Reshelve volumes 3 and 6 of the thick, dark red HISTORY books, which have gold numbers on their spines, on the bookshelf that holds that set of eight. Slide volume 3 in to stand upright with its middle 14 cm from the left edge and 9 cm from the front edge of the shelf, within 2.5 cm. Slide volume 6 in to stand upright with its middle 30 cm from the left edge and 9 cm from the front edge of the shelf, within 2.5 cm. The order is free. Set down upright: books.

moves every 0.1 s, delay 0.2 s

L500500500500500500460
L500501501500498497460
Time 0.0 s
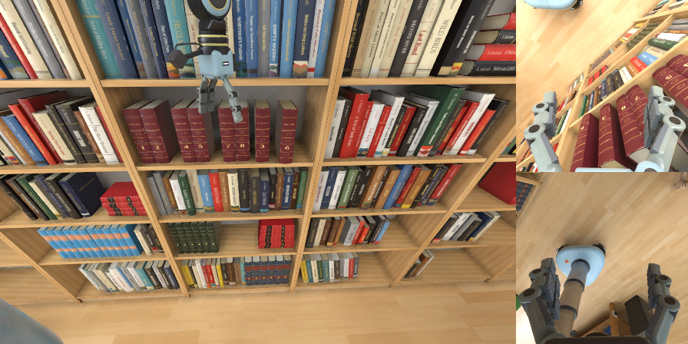C533 R620575269500600500573500431104e569545214 L477538372500600500427500568104e432429332

L501503502500494493460
L501506505500488487467
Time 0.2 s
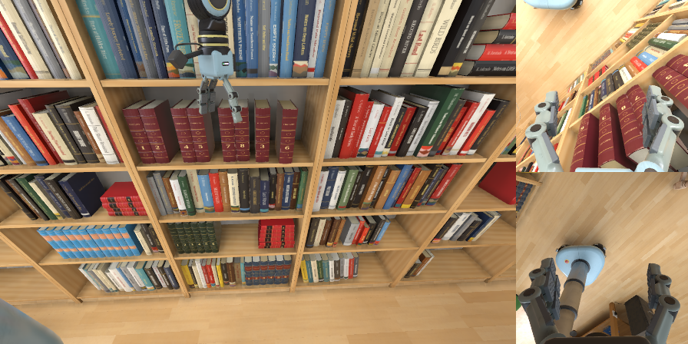C533 R620575269500600500573500431104e569545214 L477538372500600500426501568097e432429332

L503509509501483482500
L504512511500479477500
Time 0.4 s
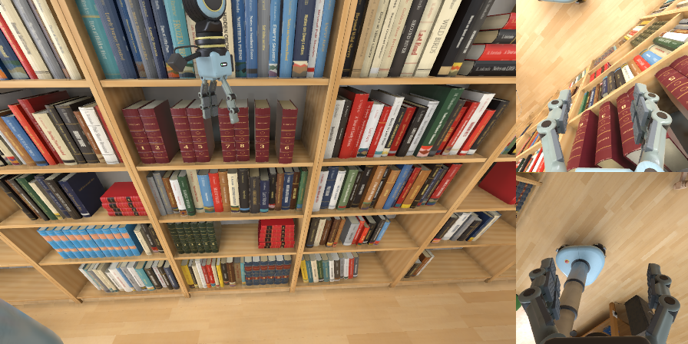C533 R620575269500600500573500431104e569545214 L478539373507600500423506563070e429431332

L506513512499476474500
L507513513498475473500
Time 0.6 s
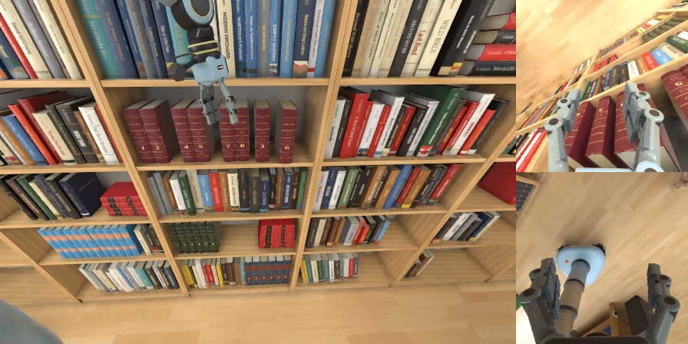C533 R620575269500600500573500431104e569545214 L479542376526596503415522548058e415440333

R500499499 L507513513497474473500
L507512512496474472500
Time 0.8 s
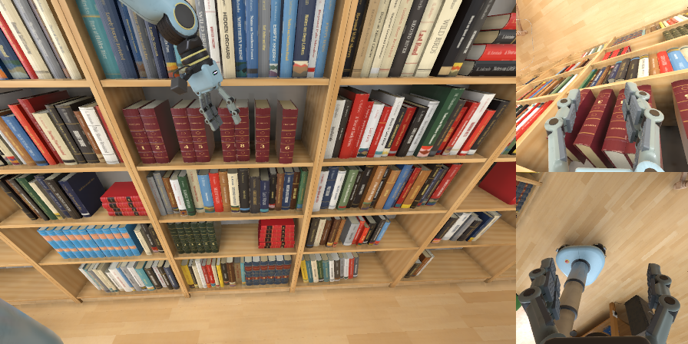C533 R620575269500600500573500431104e569545214 L480544378540592506414535536058e410445332

L508512512496475472500
L508512511495475472500
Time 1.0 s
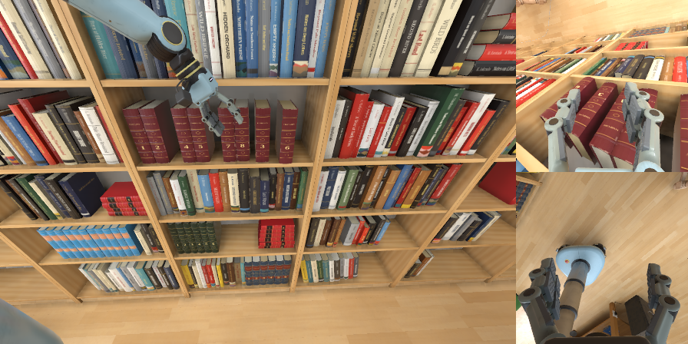C533 R620575269500600500573500431104e569545214 L482547380555583512417553518058e400456330

L508512511494475472500
L508511511493475472500
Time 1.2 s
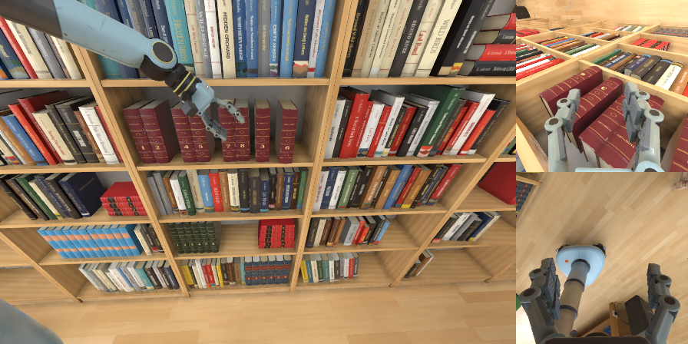C533 R620575269500600500573500431104e569545214 L484550383568570521428569502058e392470326

L507511510493475472500
L507510509493475472500
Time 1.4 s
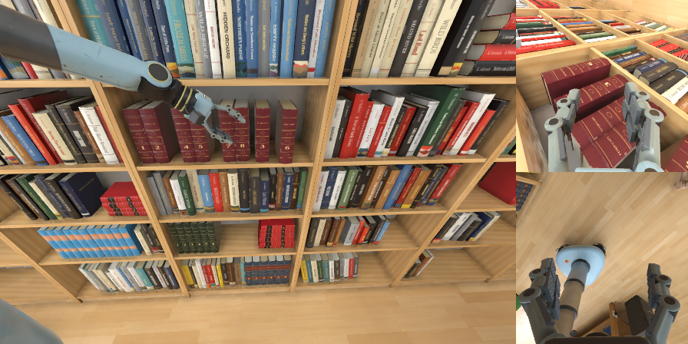C533 R620575269500600500573500431104e569545214 L486552386578554533449584482058e386491319

L507510508492476472500
L508510508491477471500
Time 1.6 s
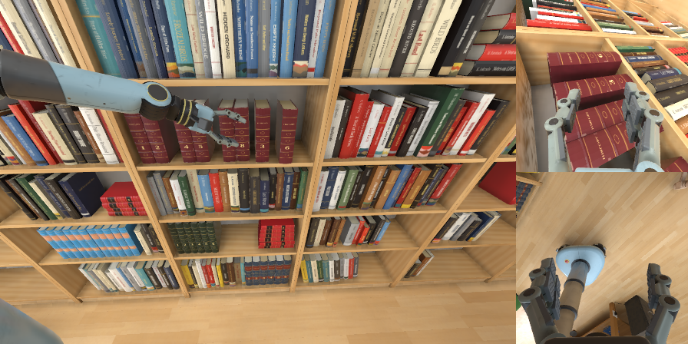C533 R620575269500600500573500431104e569545214 L487554387580543542466590473058e386498316

L508510508491477471500
L508509507492477471500
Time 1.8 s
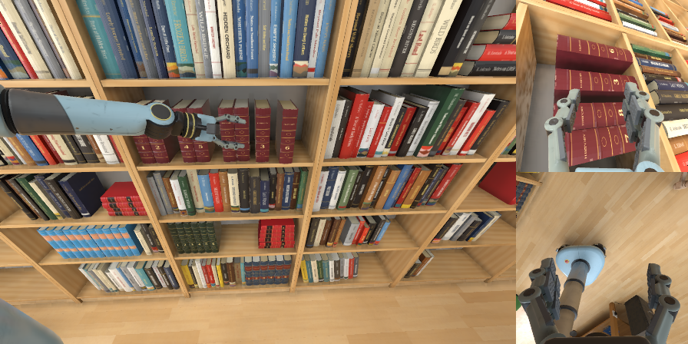C533 R620575269500600500573500431104e569545214 L489556389579530553490592463058e387512309

L507509506492476471500
L508509505491477471500
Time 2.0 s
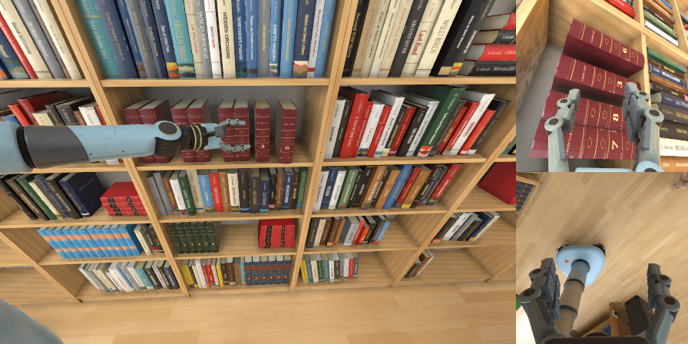C533 R620575269500600500573499431104e569545214 L491558391572515567523587456058e395531299

L509510505491478471500
L510511505492477471500
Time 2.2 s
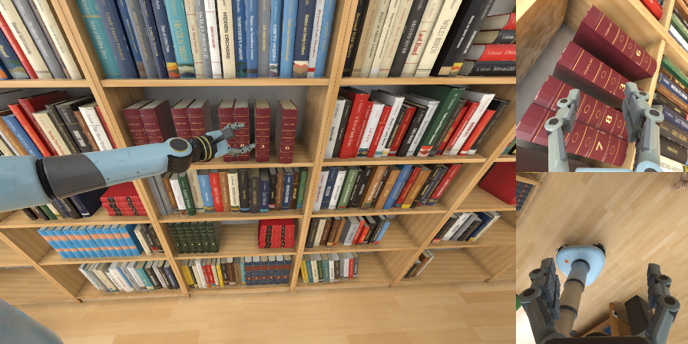C533 R620575269500600500573499431104e569545214 L493560392565507576542579456058e399536295

L511510505492477471500
L512510504492477471500
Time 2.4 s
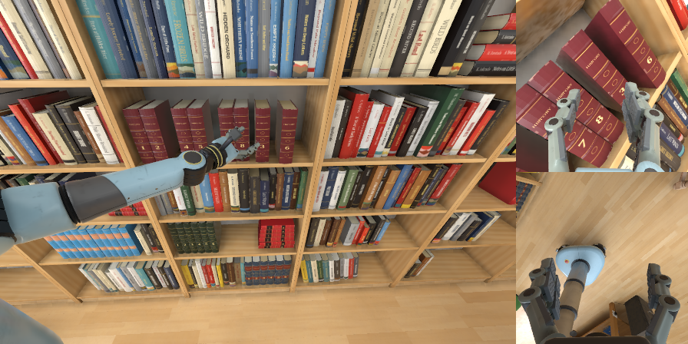C533 R620575269500600500573499431104e569545214 L495562394553500585565565460058e408545289

L514511503492477472500
L515511502493477473500
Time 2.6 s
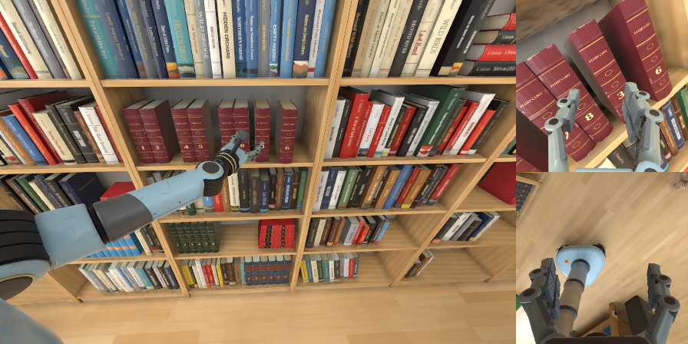C533 R620575269500600500573499431104e569545214 L497564395537496593583547469058e420552284

L516509501494479476500
L513507501495483481500
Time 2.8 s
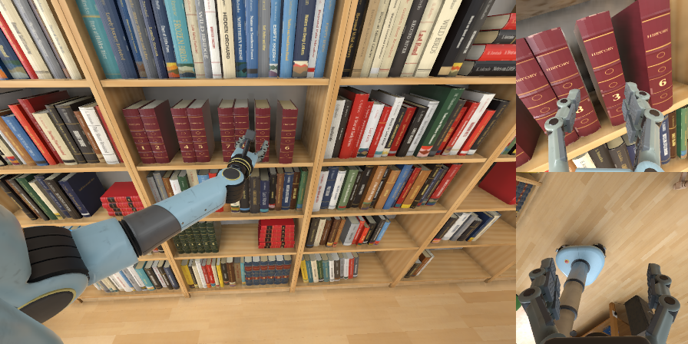C533 R620575269500600500573499431104e569545214 L501567396516496599597522485058e439558280

L509504500496487487500
L505502500498492493500
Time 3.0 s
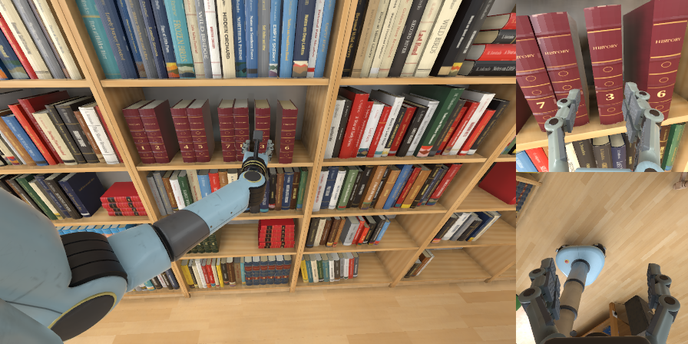C533 R620575269500600500573499431104e569545214 L503568396505497600599509495058e445558280

hold
hold
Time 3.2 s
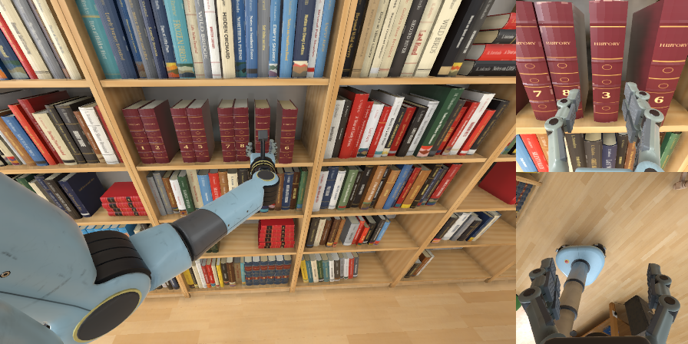C533 R620575269500600500573500431104e569545214 L505569396497500600600501503058e453558280

hold
hold
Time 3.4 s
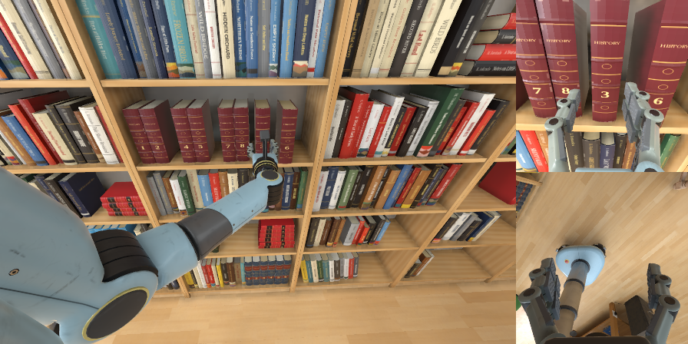C533 R620575269500600500573500431104e569545214 L505569396496500600600500504058e455558280

L500499509501500499500
L501498519
L501498529501500499500
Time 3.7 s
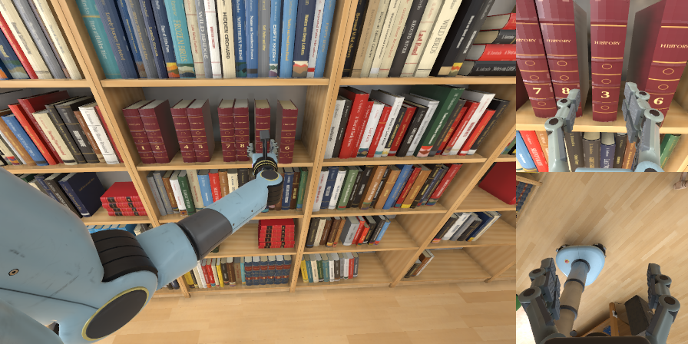C533 R620575269500600500573500431104e569545214 L505569397496499600600500504058e455557282

L501499533
L501499533
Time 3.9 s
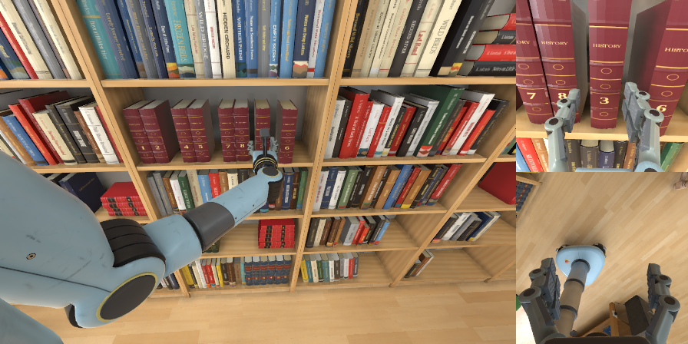C533 R620575269500600500573500431104e569545214 L506568403496498600600499504058e457556287

L500498530
L499499525
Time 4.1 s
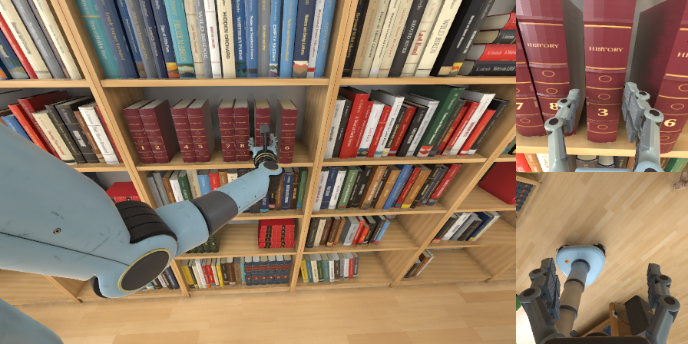C533 R620575269500600500573500431104e569545214 L506568409496498600600499504058e458554290

L499499519
L499499511
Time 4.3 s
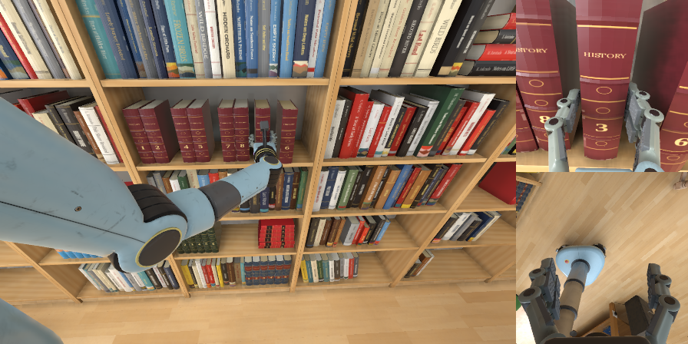C533 R620575269500600500573500431104e569545214 L507568415496498600600499504058e460552296

hold
hold
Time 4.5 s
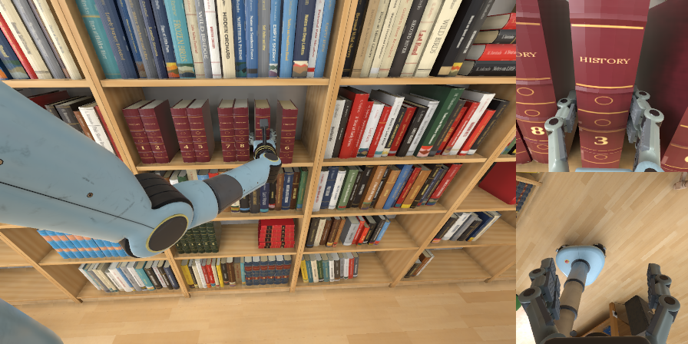C533 R620575269500600500573500431104e569545214 L507568419496498600600499504058e462550299

L499500499500500500460
L499500500500500500460
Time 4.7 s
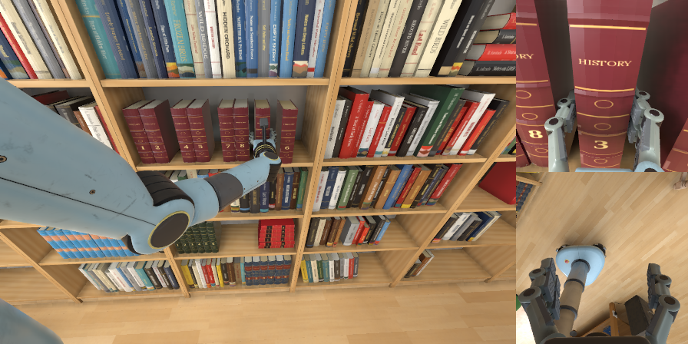C533 R620575269500600500573500431104e569545214 L507568419496498600600499504058e462549300

L500500500500500500460
L500500499500500500460
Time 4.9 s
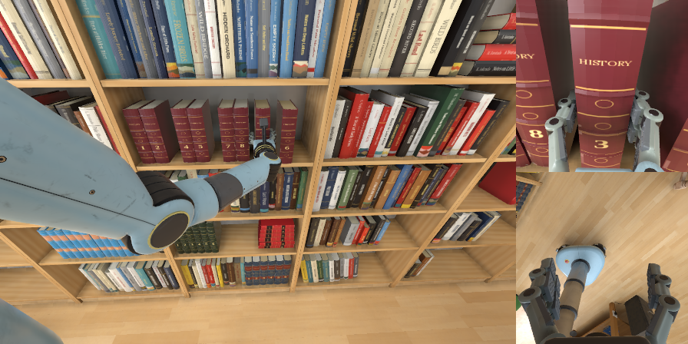C533 R620575269500600500573500431104e569545214 L506568419496498600600499504053e462549300

L499500499500500500490
L499500499500500500490
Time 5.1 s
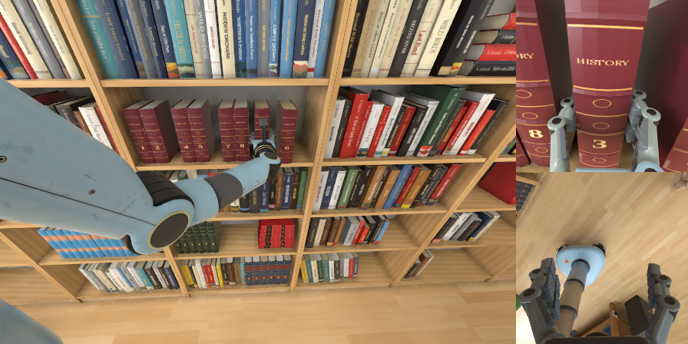C533 R620575269500600500573500431104e569545214 L507568419496498600600499504049e462549300

L499500500500500500490
hold
hold
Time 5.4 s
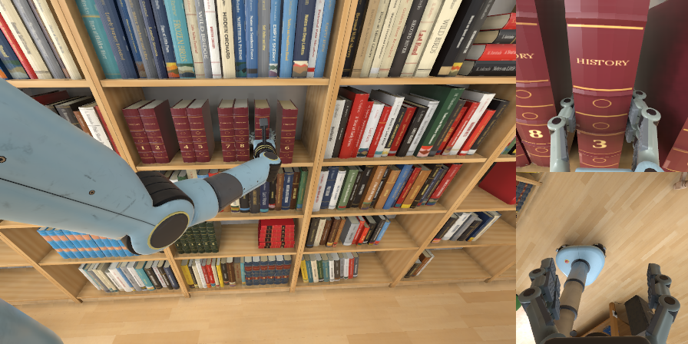C533 R620575269500600500573500431104e569545214 L506568419496498600600499504049e462549300

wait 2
L501495493
L502490485501501500500
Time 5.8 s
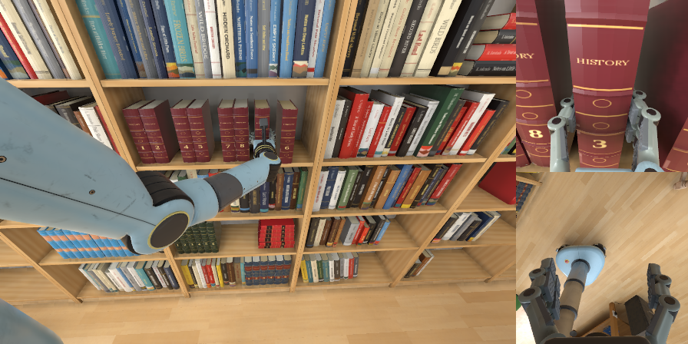C533 R620575269500600500573500431104e569545214 L506568419496498600600499504049e462549300

L504485475502502500500
L504482469503503500500
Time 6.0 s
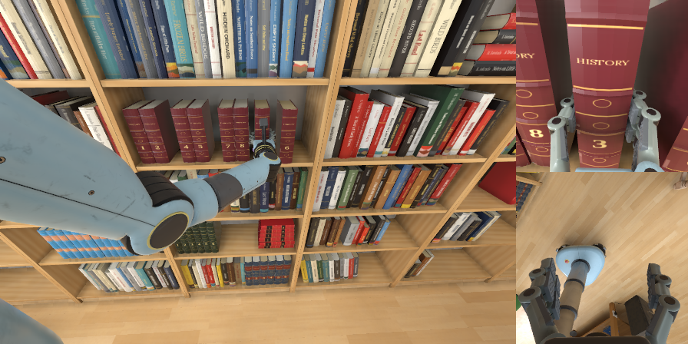C533 R620575269500600500573499431104e569545214 L507568417496499600600499504049e460551297

L503485467
L502491472502502500500
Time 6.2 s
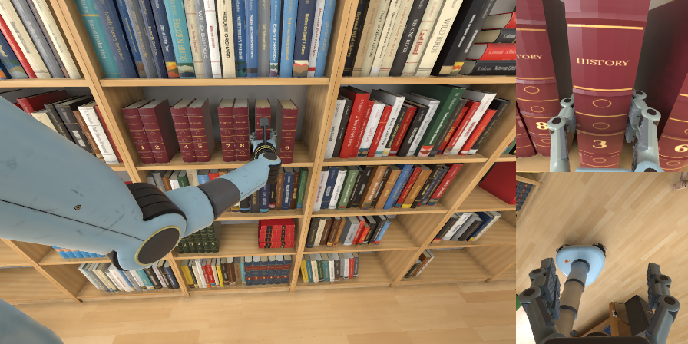C533 R620575269500600499573499431104e569545213 L507566413498499600600499502049e459552294

L501495484
L500495495
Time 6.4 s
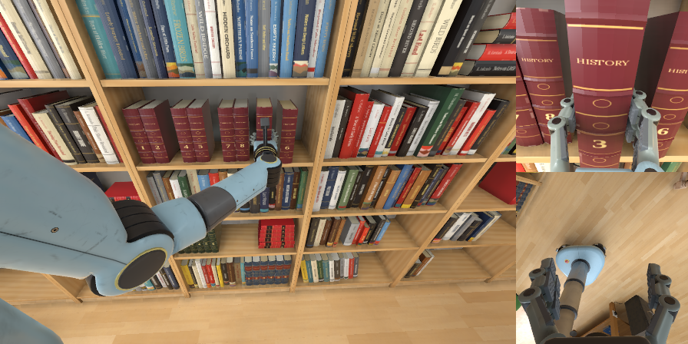C533 R620575269500600500573500431104e569545214 L508564406499499600600499501049e456555289

hold
hold
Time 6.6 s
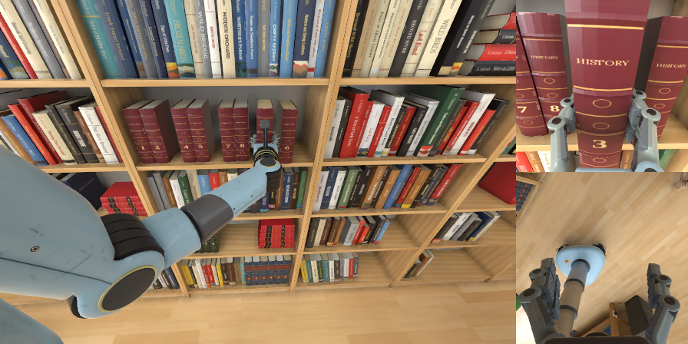C533 R620575269500600500573500431104e569545214 L508564402500499600600499500049e455556285

L500496499502500500500
hold
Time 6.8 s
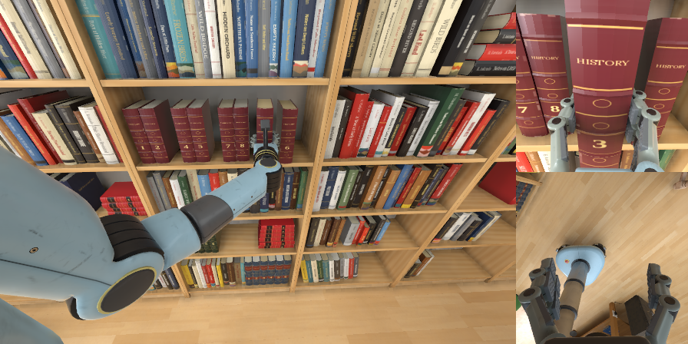C533 R620575269500600500573499431104e569545214 L508564402500499600600499500049e455556285

L500497491
L501498477502501500500
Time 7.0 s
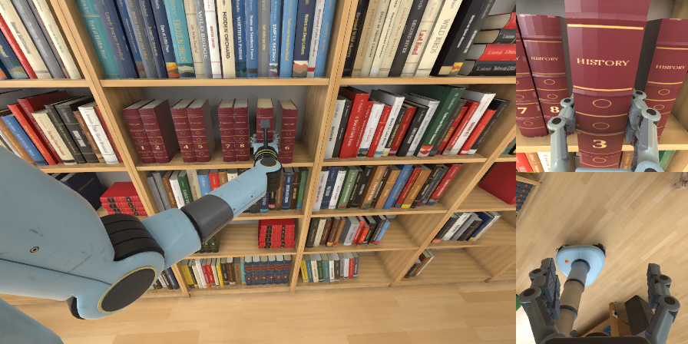C533 R620575269500600500573499431104e569545214 L508564402500498600600499500049e455556285

L499499463502502500500
L495498454502502500500
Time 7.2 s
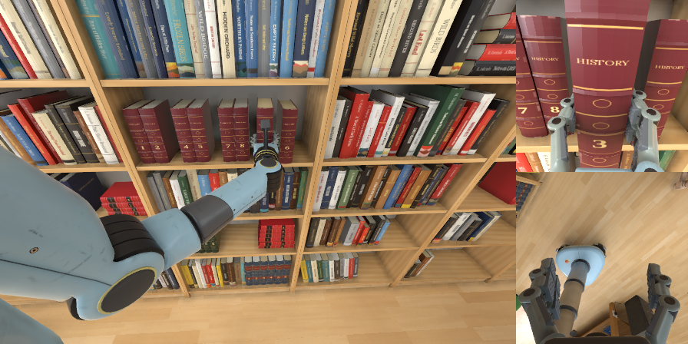C533 R620575269500600500573499431104e569545214 L508563401500498600600499500049e455557284

L487498452
L478499455
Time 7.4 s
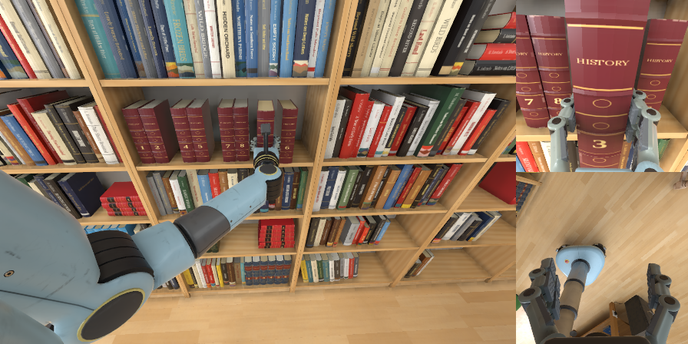C533 R620575269500600499573499431104e569545214 L508564394502498600600499498049e453558277

L467499462
L458499471501497500500
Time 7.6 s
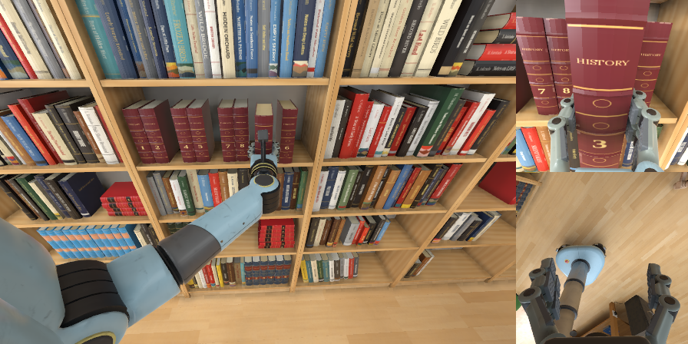C533 R620575269500600500573500431104e569545214 L504564381503498600600499497049e446560264

L451498482501495500500
L448497490502494500500
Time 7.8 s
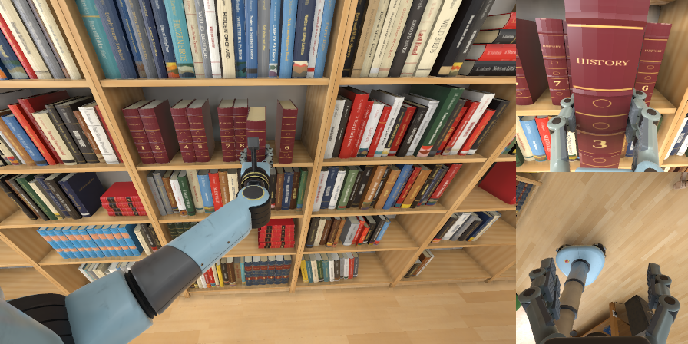C533 R620575269500600500573500431104e569545214 L499564375502498600600499497049e442560260

L446498496502494500500
L445498500502494500500
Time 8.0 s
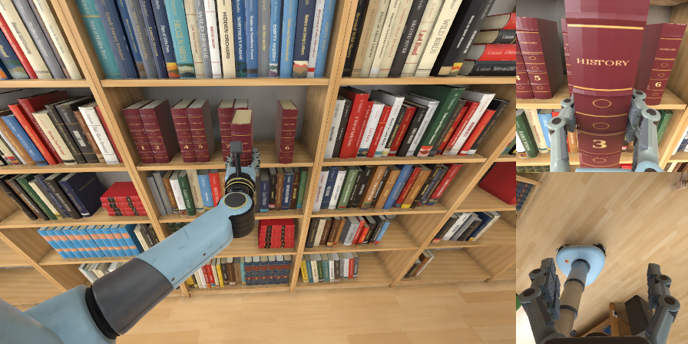C533 R620575269500600500573500431104e569545214 L489565371499499600600499501049e434559257

L445497502502493501500
L445497503502493501500
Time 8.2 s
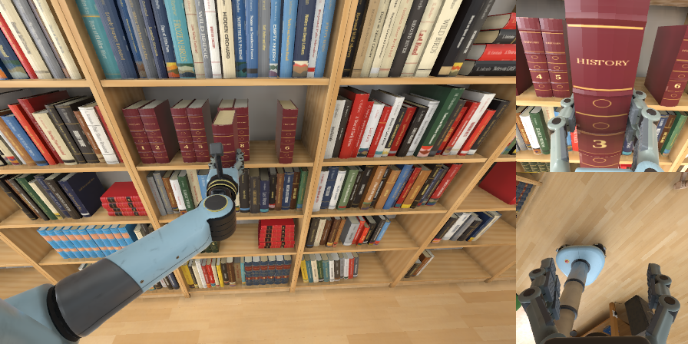C533 R620575269500600500573500431104e569545214 L477565370495498600600498505049e424557257

L445497504502493500500
L445497504502493500500
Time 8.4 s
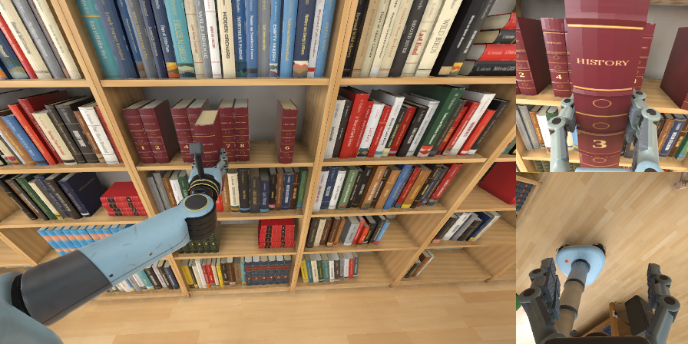C533 R620575269500600500573500431104e569545214 L466565370491498600600498509049e413553260

L447497504502493501500
L450497504502493501500
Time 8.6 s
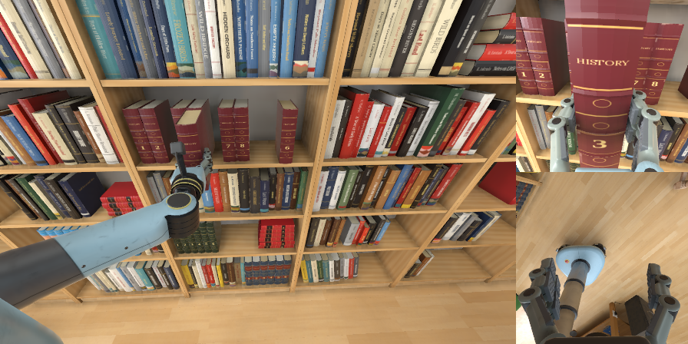C533 R620575269500600500573500431104e569545214 L454565372486498599599498514049e404548264

L457496503501494501500
L468496502501496501500
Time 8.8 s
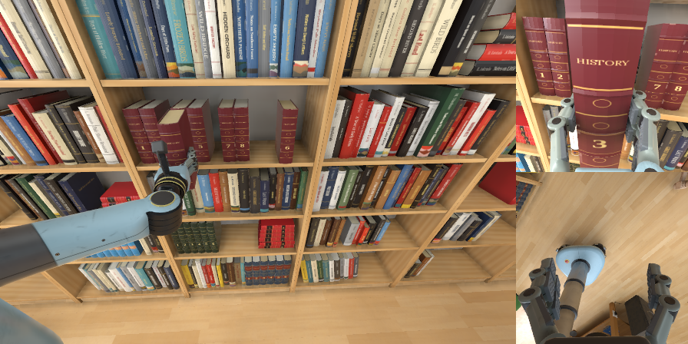C533 R620575269500600500573500431104e569545214 L441565373480498598598498520049e391539270

L480497501
L491497500502498501500
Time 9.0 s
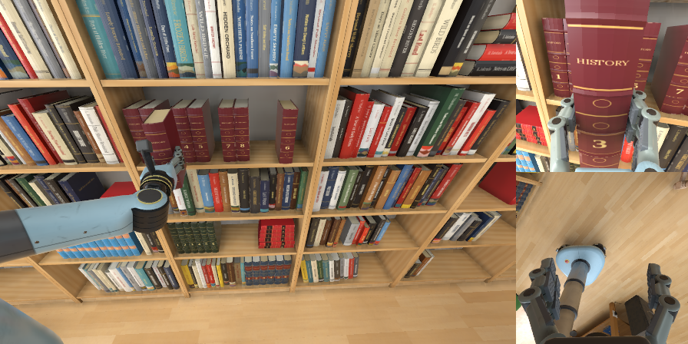C533 R620575269500600500573500431104e569545214 L434565373477499597597498522049e389536272

hold
hold
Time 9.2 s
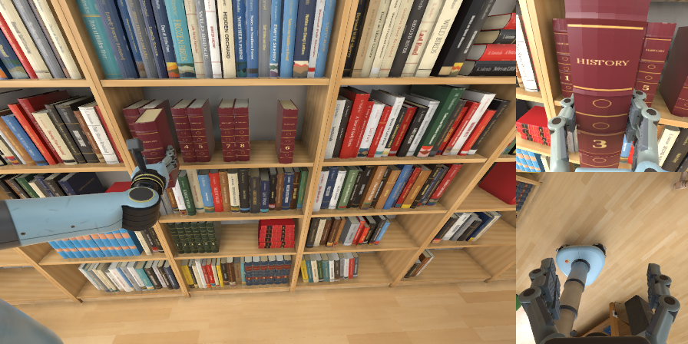C533 R620575269500600500573500431104e569545214 L429565374476499597597498524049e385532274

hold
hold
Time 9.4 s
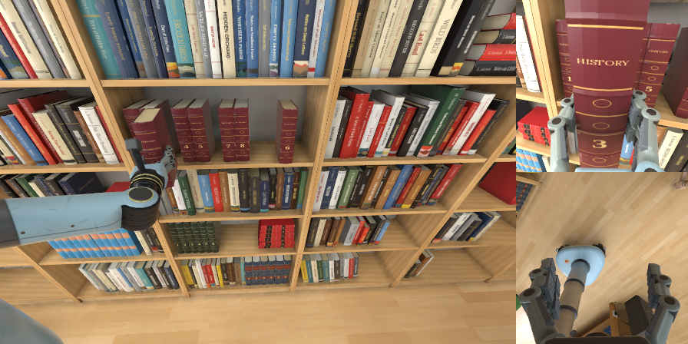C533 R620575269500600500573499431104e569545214 L429565374475498597597498525049e386533274

hold
L499497499
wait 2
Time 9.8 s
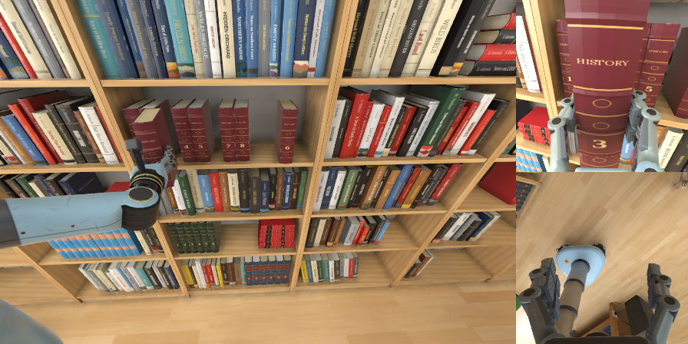C533 R620575269500600500573499431104e569545214 L429565374475498597597498525049e386533274

hold
L501500506
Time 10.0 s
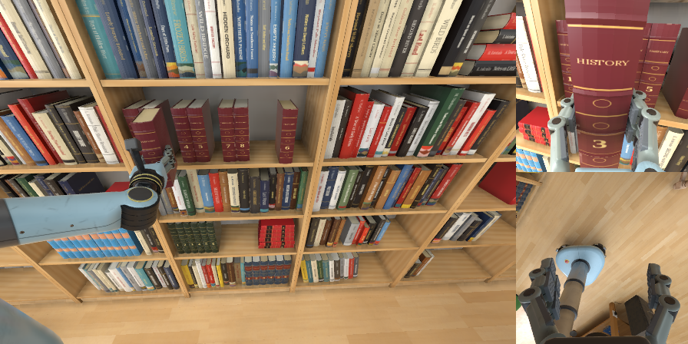C533 R620575269500600500573499431104e569545214 L428565374475498597597498525049e385532274

L501503513
L501503517500499501500
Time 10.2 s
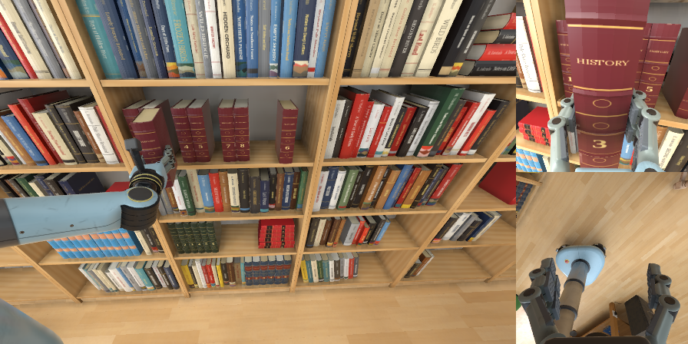C533 R620575269500600500573499431104e569545214 L428565374475498597597498525049e385532275

L500501516
L501498512
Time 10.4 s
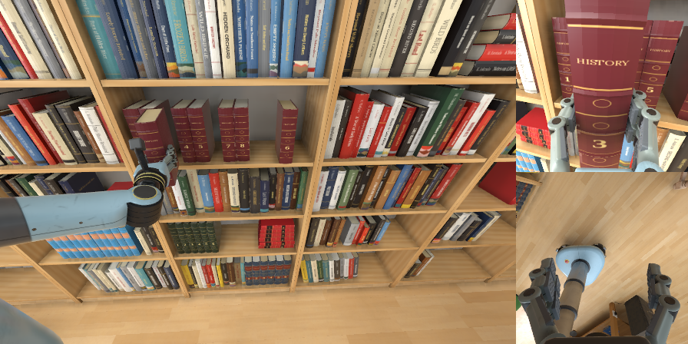C533 R620575269500600500573499431104e569545214 L429567378475498597597498525049e387534276

L501497508
L502497505
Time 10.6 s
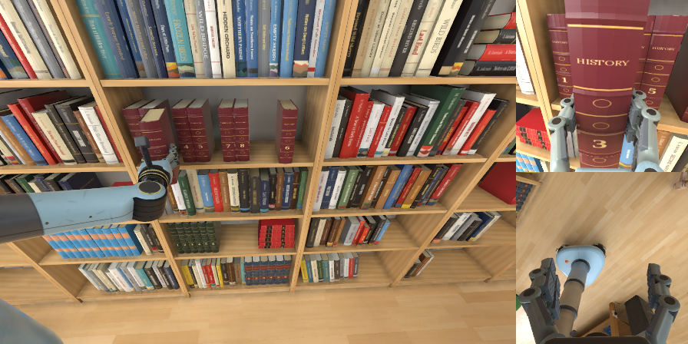C533 R620575269500600500573499431104e569545214 L429567381474499597597499526049e388535278

L502497504
L503497503
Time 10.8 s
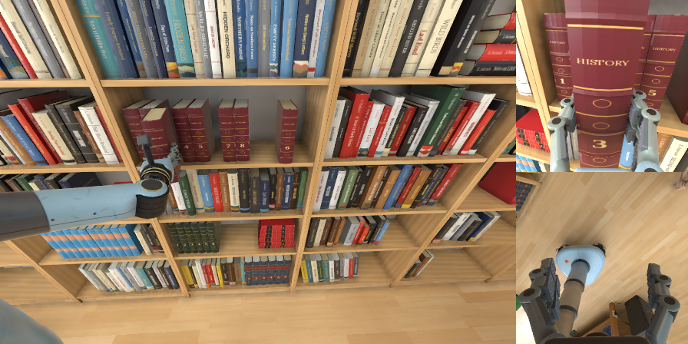C533 R620575269500600500573499431104e569545214 L429567383474499597597499526049e389535279

L503497502
L501498502
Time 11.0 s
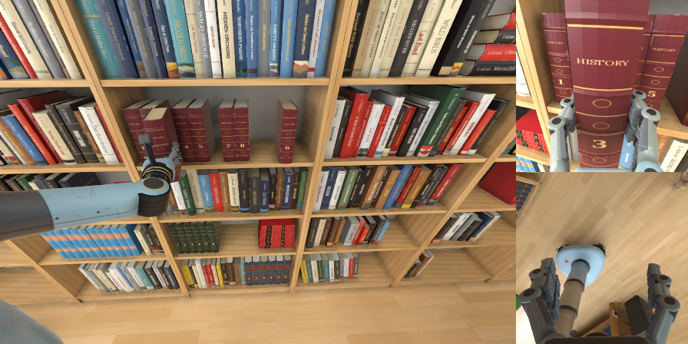C533 R620575269500600500573499431104e569545214 L430567384474499597597499526049e390536280

L499497503502502500500
L496497505502505500500
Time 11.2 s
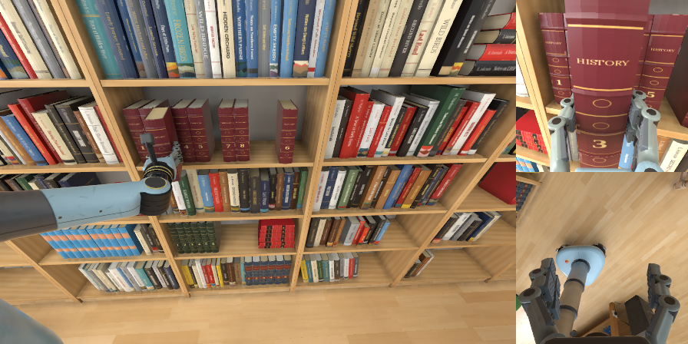C533 R620575269500600500573499431104e569545214 L430567385474499597597499526049e391536280

L493497506501508501500
L491497507501510501500
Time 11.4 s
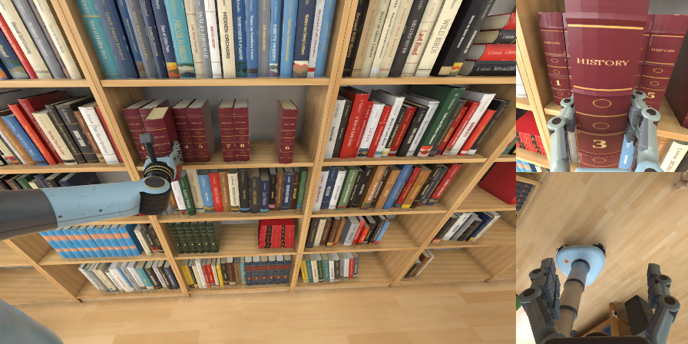C533 R620575269500600500573500431104e569545214 L430567386476499597597499524049e390536281

L491496507501510501500
L492497507501508501500
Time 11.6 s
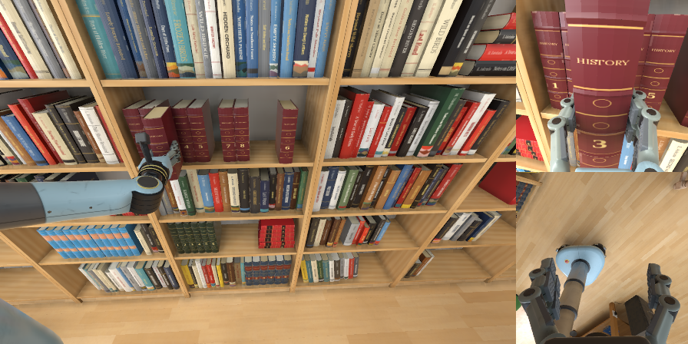C533 R620575269500600500573499431104e569545214 L428567387483499599599499517049e387532282

L494497506501506500500
L497497504
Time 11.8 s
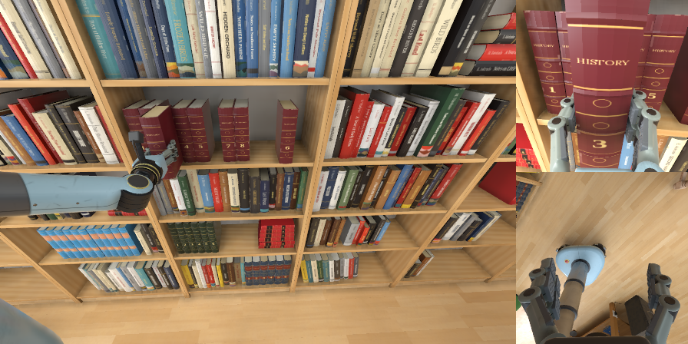C533 R620575269500600500573499431104e569545214 L426567389491499600600499509049e383526285

hold
hold
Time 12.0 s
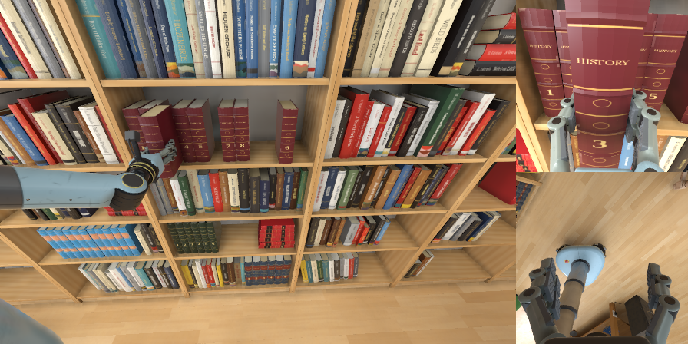C533 R620575269500600500573499431104e569545214 L425567391495499600600499505049e381523287

L500497498
hold
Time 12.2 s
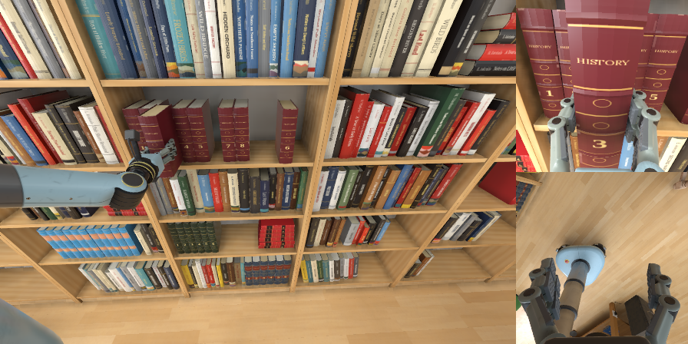C533 R620575269500600500573499431104e569545214 L425567391494499600600499506049e381522287

hold
L499497507
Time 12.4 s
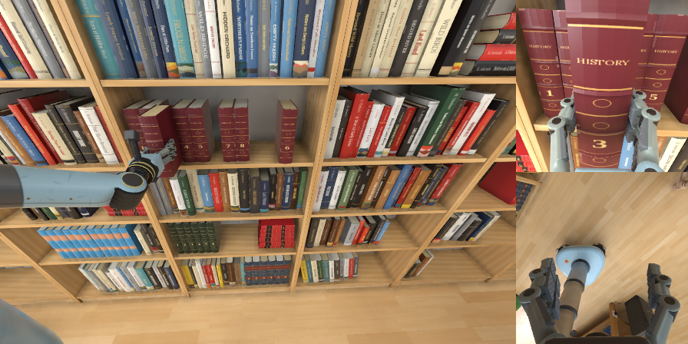C533 R620575269500600500573499431104e569545214 L425567391494499600600499506049e381522287

L499498515
L498499520502500500500
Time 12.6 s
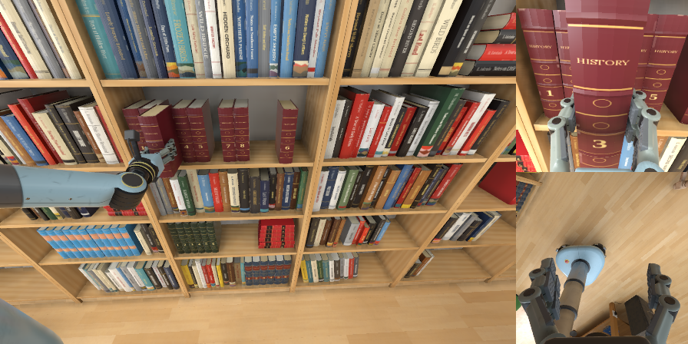C533 R620575269500600500573499431104e569545214 L425567391495499600600499505049e381522287

L498500521
L499501518
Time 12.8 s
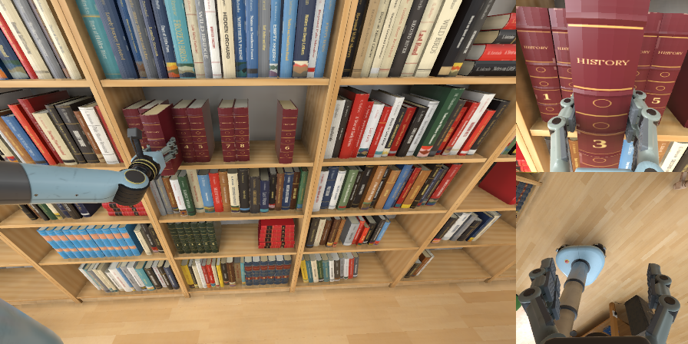C533 R620575269500600500573500431104e569545214 L425567395495499600600499505049e382523289

L499504513500500500512
L499503506
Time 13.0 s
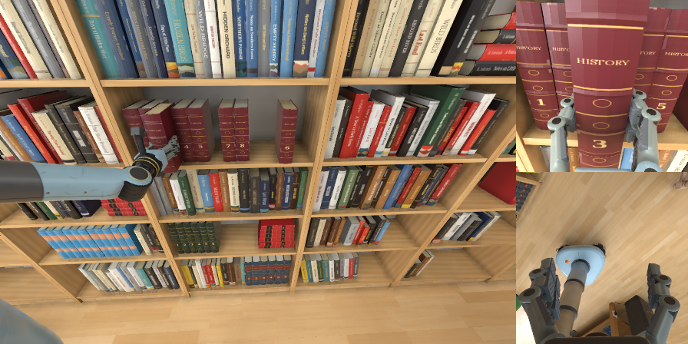C533 R620575269500600500573499431104e569545214 L424568400495498600600499505049e384525290

hold
hold
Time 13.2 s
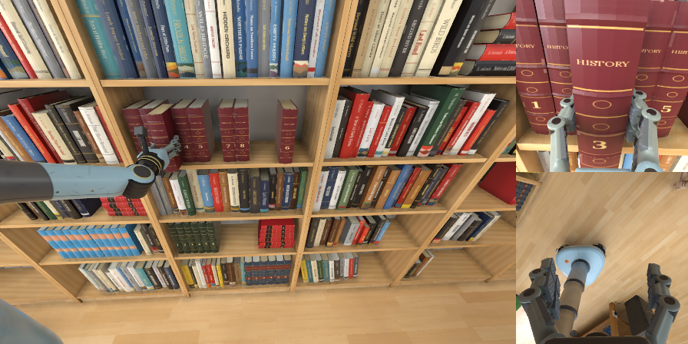C533 R620575269500600500573499431104e569545214 L424569403496499600600499504053e386527291

L500501498
L500500491
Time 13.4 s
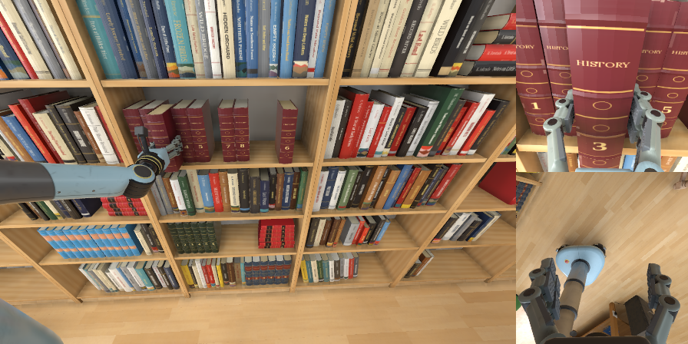C533 R620575269500600500573500431104e569545214 L424569403496498600600499504061e387527292

L501500482
L501500473
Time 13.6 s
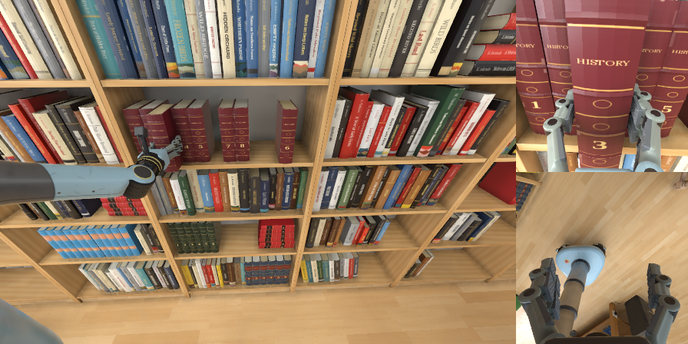C533 R620575269500600500573500431104e569545214 L424569401496499600600499504061e386527291

L502501468
L501500472
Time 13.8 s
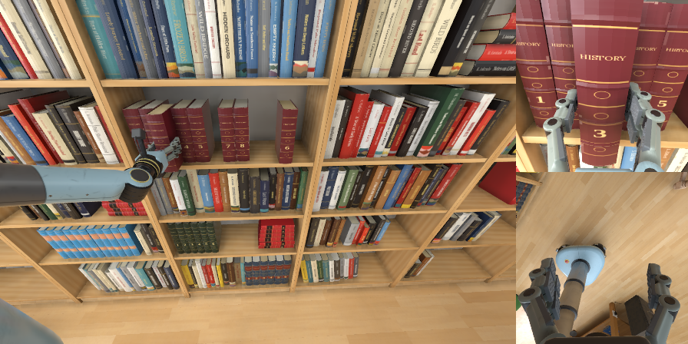C533 R620575269500600500573500431104e569545214 L424569398496499600600499504061e385526290

L501500480500501500500
L501500490
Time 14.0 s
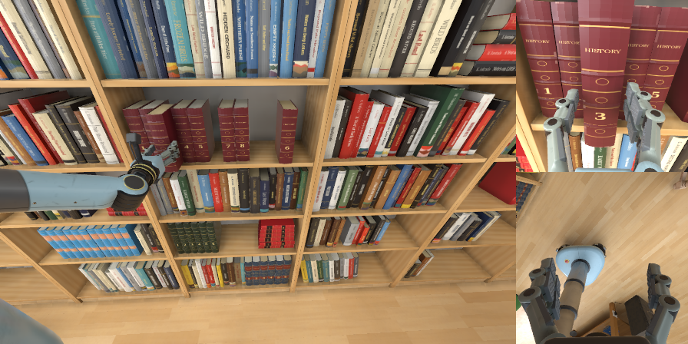C533 R620575269500600500573500431104e569545214 L425569389495499600600499505061e382524286

hold
hold
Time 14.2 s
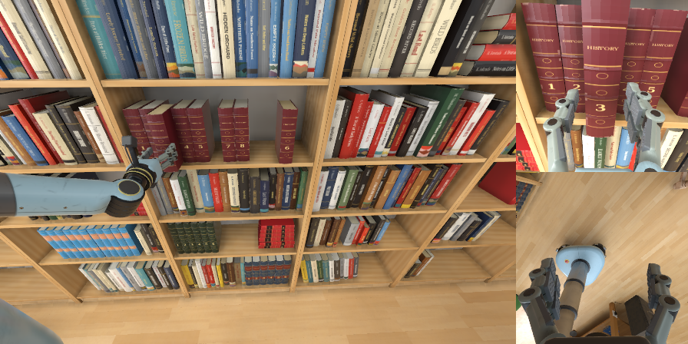C533 R620575269500600500573500431104e569545214 L425569387496499600600499504061e381523285

L500499500501500501471
hold
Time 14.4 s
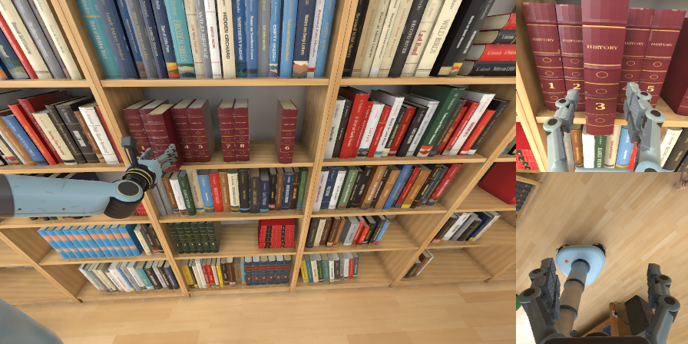C533 R620575269500600500573500431104e569545214 L425569387496499600600499504061e381523285

L500500499500500500500
hold
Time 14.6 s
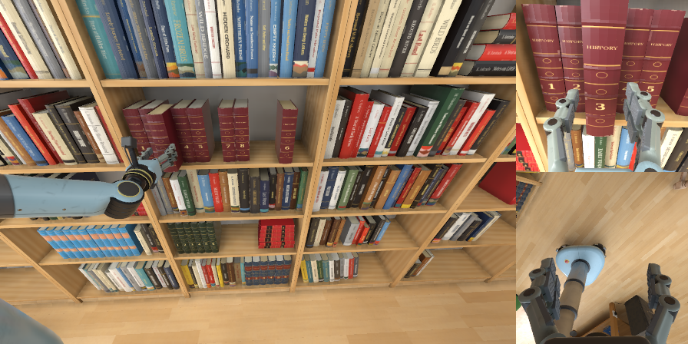C533 R620575269500600500573500431104e569545214 L425569387496498600600499504053e381524284

hold
hold
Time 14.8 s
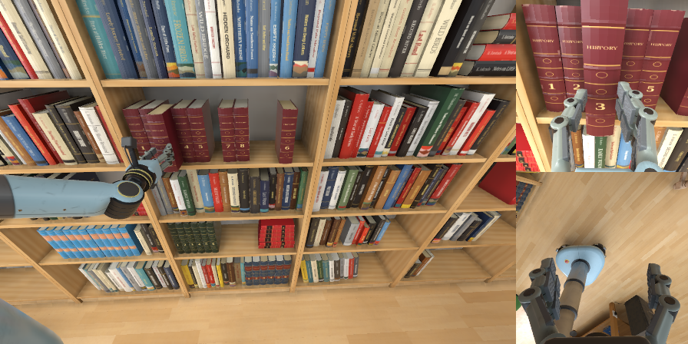C533 R620575269500600500573500431104e569545214 L425569387496498600600499504034e381524284

L499499501500500500483
L499499507
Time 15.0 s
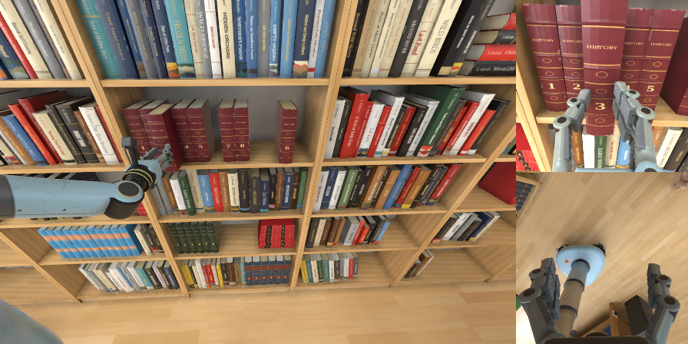C533 R620575269500600500573500431104e569545214 L425569387496498600600499504032e381524284

L499499515
L499499522
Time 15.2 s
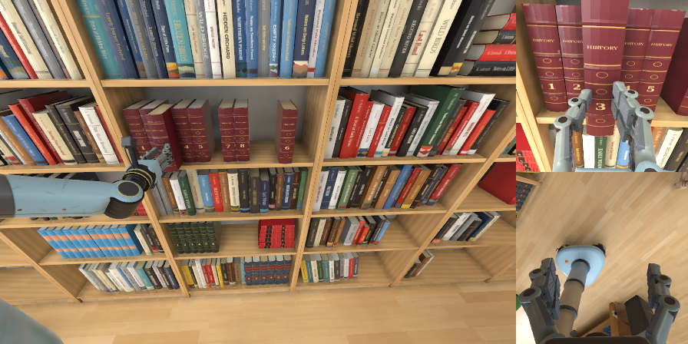C533 R620575269500600500573500431104e569545214 L425569387496498600600499504024e381524285

L498499527
L498499527
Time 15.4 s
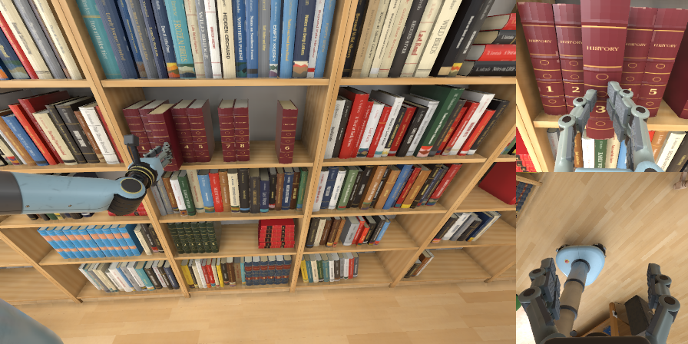C533 R620575269500600500573500431104e569545214 L425569391496498600600499504015e382524286

L499498523
L499498518
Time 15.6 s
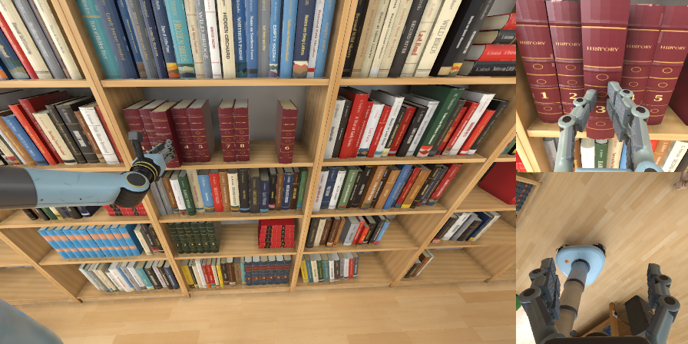C533 R620575269500600500573500431104e569545214 L424569398497498600600499503015e385526290

L499499514
L499499508
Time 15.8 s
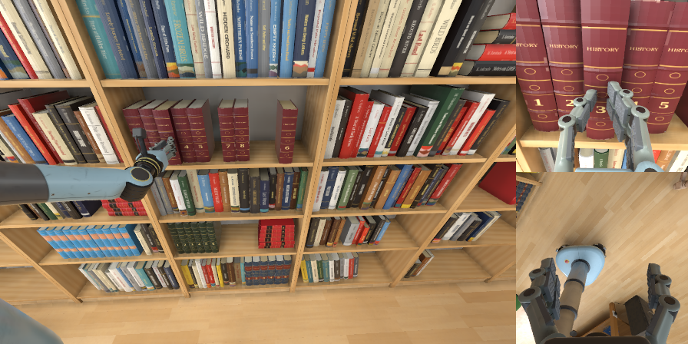C533 R620575269500600500573500431104e569545214 L424569402497498600600499503015e386526290

hold
hold
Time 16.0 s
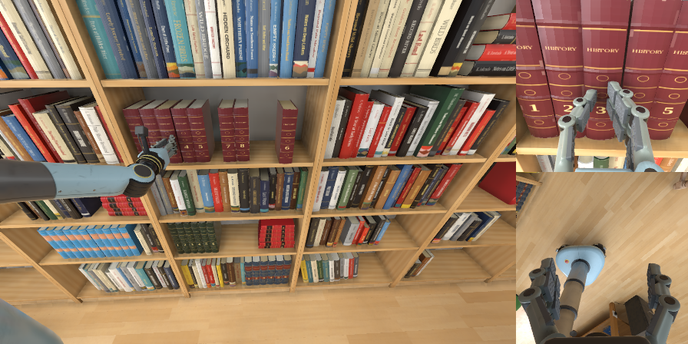C533 R620575269500600500573500431104e569545214 L424569404497498600600499503015e387527292

L500500500
L501500499
L508500494
L516500487500499500540
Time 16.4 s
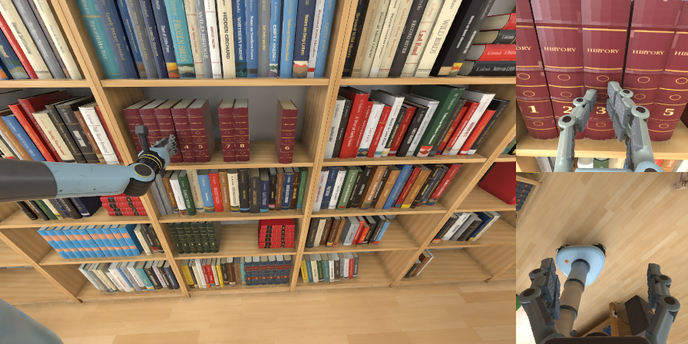C533 R620575269500600500573500431104e569545214 L424569404497498600600499503015e387527292

L527499480500499500540
L537499476500500500540
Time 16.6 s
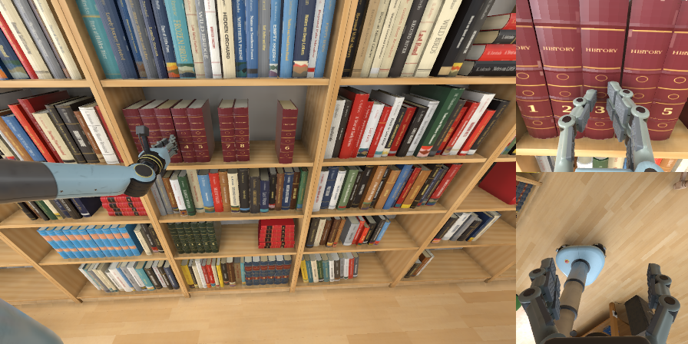C533 R620575269500600500573499431104e569545214 L426569403496498600600499504015e388529290

L544499476500500499540
L548499478
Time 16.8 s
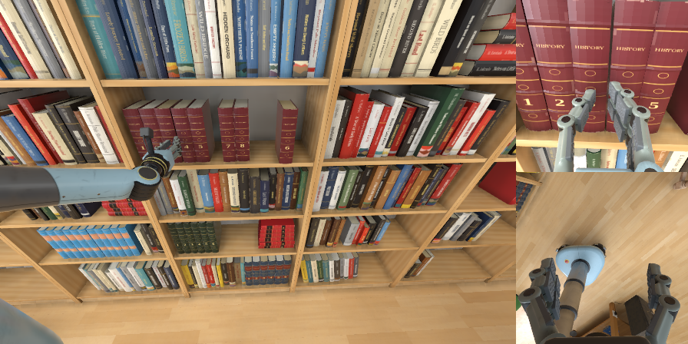C533 R620575269500600500573499431104e569545214 L433569398496499600600499504030e390533287

L551498483
L553498488
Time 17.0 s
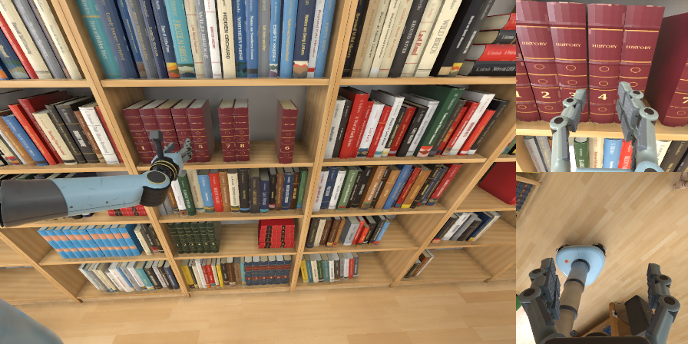C533 R620575269500600500573499431104e569545214 L442568393495499600600499505057e396540282

L554498493
L554499497
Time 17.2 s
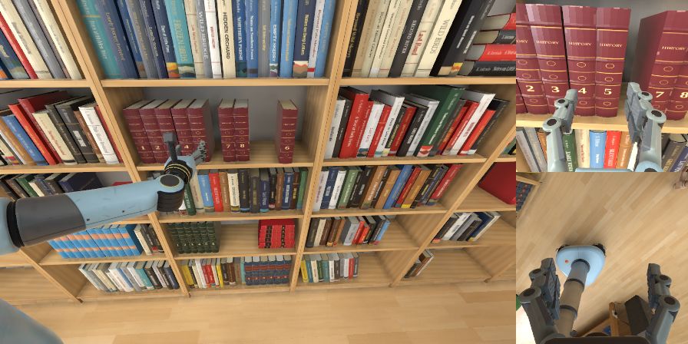C533 R620575269500600500573499431104e569545214 L453568390495498600600498505064e405547278

L554498500
L554498502
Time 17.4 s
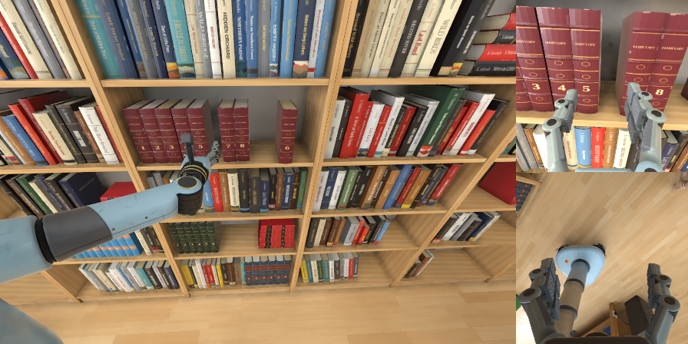C533 R620575269500600500573499431104e569545214 L464567388494498600600498506064e416553275

L554499502
L554499503
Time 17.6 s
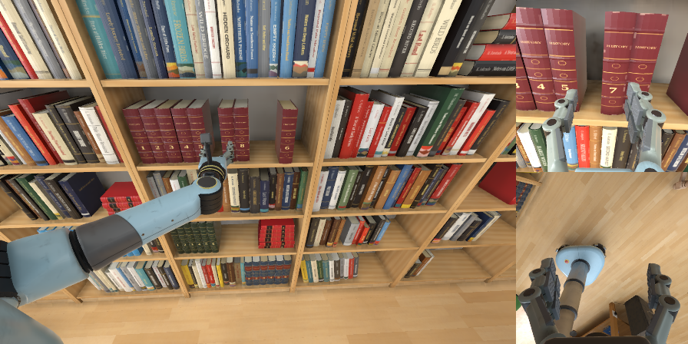C533 R620575269500600500573499431104e569545214 L476567388494498600600498506064e428557274

L554498503
L554498503
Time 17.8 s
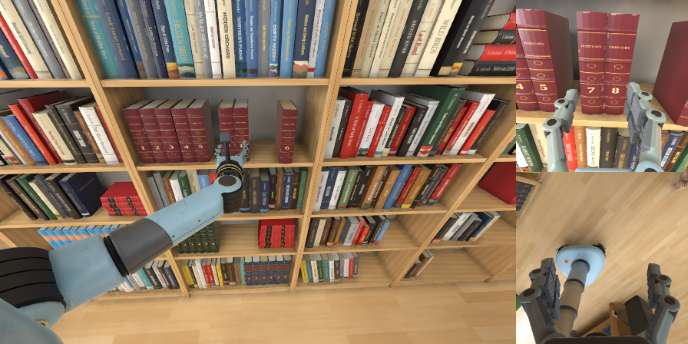C533 R620575269500600500573499431104e569545214 L484567389494498600600499506064e434558274

L553498503499501500500
L552498504
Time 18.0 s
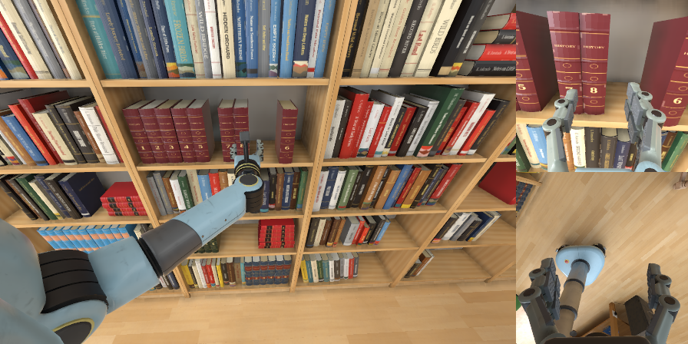C533 R620575269500600500573499431104e569545214 L499566390494498600600499506064e451559274

L550498505
L546499504500500500500
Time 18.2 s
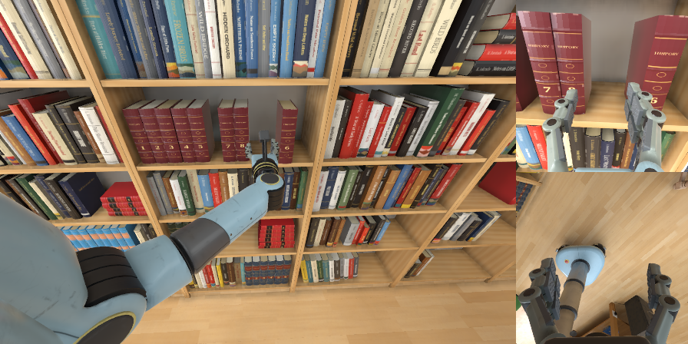C533 R620575269500600500573499431104e569545214 L507566390494498600600499506064e456559275

L536499503
L525499502
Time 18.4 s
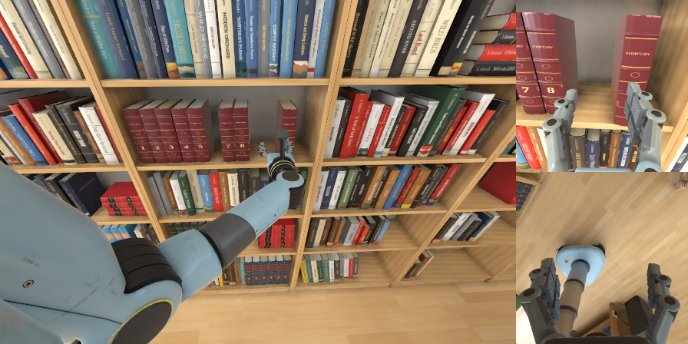C533 R620575269500600500573499431104e569545214 L518565391494498600600499506064e466557277

L512499501
hold
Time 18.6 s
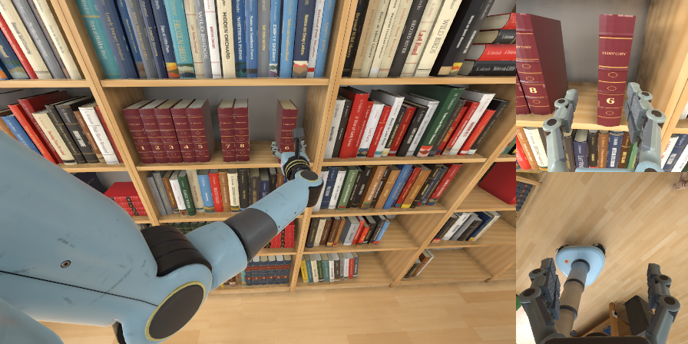C533 R620575269500600500573499431104e568545214 L527565391494498600600499506064e474554279

hold
L499500500
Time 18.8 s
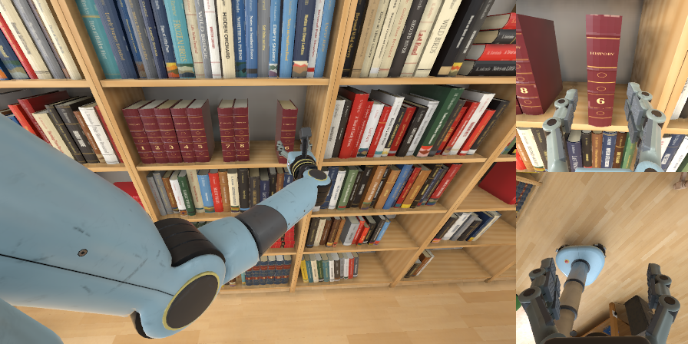C533 R620575269500600500573500431104e569545214 L530565392494498600600499506064e476553280

hold
hold
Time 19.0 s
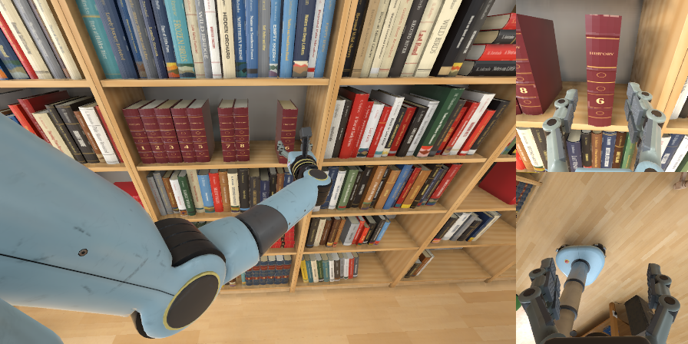C533 R620575269500600500573500431104e569545214 L530565392494498600600499506064e476553280

L499500500
L499501500
hold
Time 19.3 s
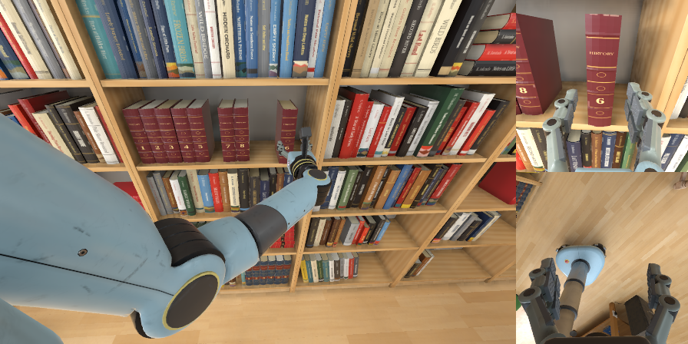C533 R620575269500600500573500431104e569545214 L530565392494498600600499506064e476553280

hold
L500499500
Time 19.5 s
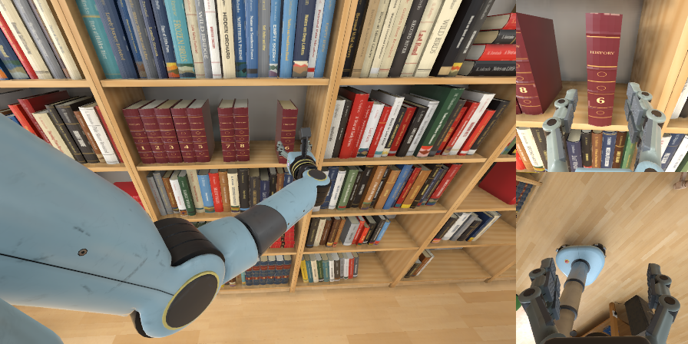C533 R620575269500600500573500431104e569545214 L530565392494498600600499505064e476553280

hold
L499499504
L498499512
L497498523
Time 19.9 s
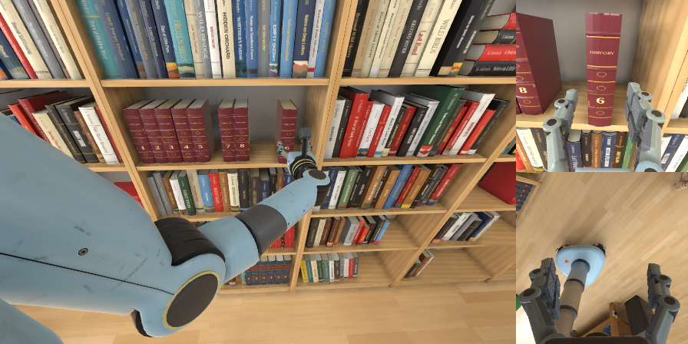C533 R620575269500600500573500431104e569545214 L530565392494498600600499506064e476553281

L496497531
L496497535499501500500
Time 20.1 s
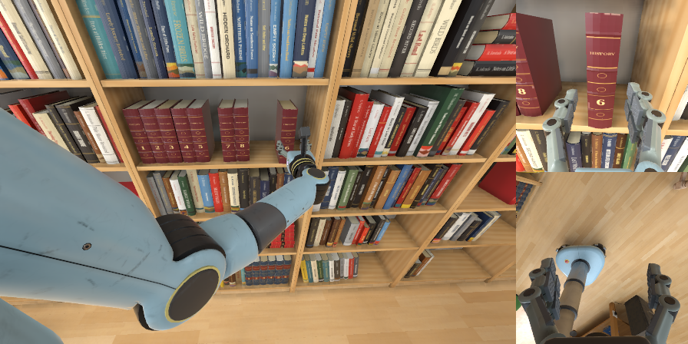C533 R620575269500600500573500431104e569545214 L530565394494498600600499506064e476552283

L496498535
L496498531
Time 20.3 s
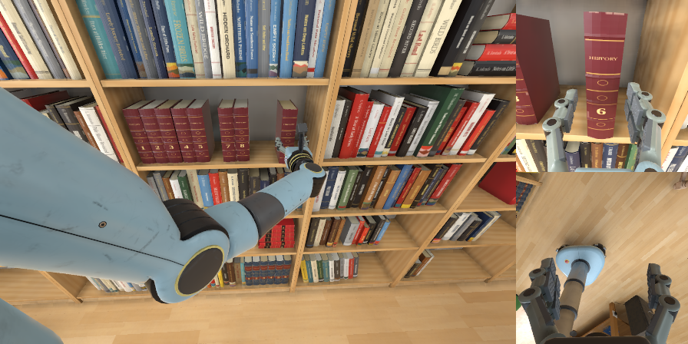C533 R620575269500600500573500431104e569545214 L529564403495498600600499505064e477549292

L498499524
L499500515
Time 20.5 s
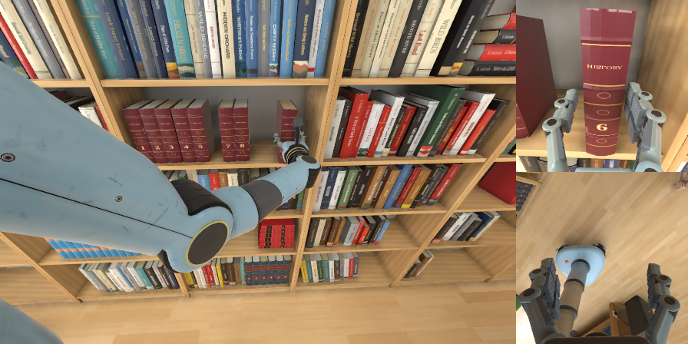C533 R620575269500600500573500431104e569545214 L528564410495498600600499505064e478545298

hold
L499499501
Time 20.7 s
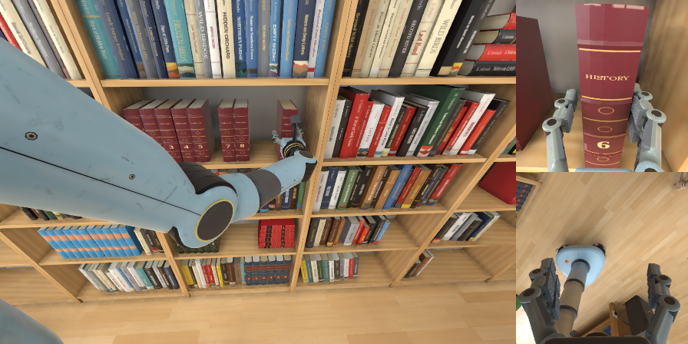C533 R620575269500600500573500431104e569545214 L528564414495498600600499505064e479544300

hold
L500499500500500500460
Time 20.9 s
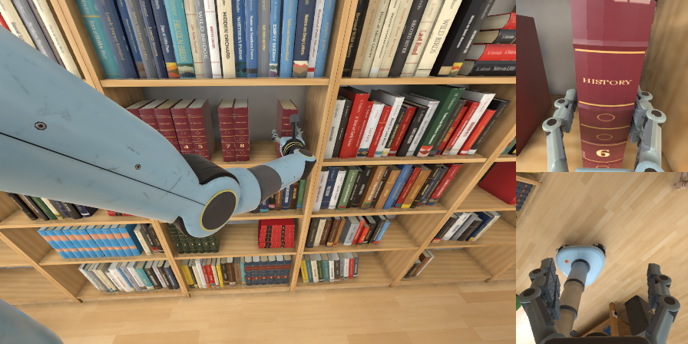C533 R620575269500600500573500431104e569545214 L528564416496499600600499504064e480543301

L500500499500500500460
L500500499500499500460
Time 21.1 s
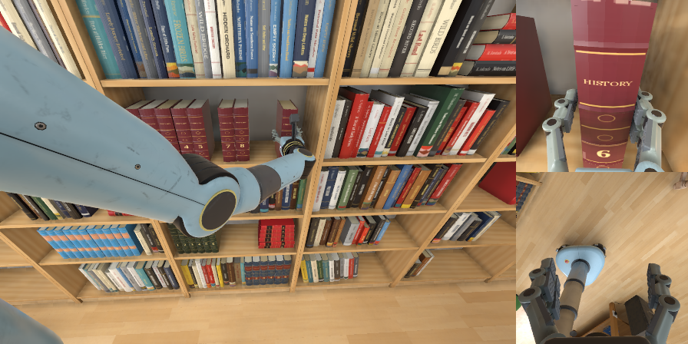C533 R620575269500600500573500431104e569545214 L528564416496499600600499504064e480543302

L499500499500499500460
L498500500500500500490
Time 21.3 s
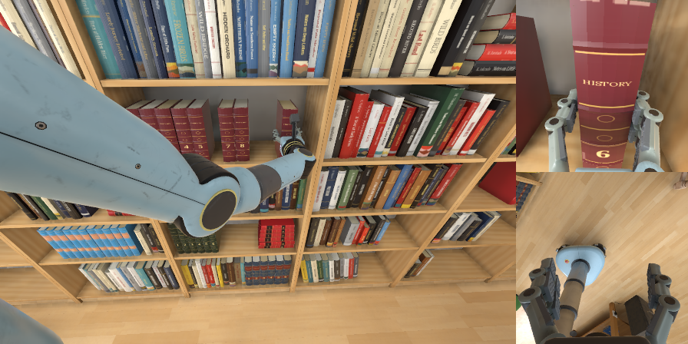C533 R620575269500600500573500431104e569545214 L528564416496499600600499504052e480543302

L499500500500500500490
L499500500500500500490
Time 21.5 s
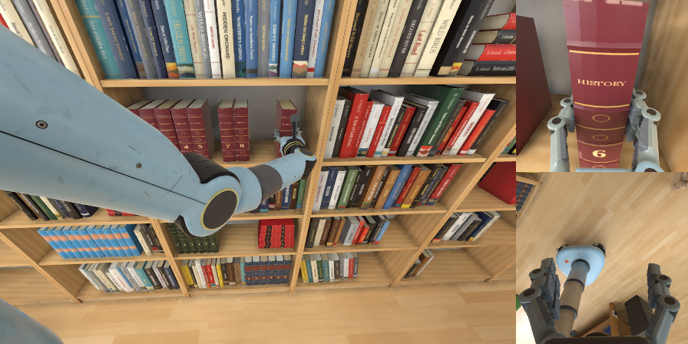C533 R620575269500600500573500431104e569545214 L528564416495499600600499505049e480542302

hold
hold
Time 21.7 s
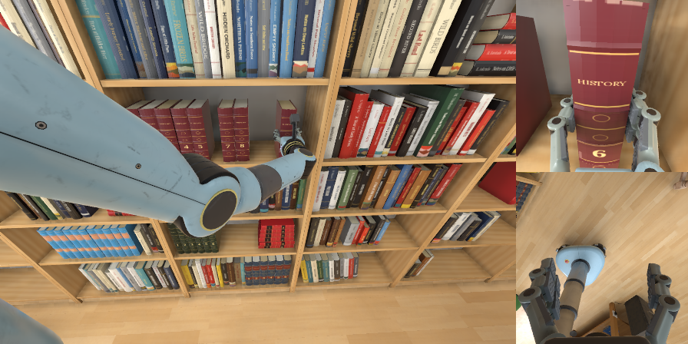C533 R620575269500600500573500431104e569545214 L528564416495499600600499505049e480542302

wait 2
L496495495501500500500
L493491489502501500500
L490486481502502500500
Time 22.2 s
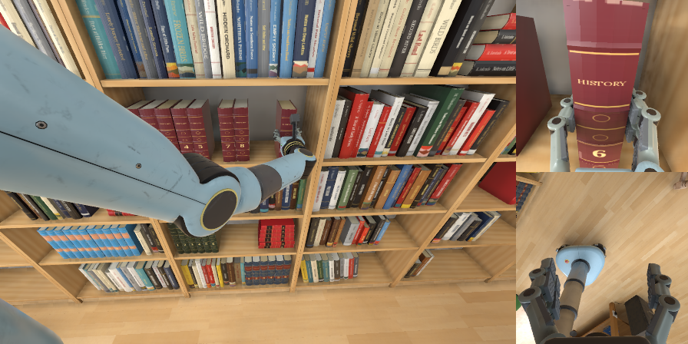C533 R620575269500600500573500431104e569545214 L528564416496499600600499504049e480542302

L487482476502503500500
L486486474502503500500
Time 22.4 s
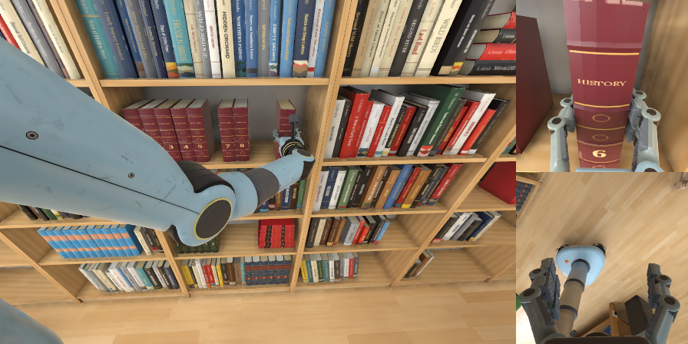C533 R620575269500600500573500431104e568545214 L527564413496499600600499504049e477545298

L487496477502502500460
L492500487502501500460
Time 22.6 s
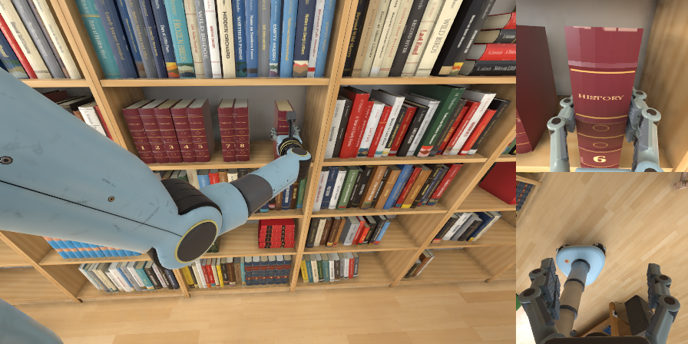C533 R620575269500600500573500431104e569545214 L523559408499499600600499501052e469552291

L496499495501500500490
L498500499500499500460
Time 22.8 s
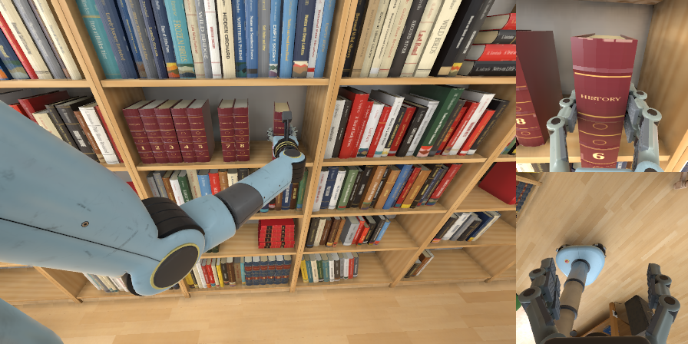C533 R620575269500600500573500431104e569545214 L521559404500498600600499500052e467553289

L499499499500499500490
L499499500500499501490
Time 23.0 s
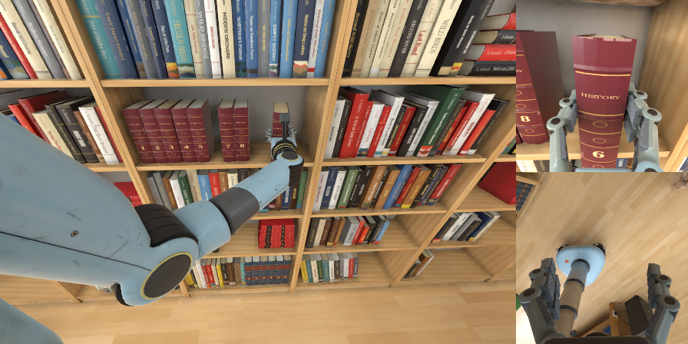C533 R620575269500600500573500431104e569545214 L521559403501497600600499499052e466554287

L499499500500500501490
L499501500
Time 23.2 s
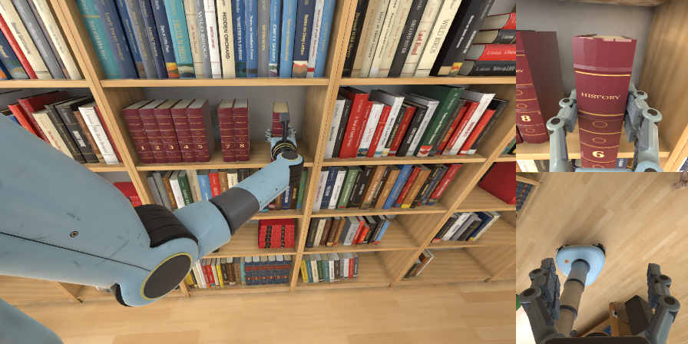C533 R620575269500600500573500431104e569545214 L520559403500498600600499499052e466554287

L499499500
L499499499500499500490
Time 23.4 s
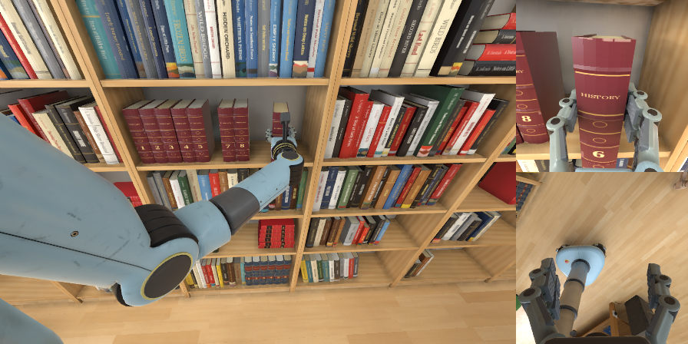C533 R620575269500600500573500431104e569545214 L521559403501497600600499499051e466554287

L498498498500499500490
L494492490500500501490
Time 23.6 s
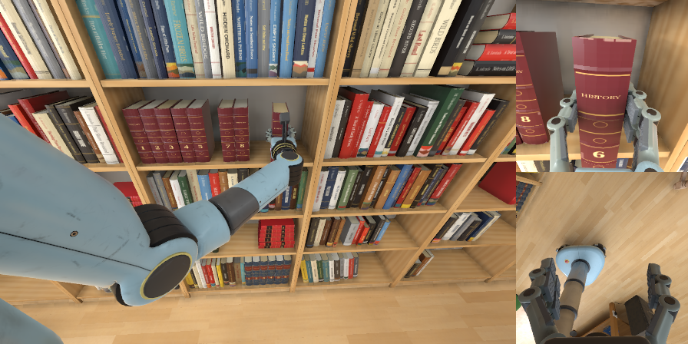C533 R620575269500600500573500431104e569545214 L521559403501497600600499499050e466554288

L489485480500501501500
L485483472502503500500
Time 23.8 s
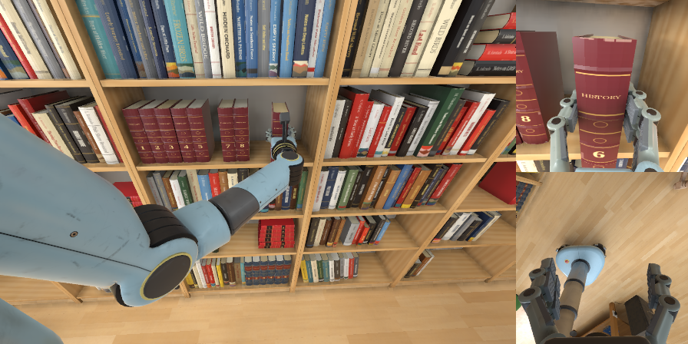C533 R620575269500600500573500431104e569545214 L520559403501497600600498499050e466554287

L482485468503503499500
L477491464503504500500
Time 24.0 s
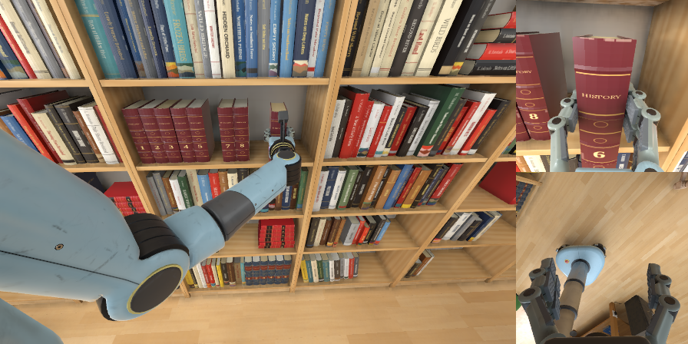C533 R620575269500600499573500431104e569545214 L518557399501500600600500499049e463556283

L471494461503505500500
L463496463503505500500
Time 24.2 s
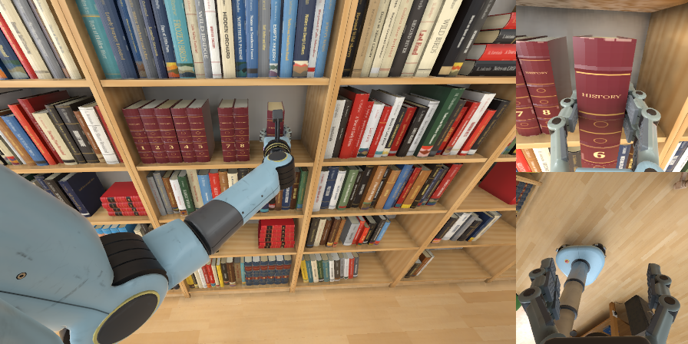C533 R620575269500600500573500431104e569545214 L513555391505500600600499495049e454559273

L457495469503504500500
L452496479503503500500
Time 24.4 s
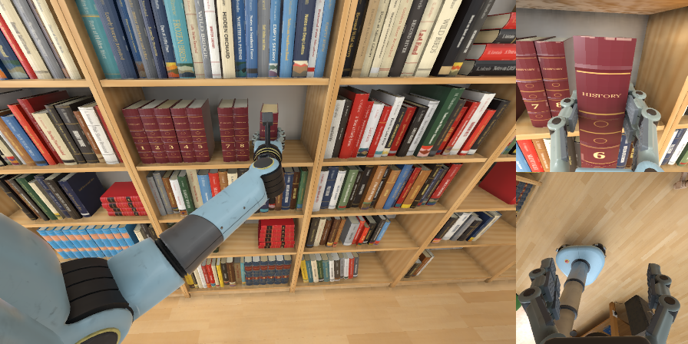C533 R620575269500600500573500431104e569545214 L508555384508499600600499492049e448560269

L449496488502502500500
L447496495502501500500
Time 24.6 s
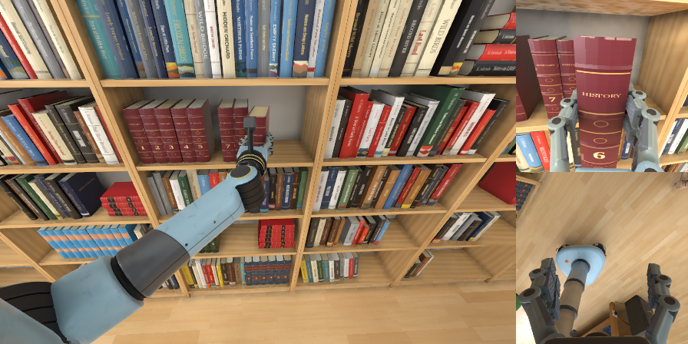C533 R620575269500600500573500431104e569545214 L499555377511499599599499489049e437560264

L447495499503501500500
L449495500503501500500
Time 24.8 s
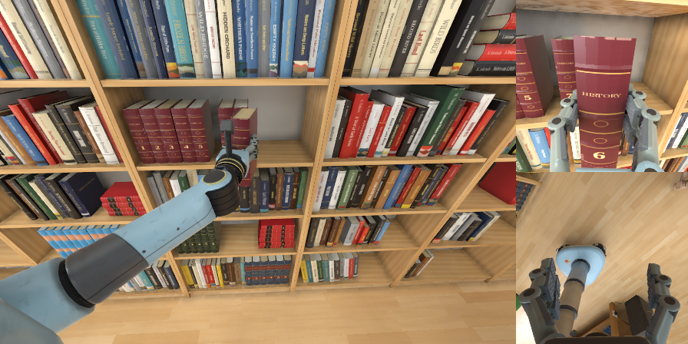C533 R620575269500600500573500431104e569545214 L488555374513499599599499487049e422557264

L454495501
L464495501502500500500
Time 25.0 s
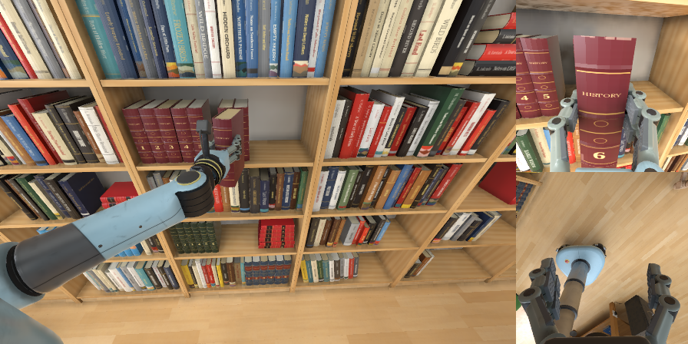C533 R620575269500600500573500431104e569545214 L474555374515499599599499485049e400545270

L475495502
L488496501
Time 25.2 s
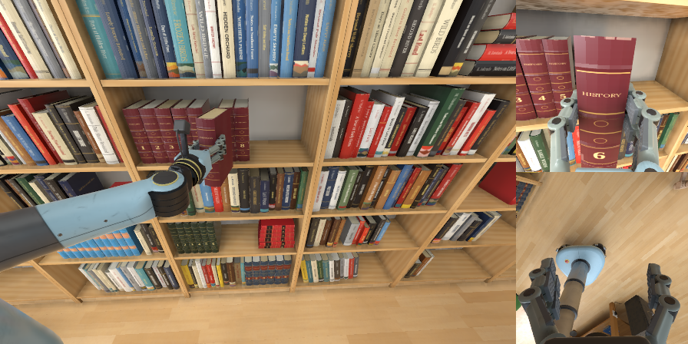C533 R620575269500600500573500431104e569545214 L467555374516499599599499484049e394541272

L496496500503500500500
hold
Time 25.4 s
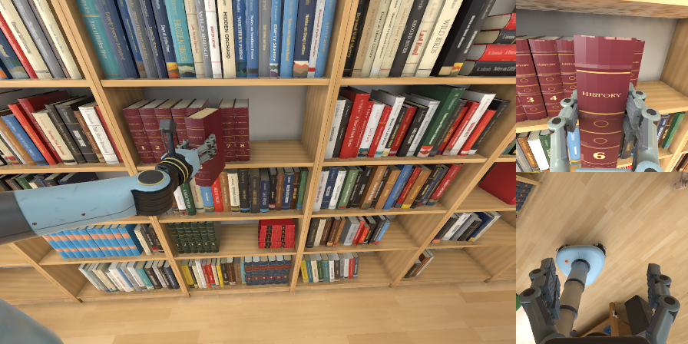C533 R620575269500600500573500431104e569545214 L460555375516499599599500484049e387533277

hold
hold
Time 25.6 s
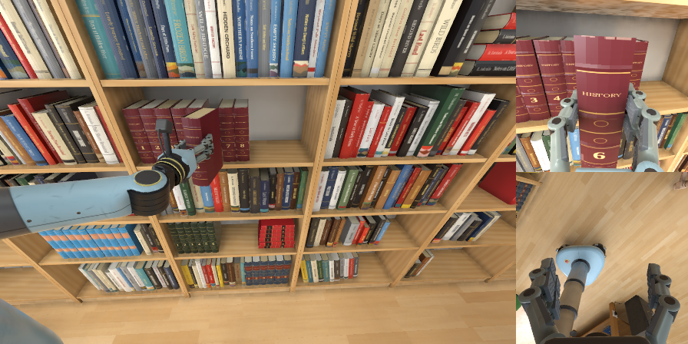C533 R620575269500600500573499431104e569545214 L460555375516499599599500484049e387533276

L500497500502500499500
L500499502504500499500
L499504506505500499500
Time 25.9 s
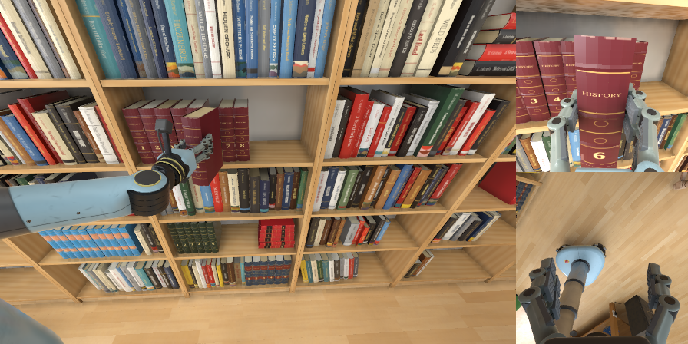C533 R620575269500600500573499431104e569545214 L460555375516498599599500484049e387533277

L498506510505499499500
L497504511504499499500
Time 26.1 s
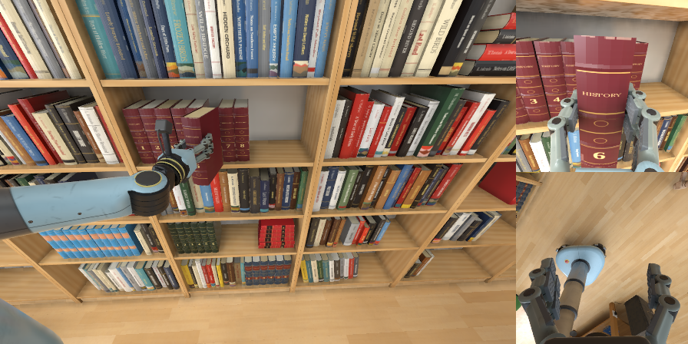C533 R620575269500600500573499431104e569545214 L460555375516497599599499484049e387534276

L498500510
L498498508
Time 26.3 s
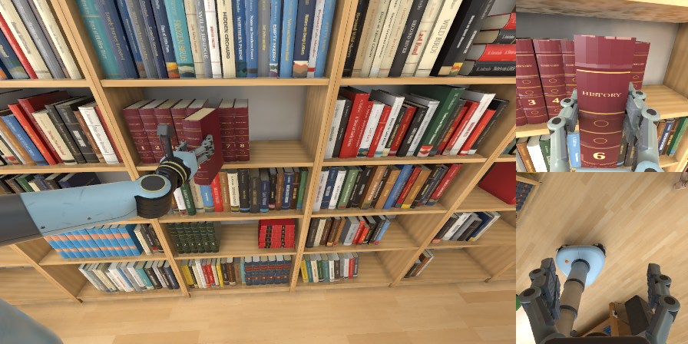C533 R620575269500600500573500431104e569545214 L460557378515493599599499485049e391537276

L498496507
L497497504
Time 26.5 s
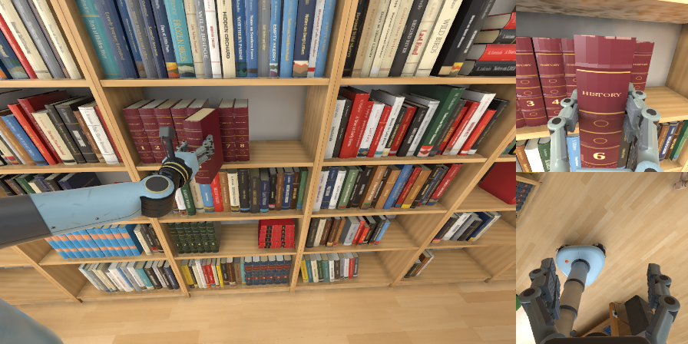C533 R620575269500600500573499431104e569545214 L459558380515493599599499484049e391537277

L497497503
L496497502
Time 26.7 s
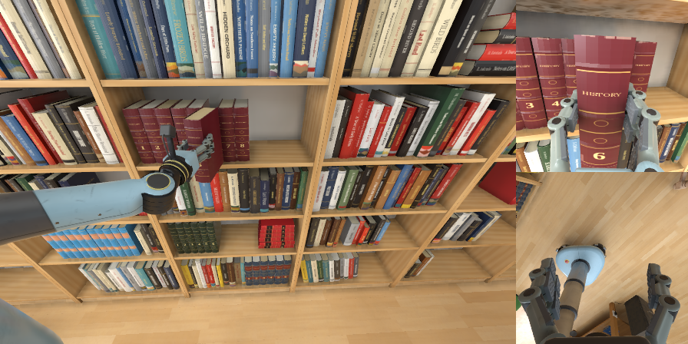C533 R620575269500600500573499431104e569545214 L459558382515493599599499484049e391537278

L497497502
L499498503502499500500
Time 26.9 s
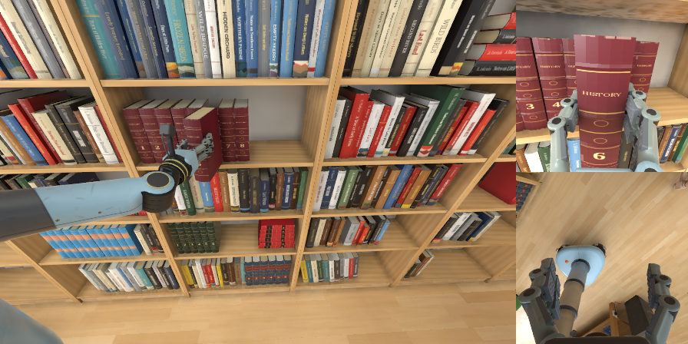C533 R620575269500600500573499431104e569545214 L458558383515493599599499484049e390536279

L502497505502496500500
L506497506502493499500
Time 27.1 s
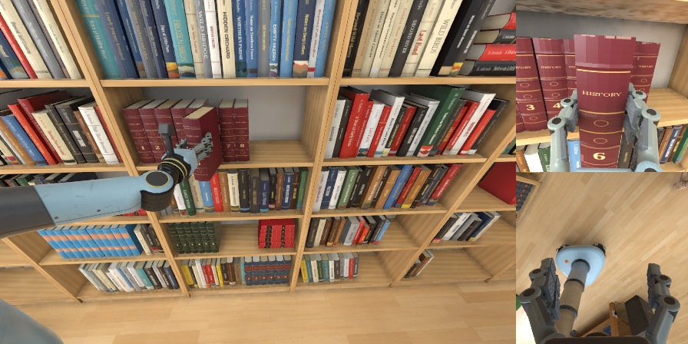C533 R620575269500600500573500431104e569545214 L458558384516493598599498484049e390536280

L508497507502490499500
L509497508501489499500
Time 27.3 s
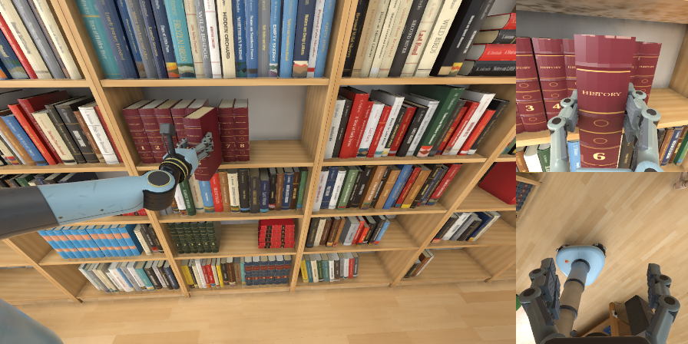C533 R620575269500600500573499431104e569545214 L459558385513492599599498487049e394539280

L508497508501490499500
L506497508502492499500
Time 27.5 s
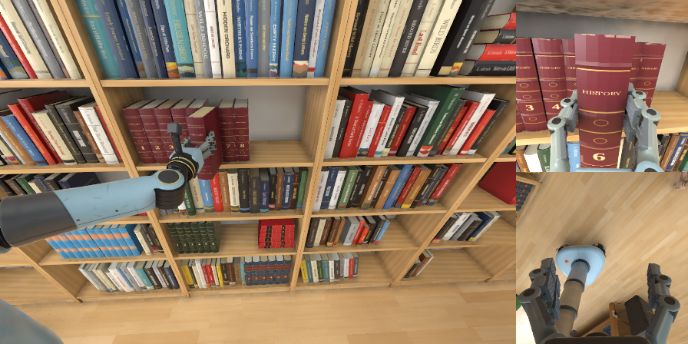C533 R620575269500600500573499431104e569545214 L460558386507492599600498493049e397542279

L504497506501495500500
L502496502501498500500
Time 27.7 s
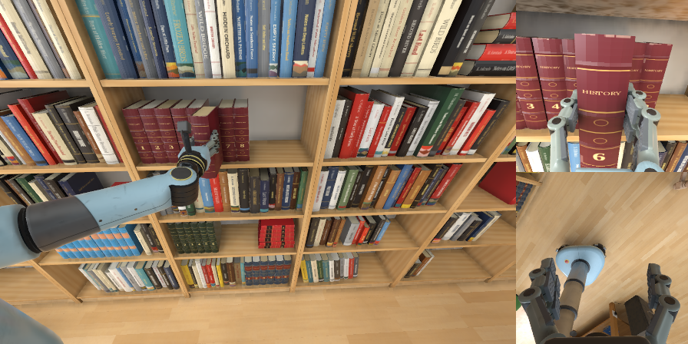C533 R620575269500600500573499431104e569545214 L462558388499493600600498501049e404547278

hold
hold
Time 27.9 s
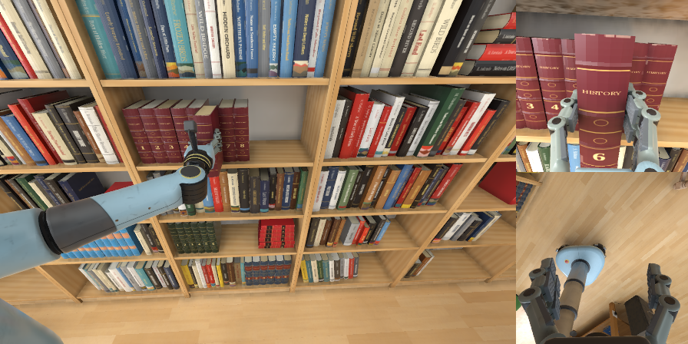C533 R620575269500600500573499431104e569545214 L463558390494493600600498506049e409549279

hold
hold
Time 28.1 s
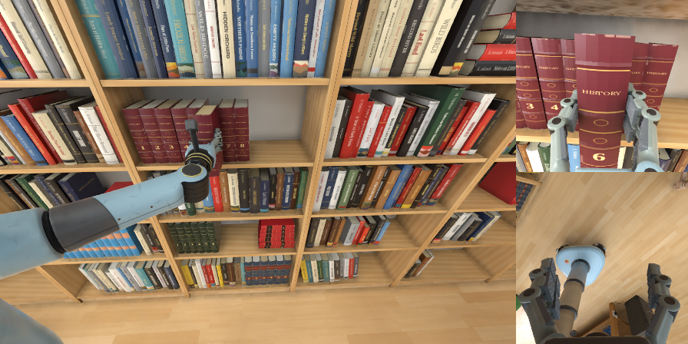C533 R620575269500600500573499431104e569545214 L463558390494493600600498505049e409549279

hold
L501496498
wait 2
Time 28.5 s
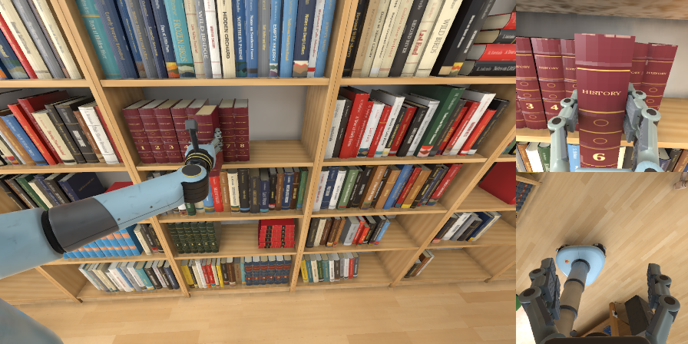C533 R620575269500600500573499431104e569545214 L463557390495493600600498505049e408549279

hold
L499497508502500500500
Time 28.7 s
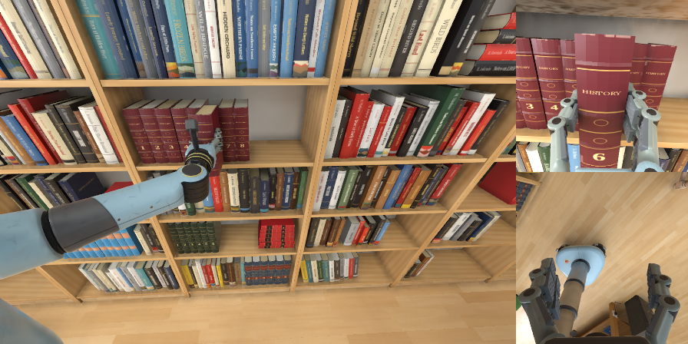C533 R620575269500600500573499431104e569545214 L463557390495493600600498505049e409549279

L499498517503500500500
L498499524504500500500
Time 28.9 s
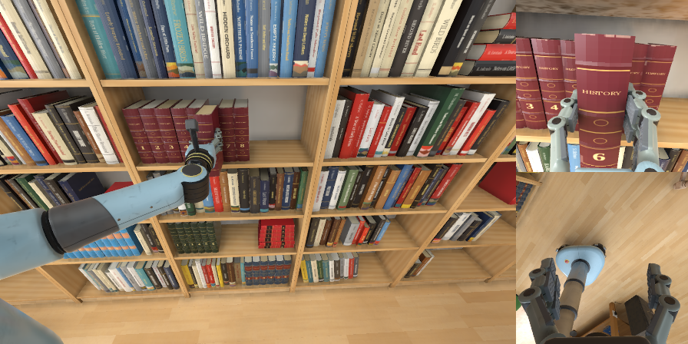C533 R620575269500600500573499431104e569545214 L463557390495493600600498505049e409549279

L498501525
L498501521502500501500
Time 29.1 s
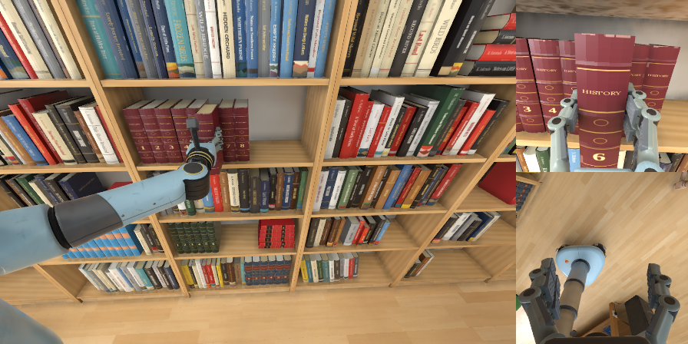C533 R620575269500600500573499431104e569545214 L463557393495491599600498505049e410549282

L499503515500500501512
L499502508
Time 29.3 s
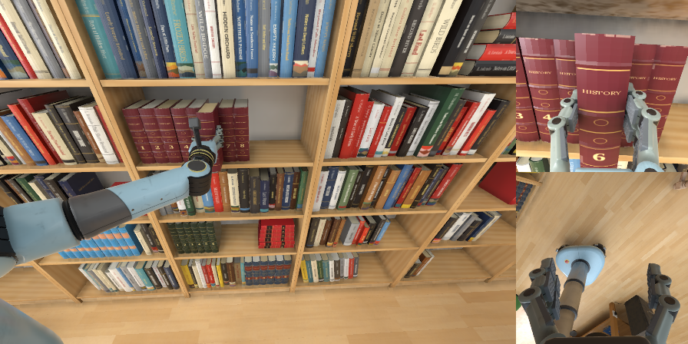C533 R620575269500600500573499431104e569545214 L463558399495490599600498505049e412549285

L499503502500499500500
hold
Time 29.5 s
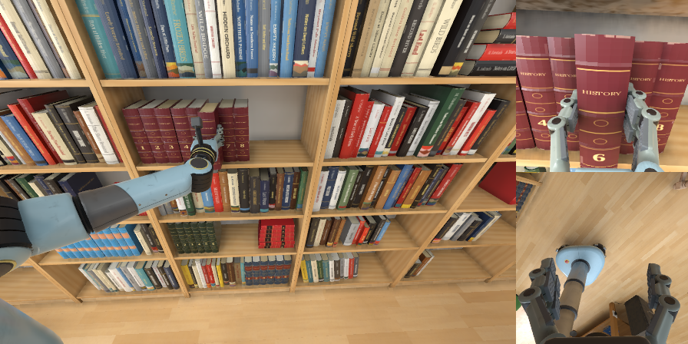C533 R620575269500600500573500431104e569545214 L463559404495490599600498505057e414549288

L500502498
L500505492499501500500
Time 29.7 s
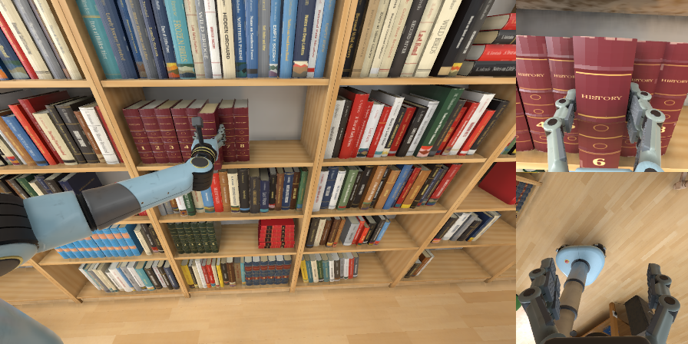C533 R620575269500600500573500431104e569545214 L463559404495490599600498505061e414549288

L500509485497501500500
L501514478495500500500
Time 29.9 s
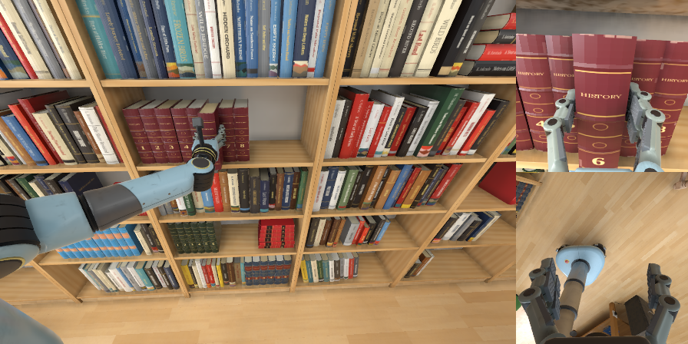C533 R620575269500600500573500431104e569545214 L463560403494490599600498506062e414549287

L501518473495500500500
L501517476496501500500
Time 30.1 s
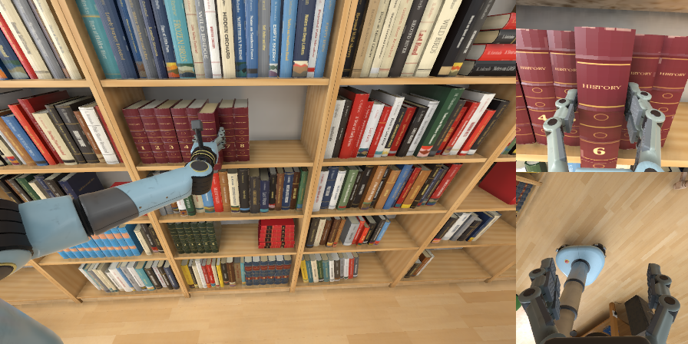C533 R620575269500600500573500431104e569545214 L463562400495493600600499505061e413550284

L501512483497501500500
L501506492
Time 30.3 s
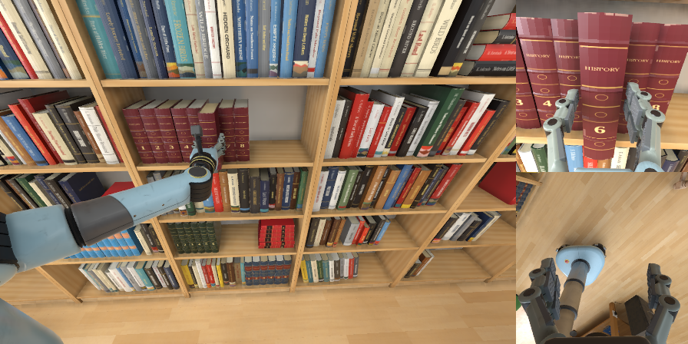C533 R620575269500600500573500431104e569545214 L463566394495496600600499505061e412551279

L500501498499500500500
L500500500
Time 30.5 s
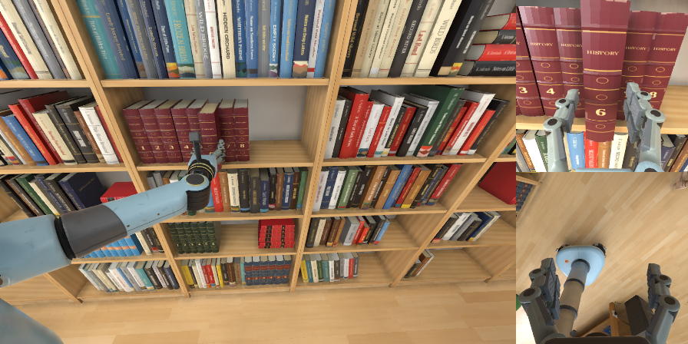C533 R620575269500600500573500431104e569545214 L463568391496498600600499504061e412551278

L500500500500500500471
hold
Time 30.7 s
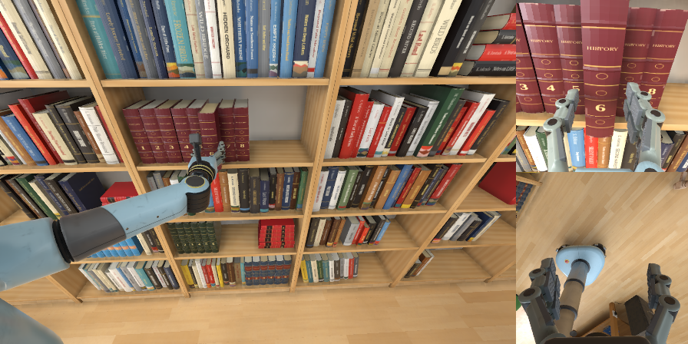C533 R620575269500600500573500431104e569545214 L463568391496499600600499504061e412551278

hold
hold
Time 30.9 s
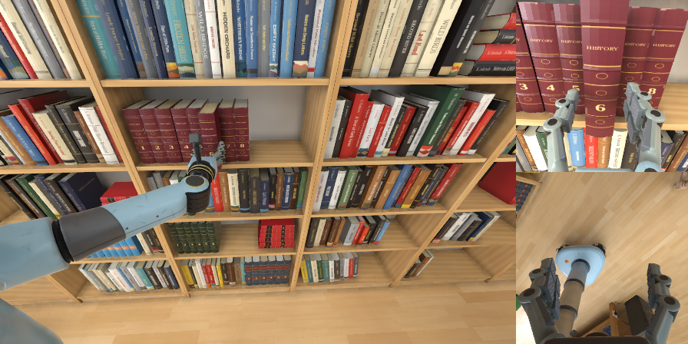C533 R620575269500600500573500431104e569545214 L463569391496499600600499504060e412551278

hold
hold
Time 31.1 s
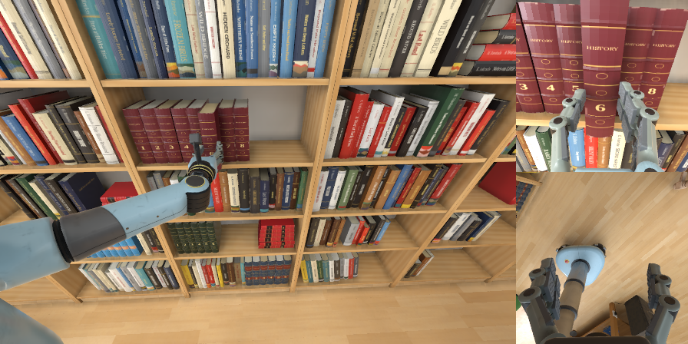C533 R620575269500600500573500431104e569545214 L463569391496499600600499504038e412551278

L499499501500500500483
L499499509
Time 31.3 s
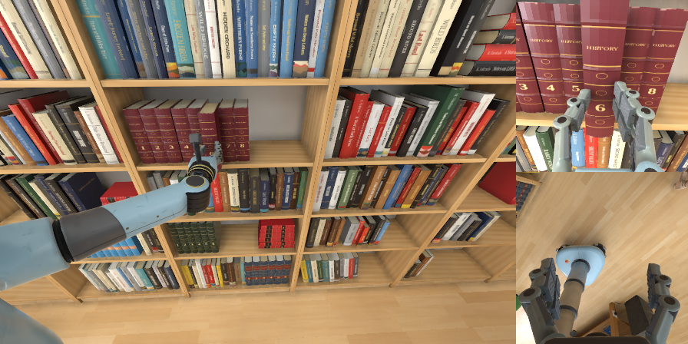C533 R620575269500600500573500431104e569545214 L463569391496499600600499504033e412551278

L498499519
L498499527
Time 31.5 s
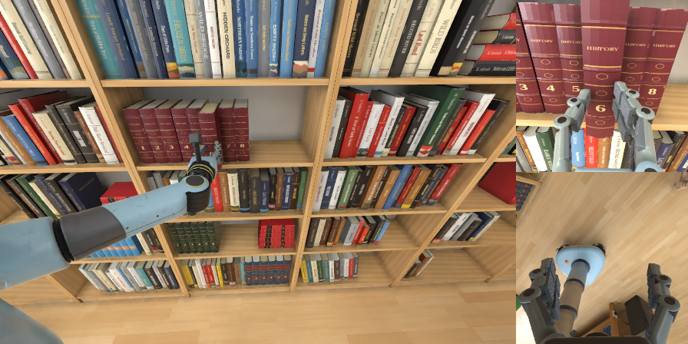C533 R620575269500600500573500431104e569545214 L463569391496499600600499504029e412551278

L497499530
L497499526
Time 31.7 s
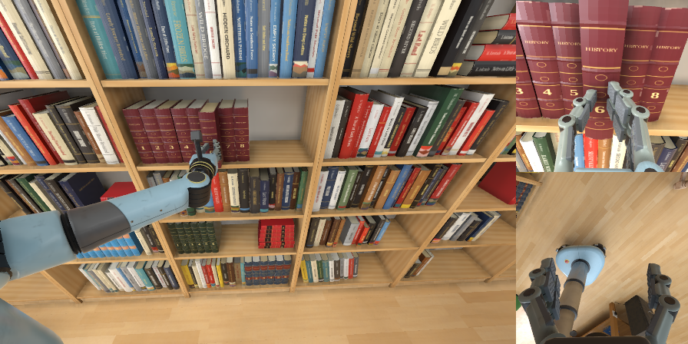C533 R620575269500600500573500431104e569545214 L463568398496499600600499504016e413550283

L498499519
L499499510
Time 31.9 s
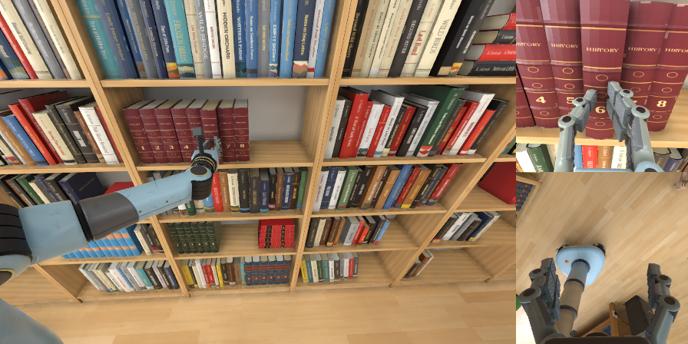C533 R620575269500600500573500431104e569545214 L462568402496499600600499504016e414550285

hold
hold
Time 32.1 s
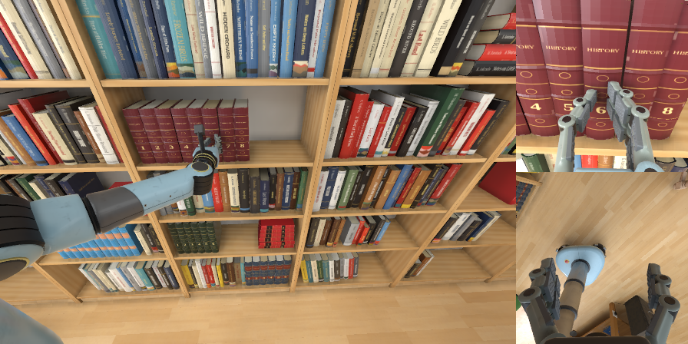C533 R620575269500600500573500431104e569545214 L462568406496499600600499504016e416549288

L500500493
L501500483500500500540
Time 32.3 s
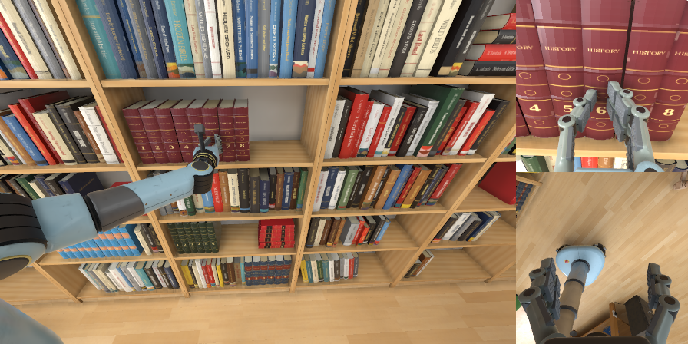C533 R620575269500600500573500431104e569545214 L462568406496499600600499504016e416549289

L502501471500500500540
L503500462500500500540
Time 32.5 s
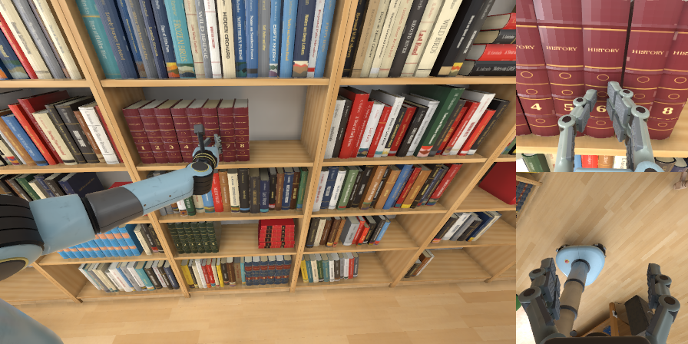C533 R620575269500600500573500431104e569545214 L462568404496499600600499504016e415549288

L503500459501500500540
L502500462501500500540
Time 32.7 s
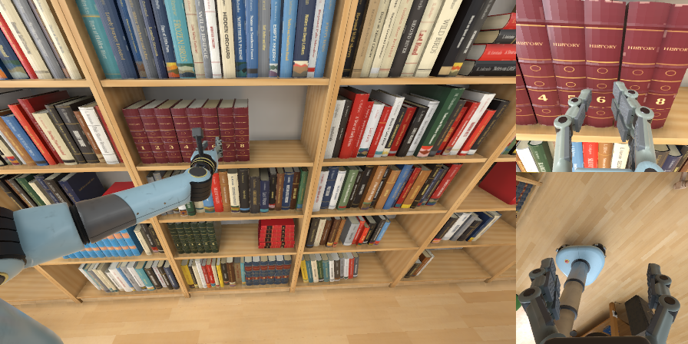C533 R620575269500600500573500431104e569545214 L463569397496499600600499504036e414550284

L502501471500500500540
L502500480500500500533
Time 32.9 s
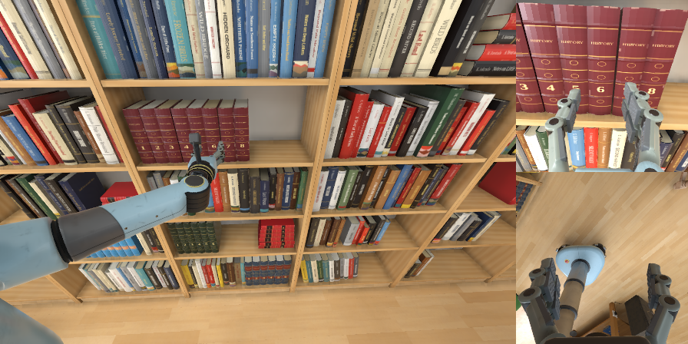C533 R620575269500600500573500431104e569545214 L463568388496499600600499504064e411551278

L501500490
hold
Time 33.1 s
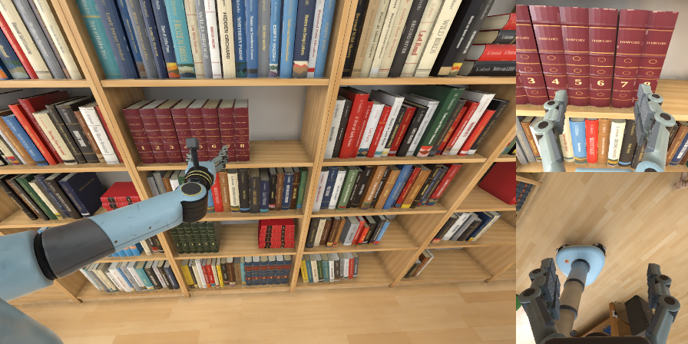C533 R620575269500600500573500431104e569545214 L464568383496499600600499504092e410551272

hold
hold
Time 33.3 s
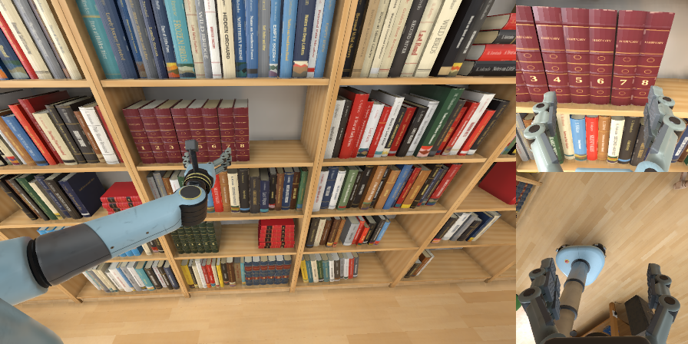C533 R620575269500600500573500431104e569545214 L464569381496499600600499504104e410551270

hold
L499500499
L499500500
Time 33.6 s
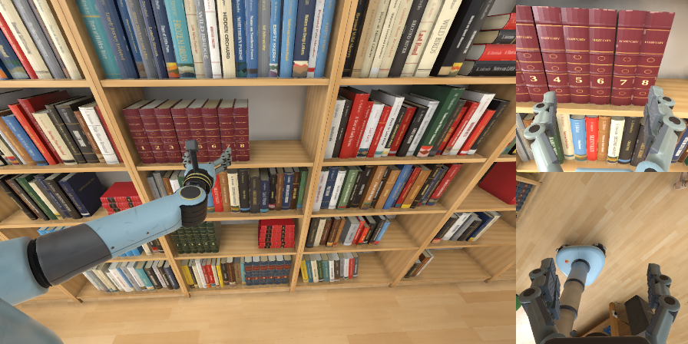C533 R620575269500600500573500431104e569545214 L464569381496499600600499504104e410551270

hold
L500500500
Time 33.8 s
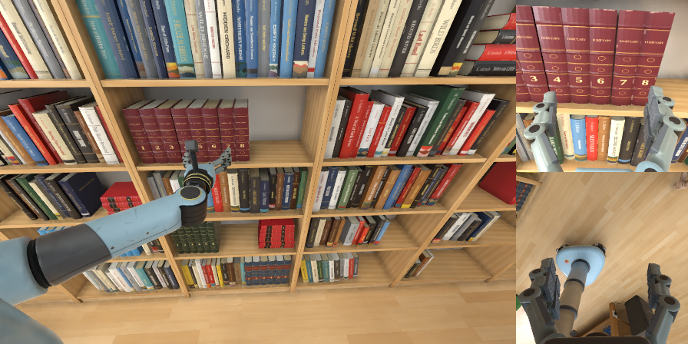C533 R620575269500600500573500431104e569545214 L463569381496499600600499504104e410551270

hold
hold
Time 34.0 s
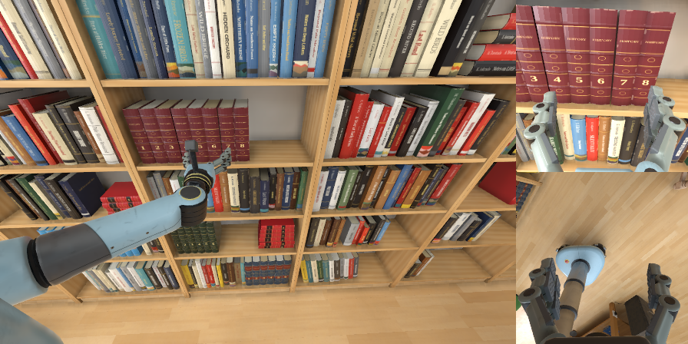C533 R620575269500600500573500431104e569545214 L463569381496499600600499504104e410551270

hold
hold
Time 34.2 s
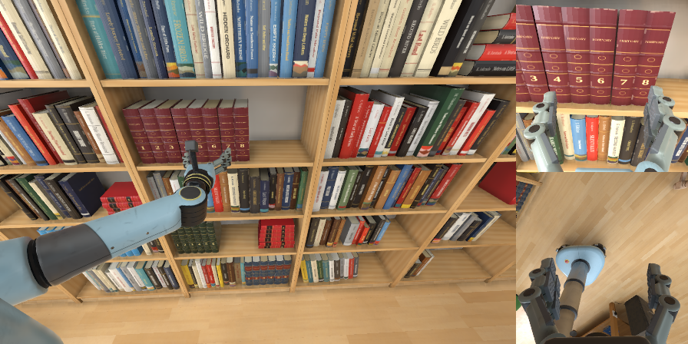C533 R620575269500600500573500431104e569545214 L463569381496499600600499504104e410551270

hold
hold
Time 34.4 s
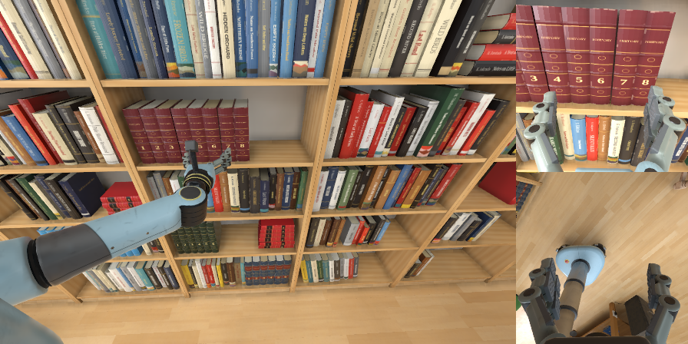C533 R620575269500600500573500431104e569545214 L463569381496499600600499504104e410551270

hold
hold
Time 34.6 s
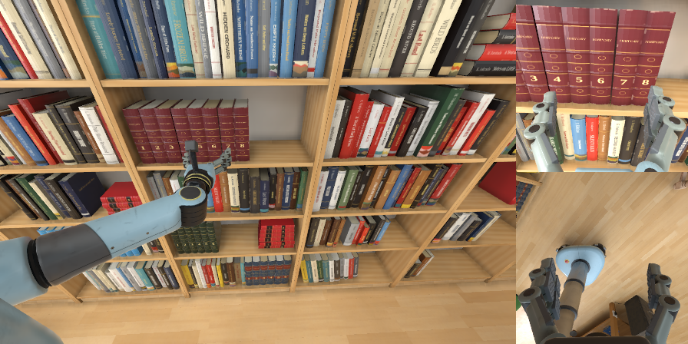C533 R620575269500600500573500431104e569545214 L463569381496499600600499504104e410551270

done
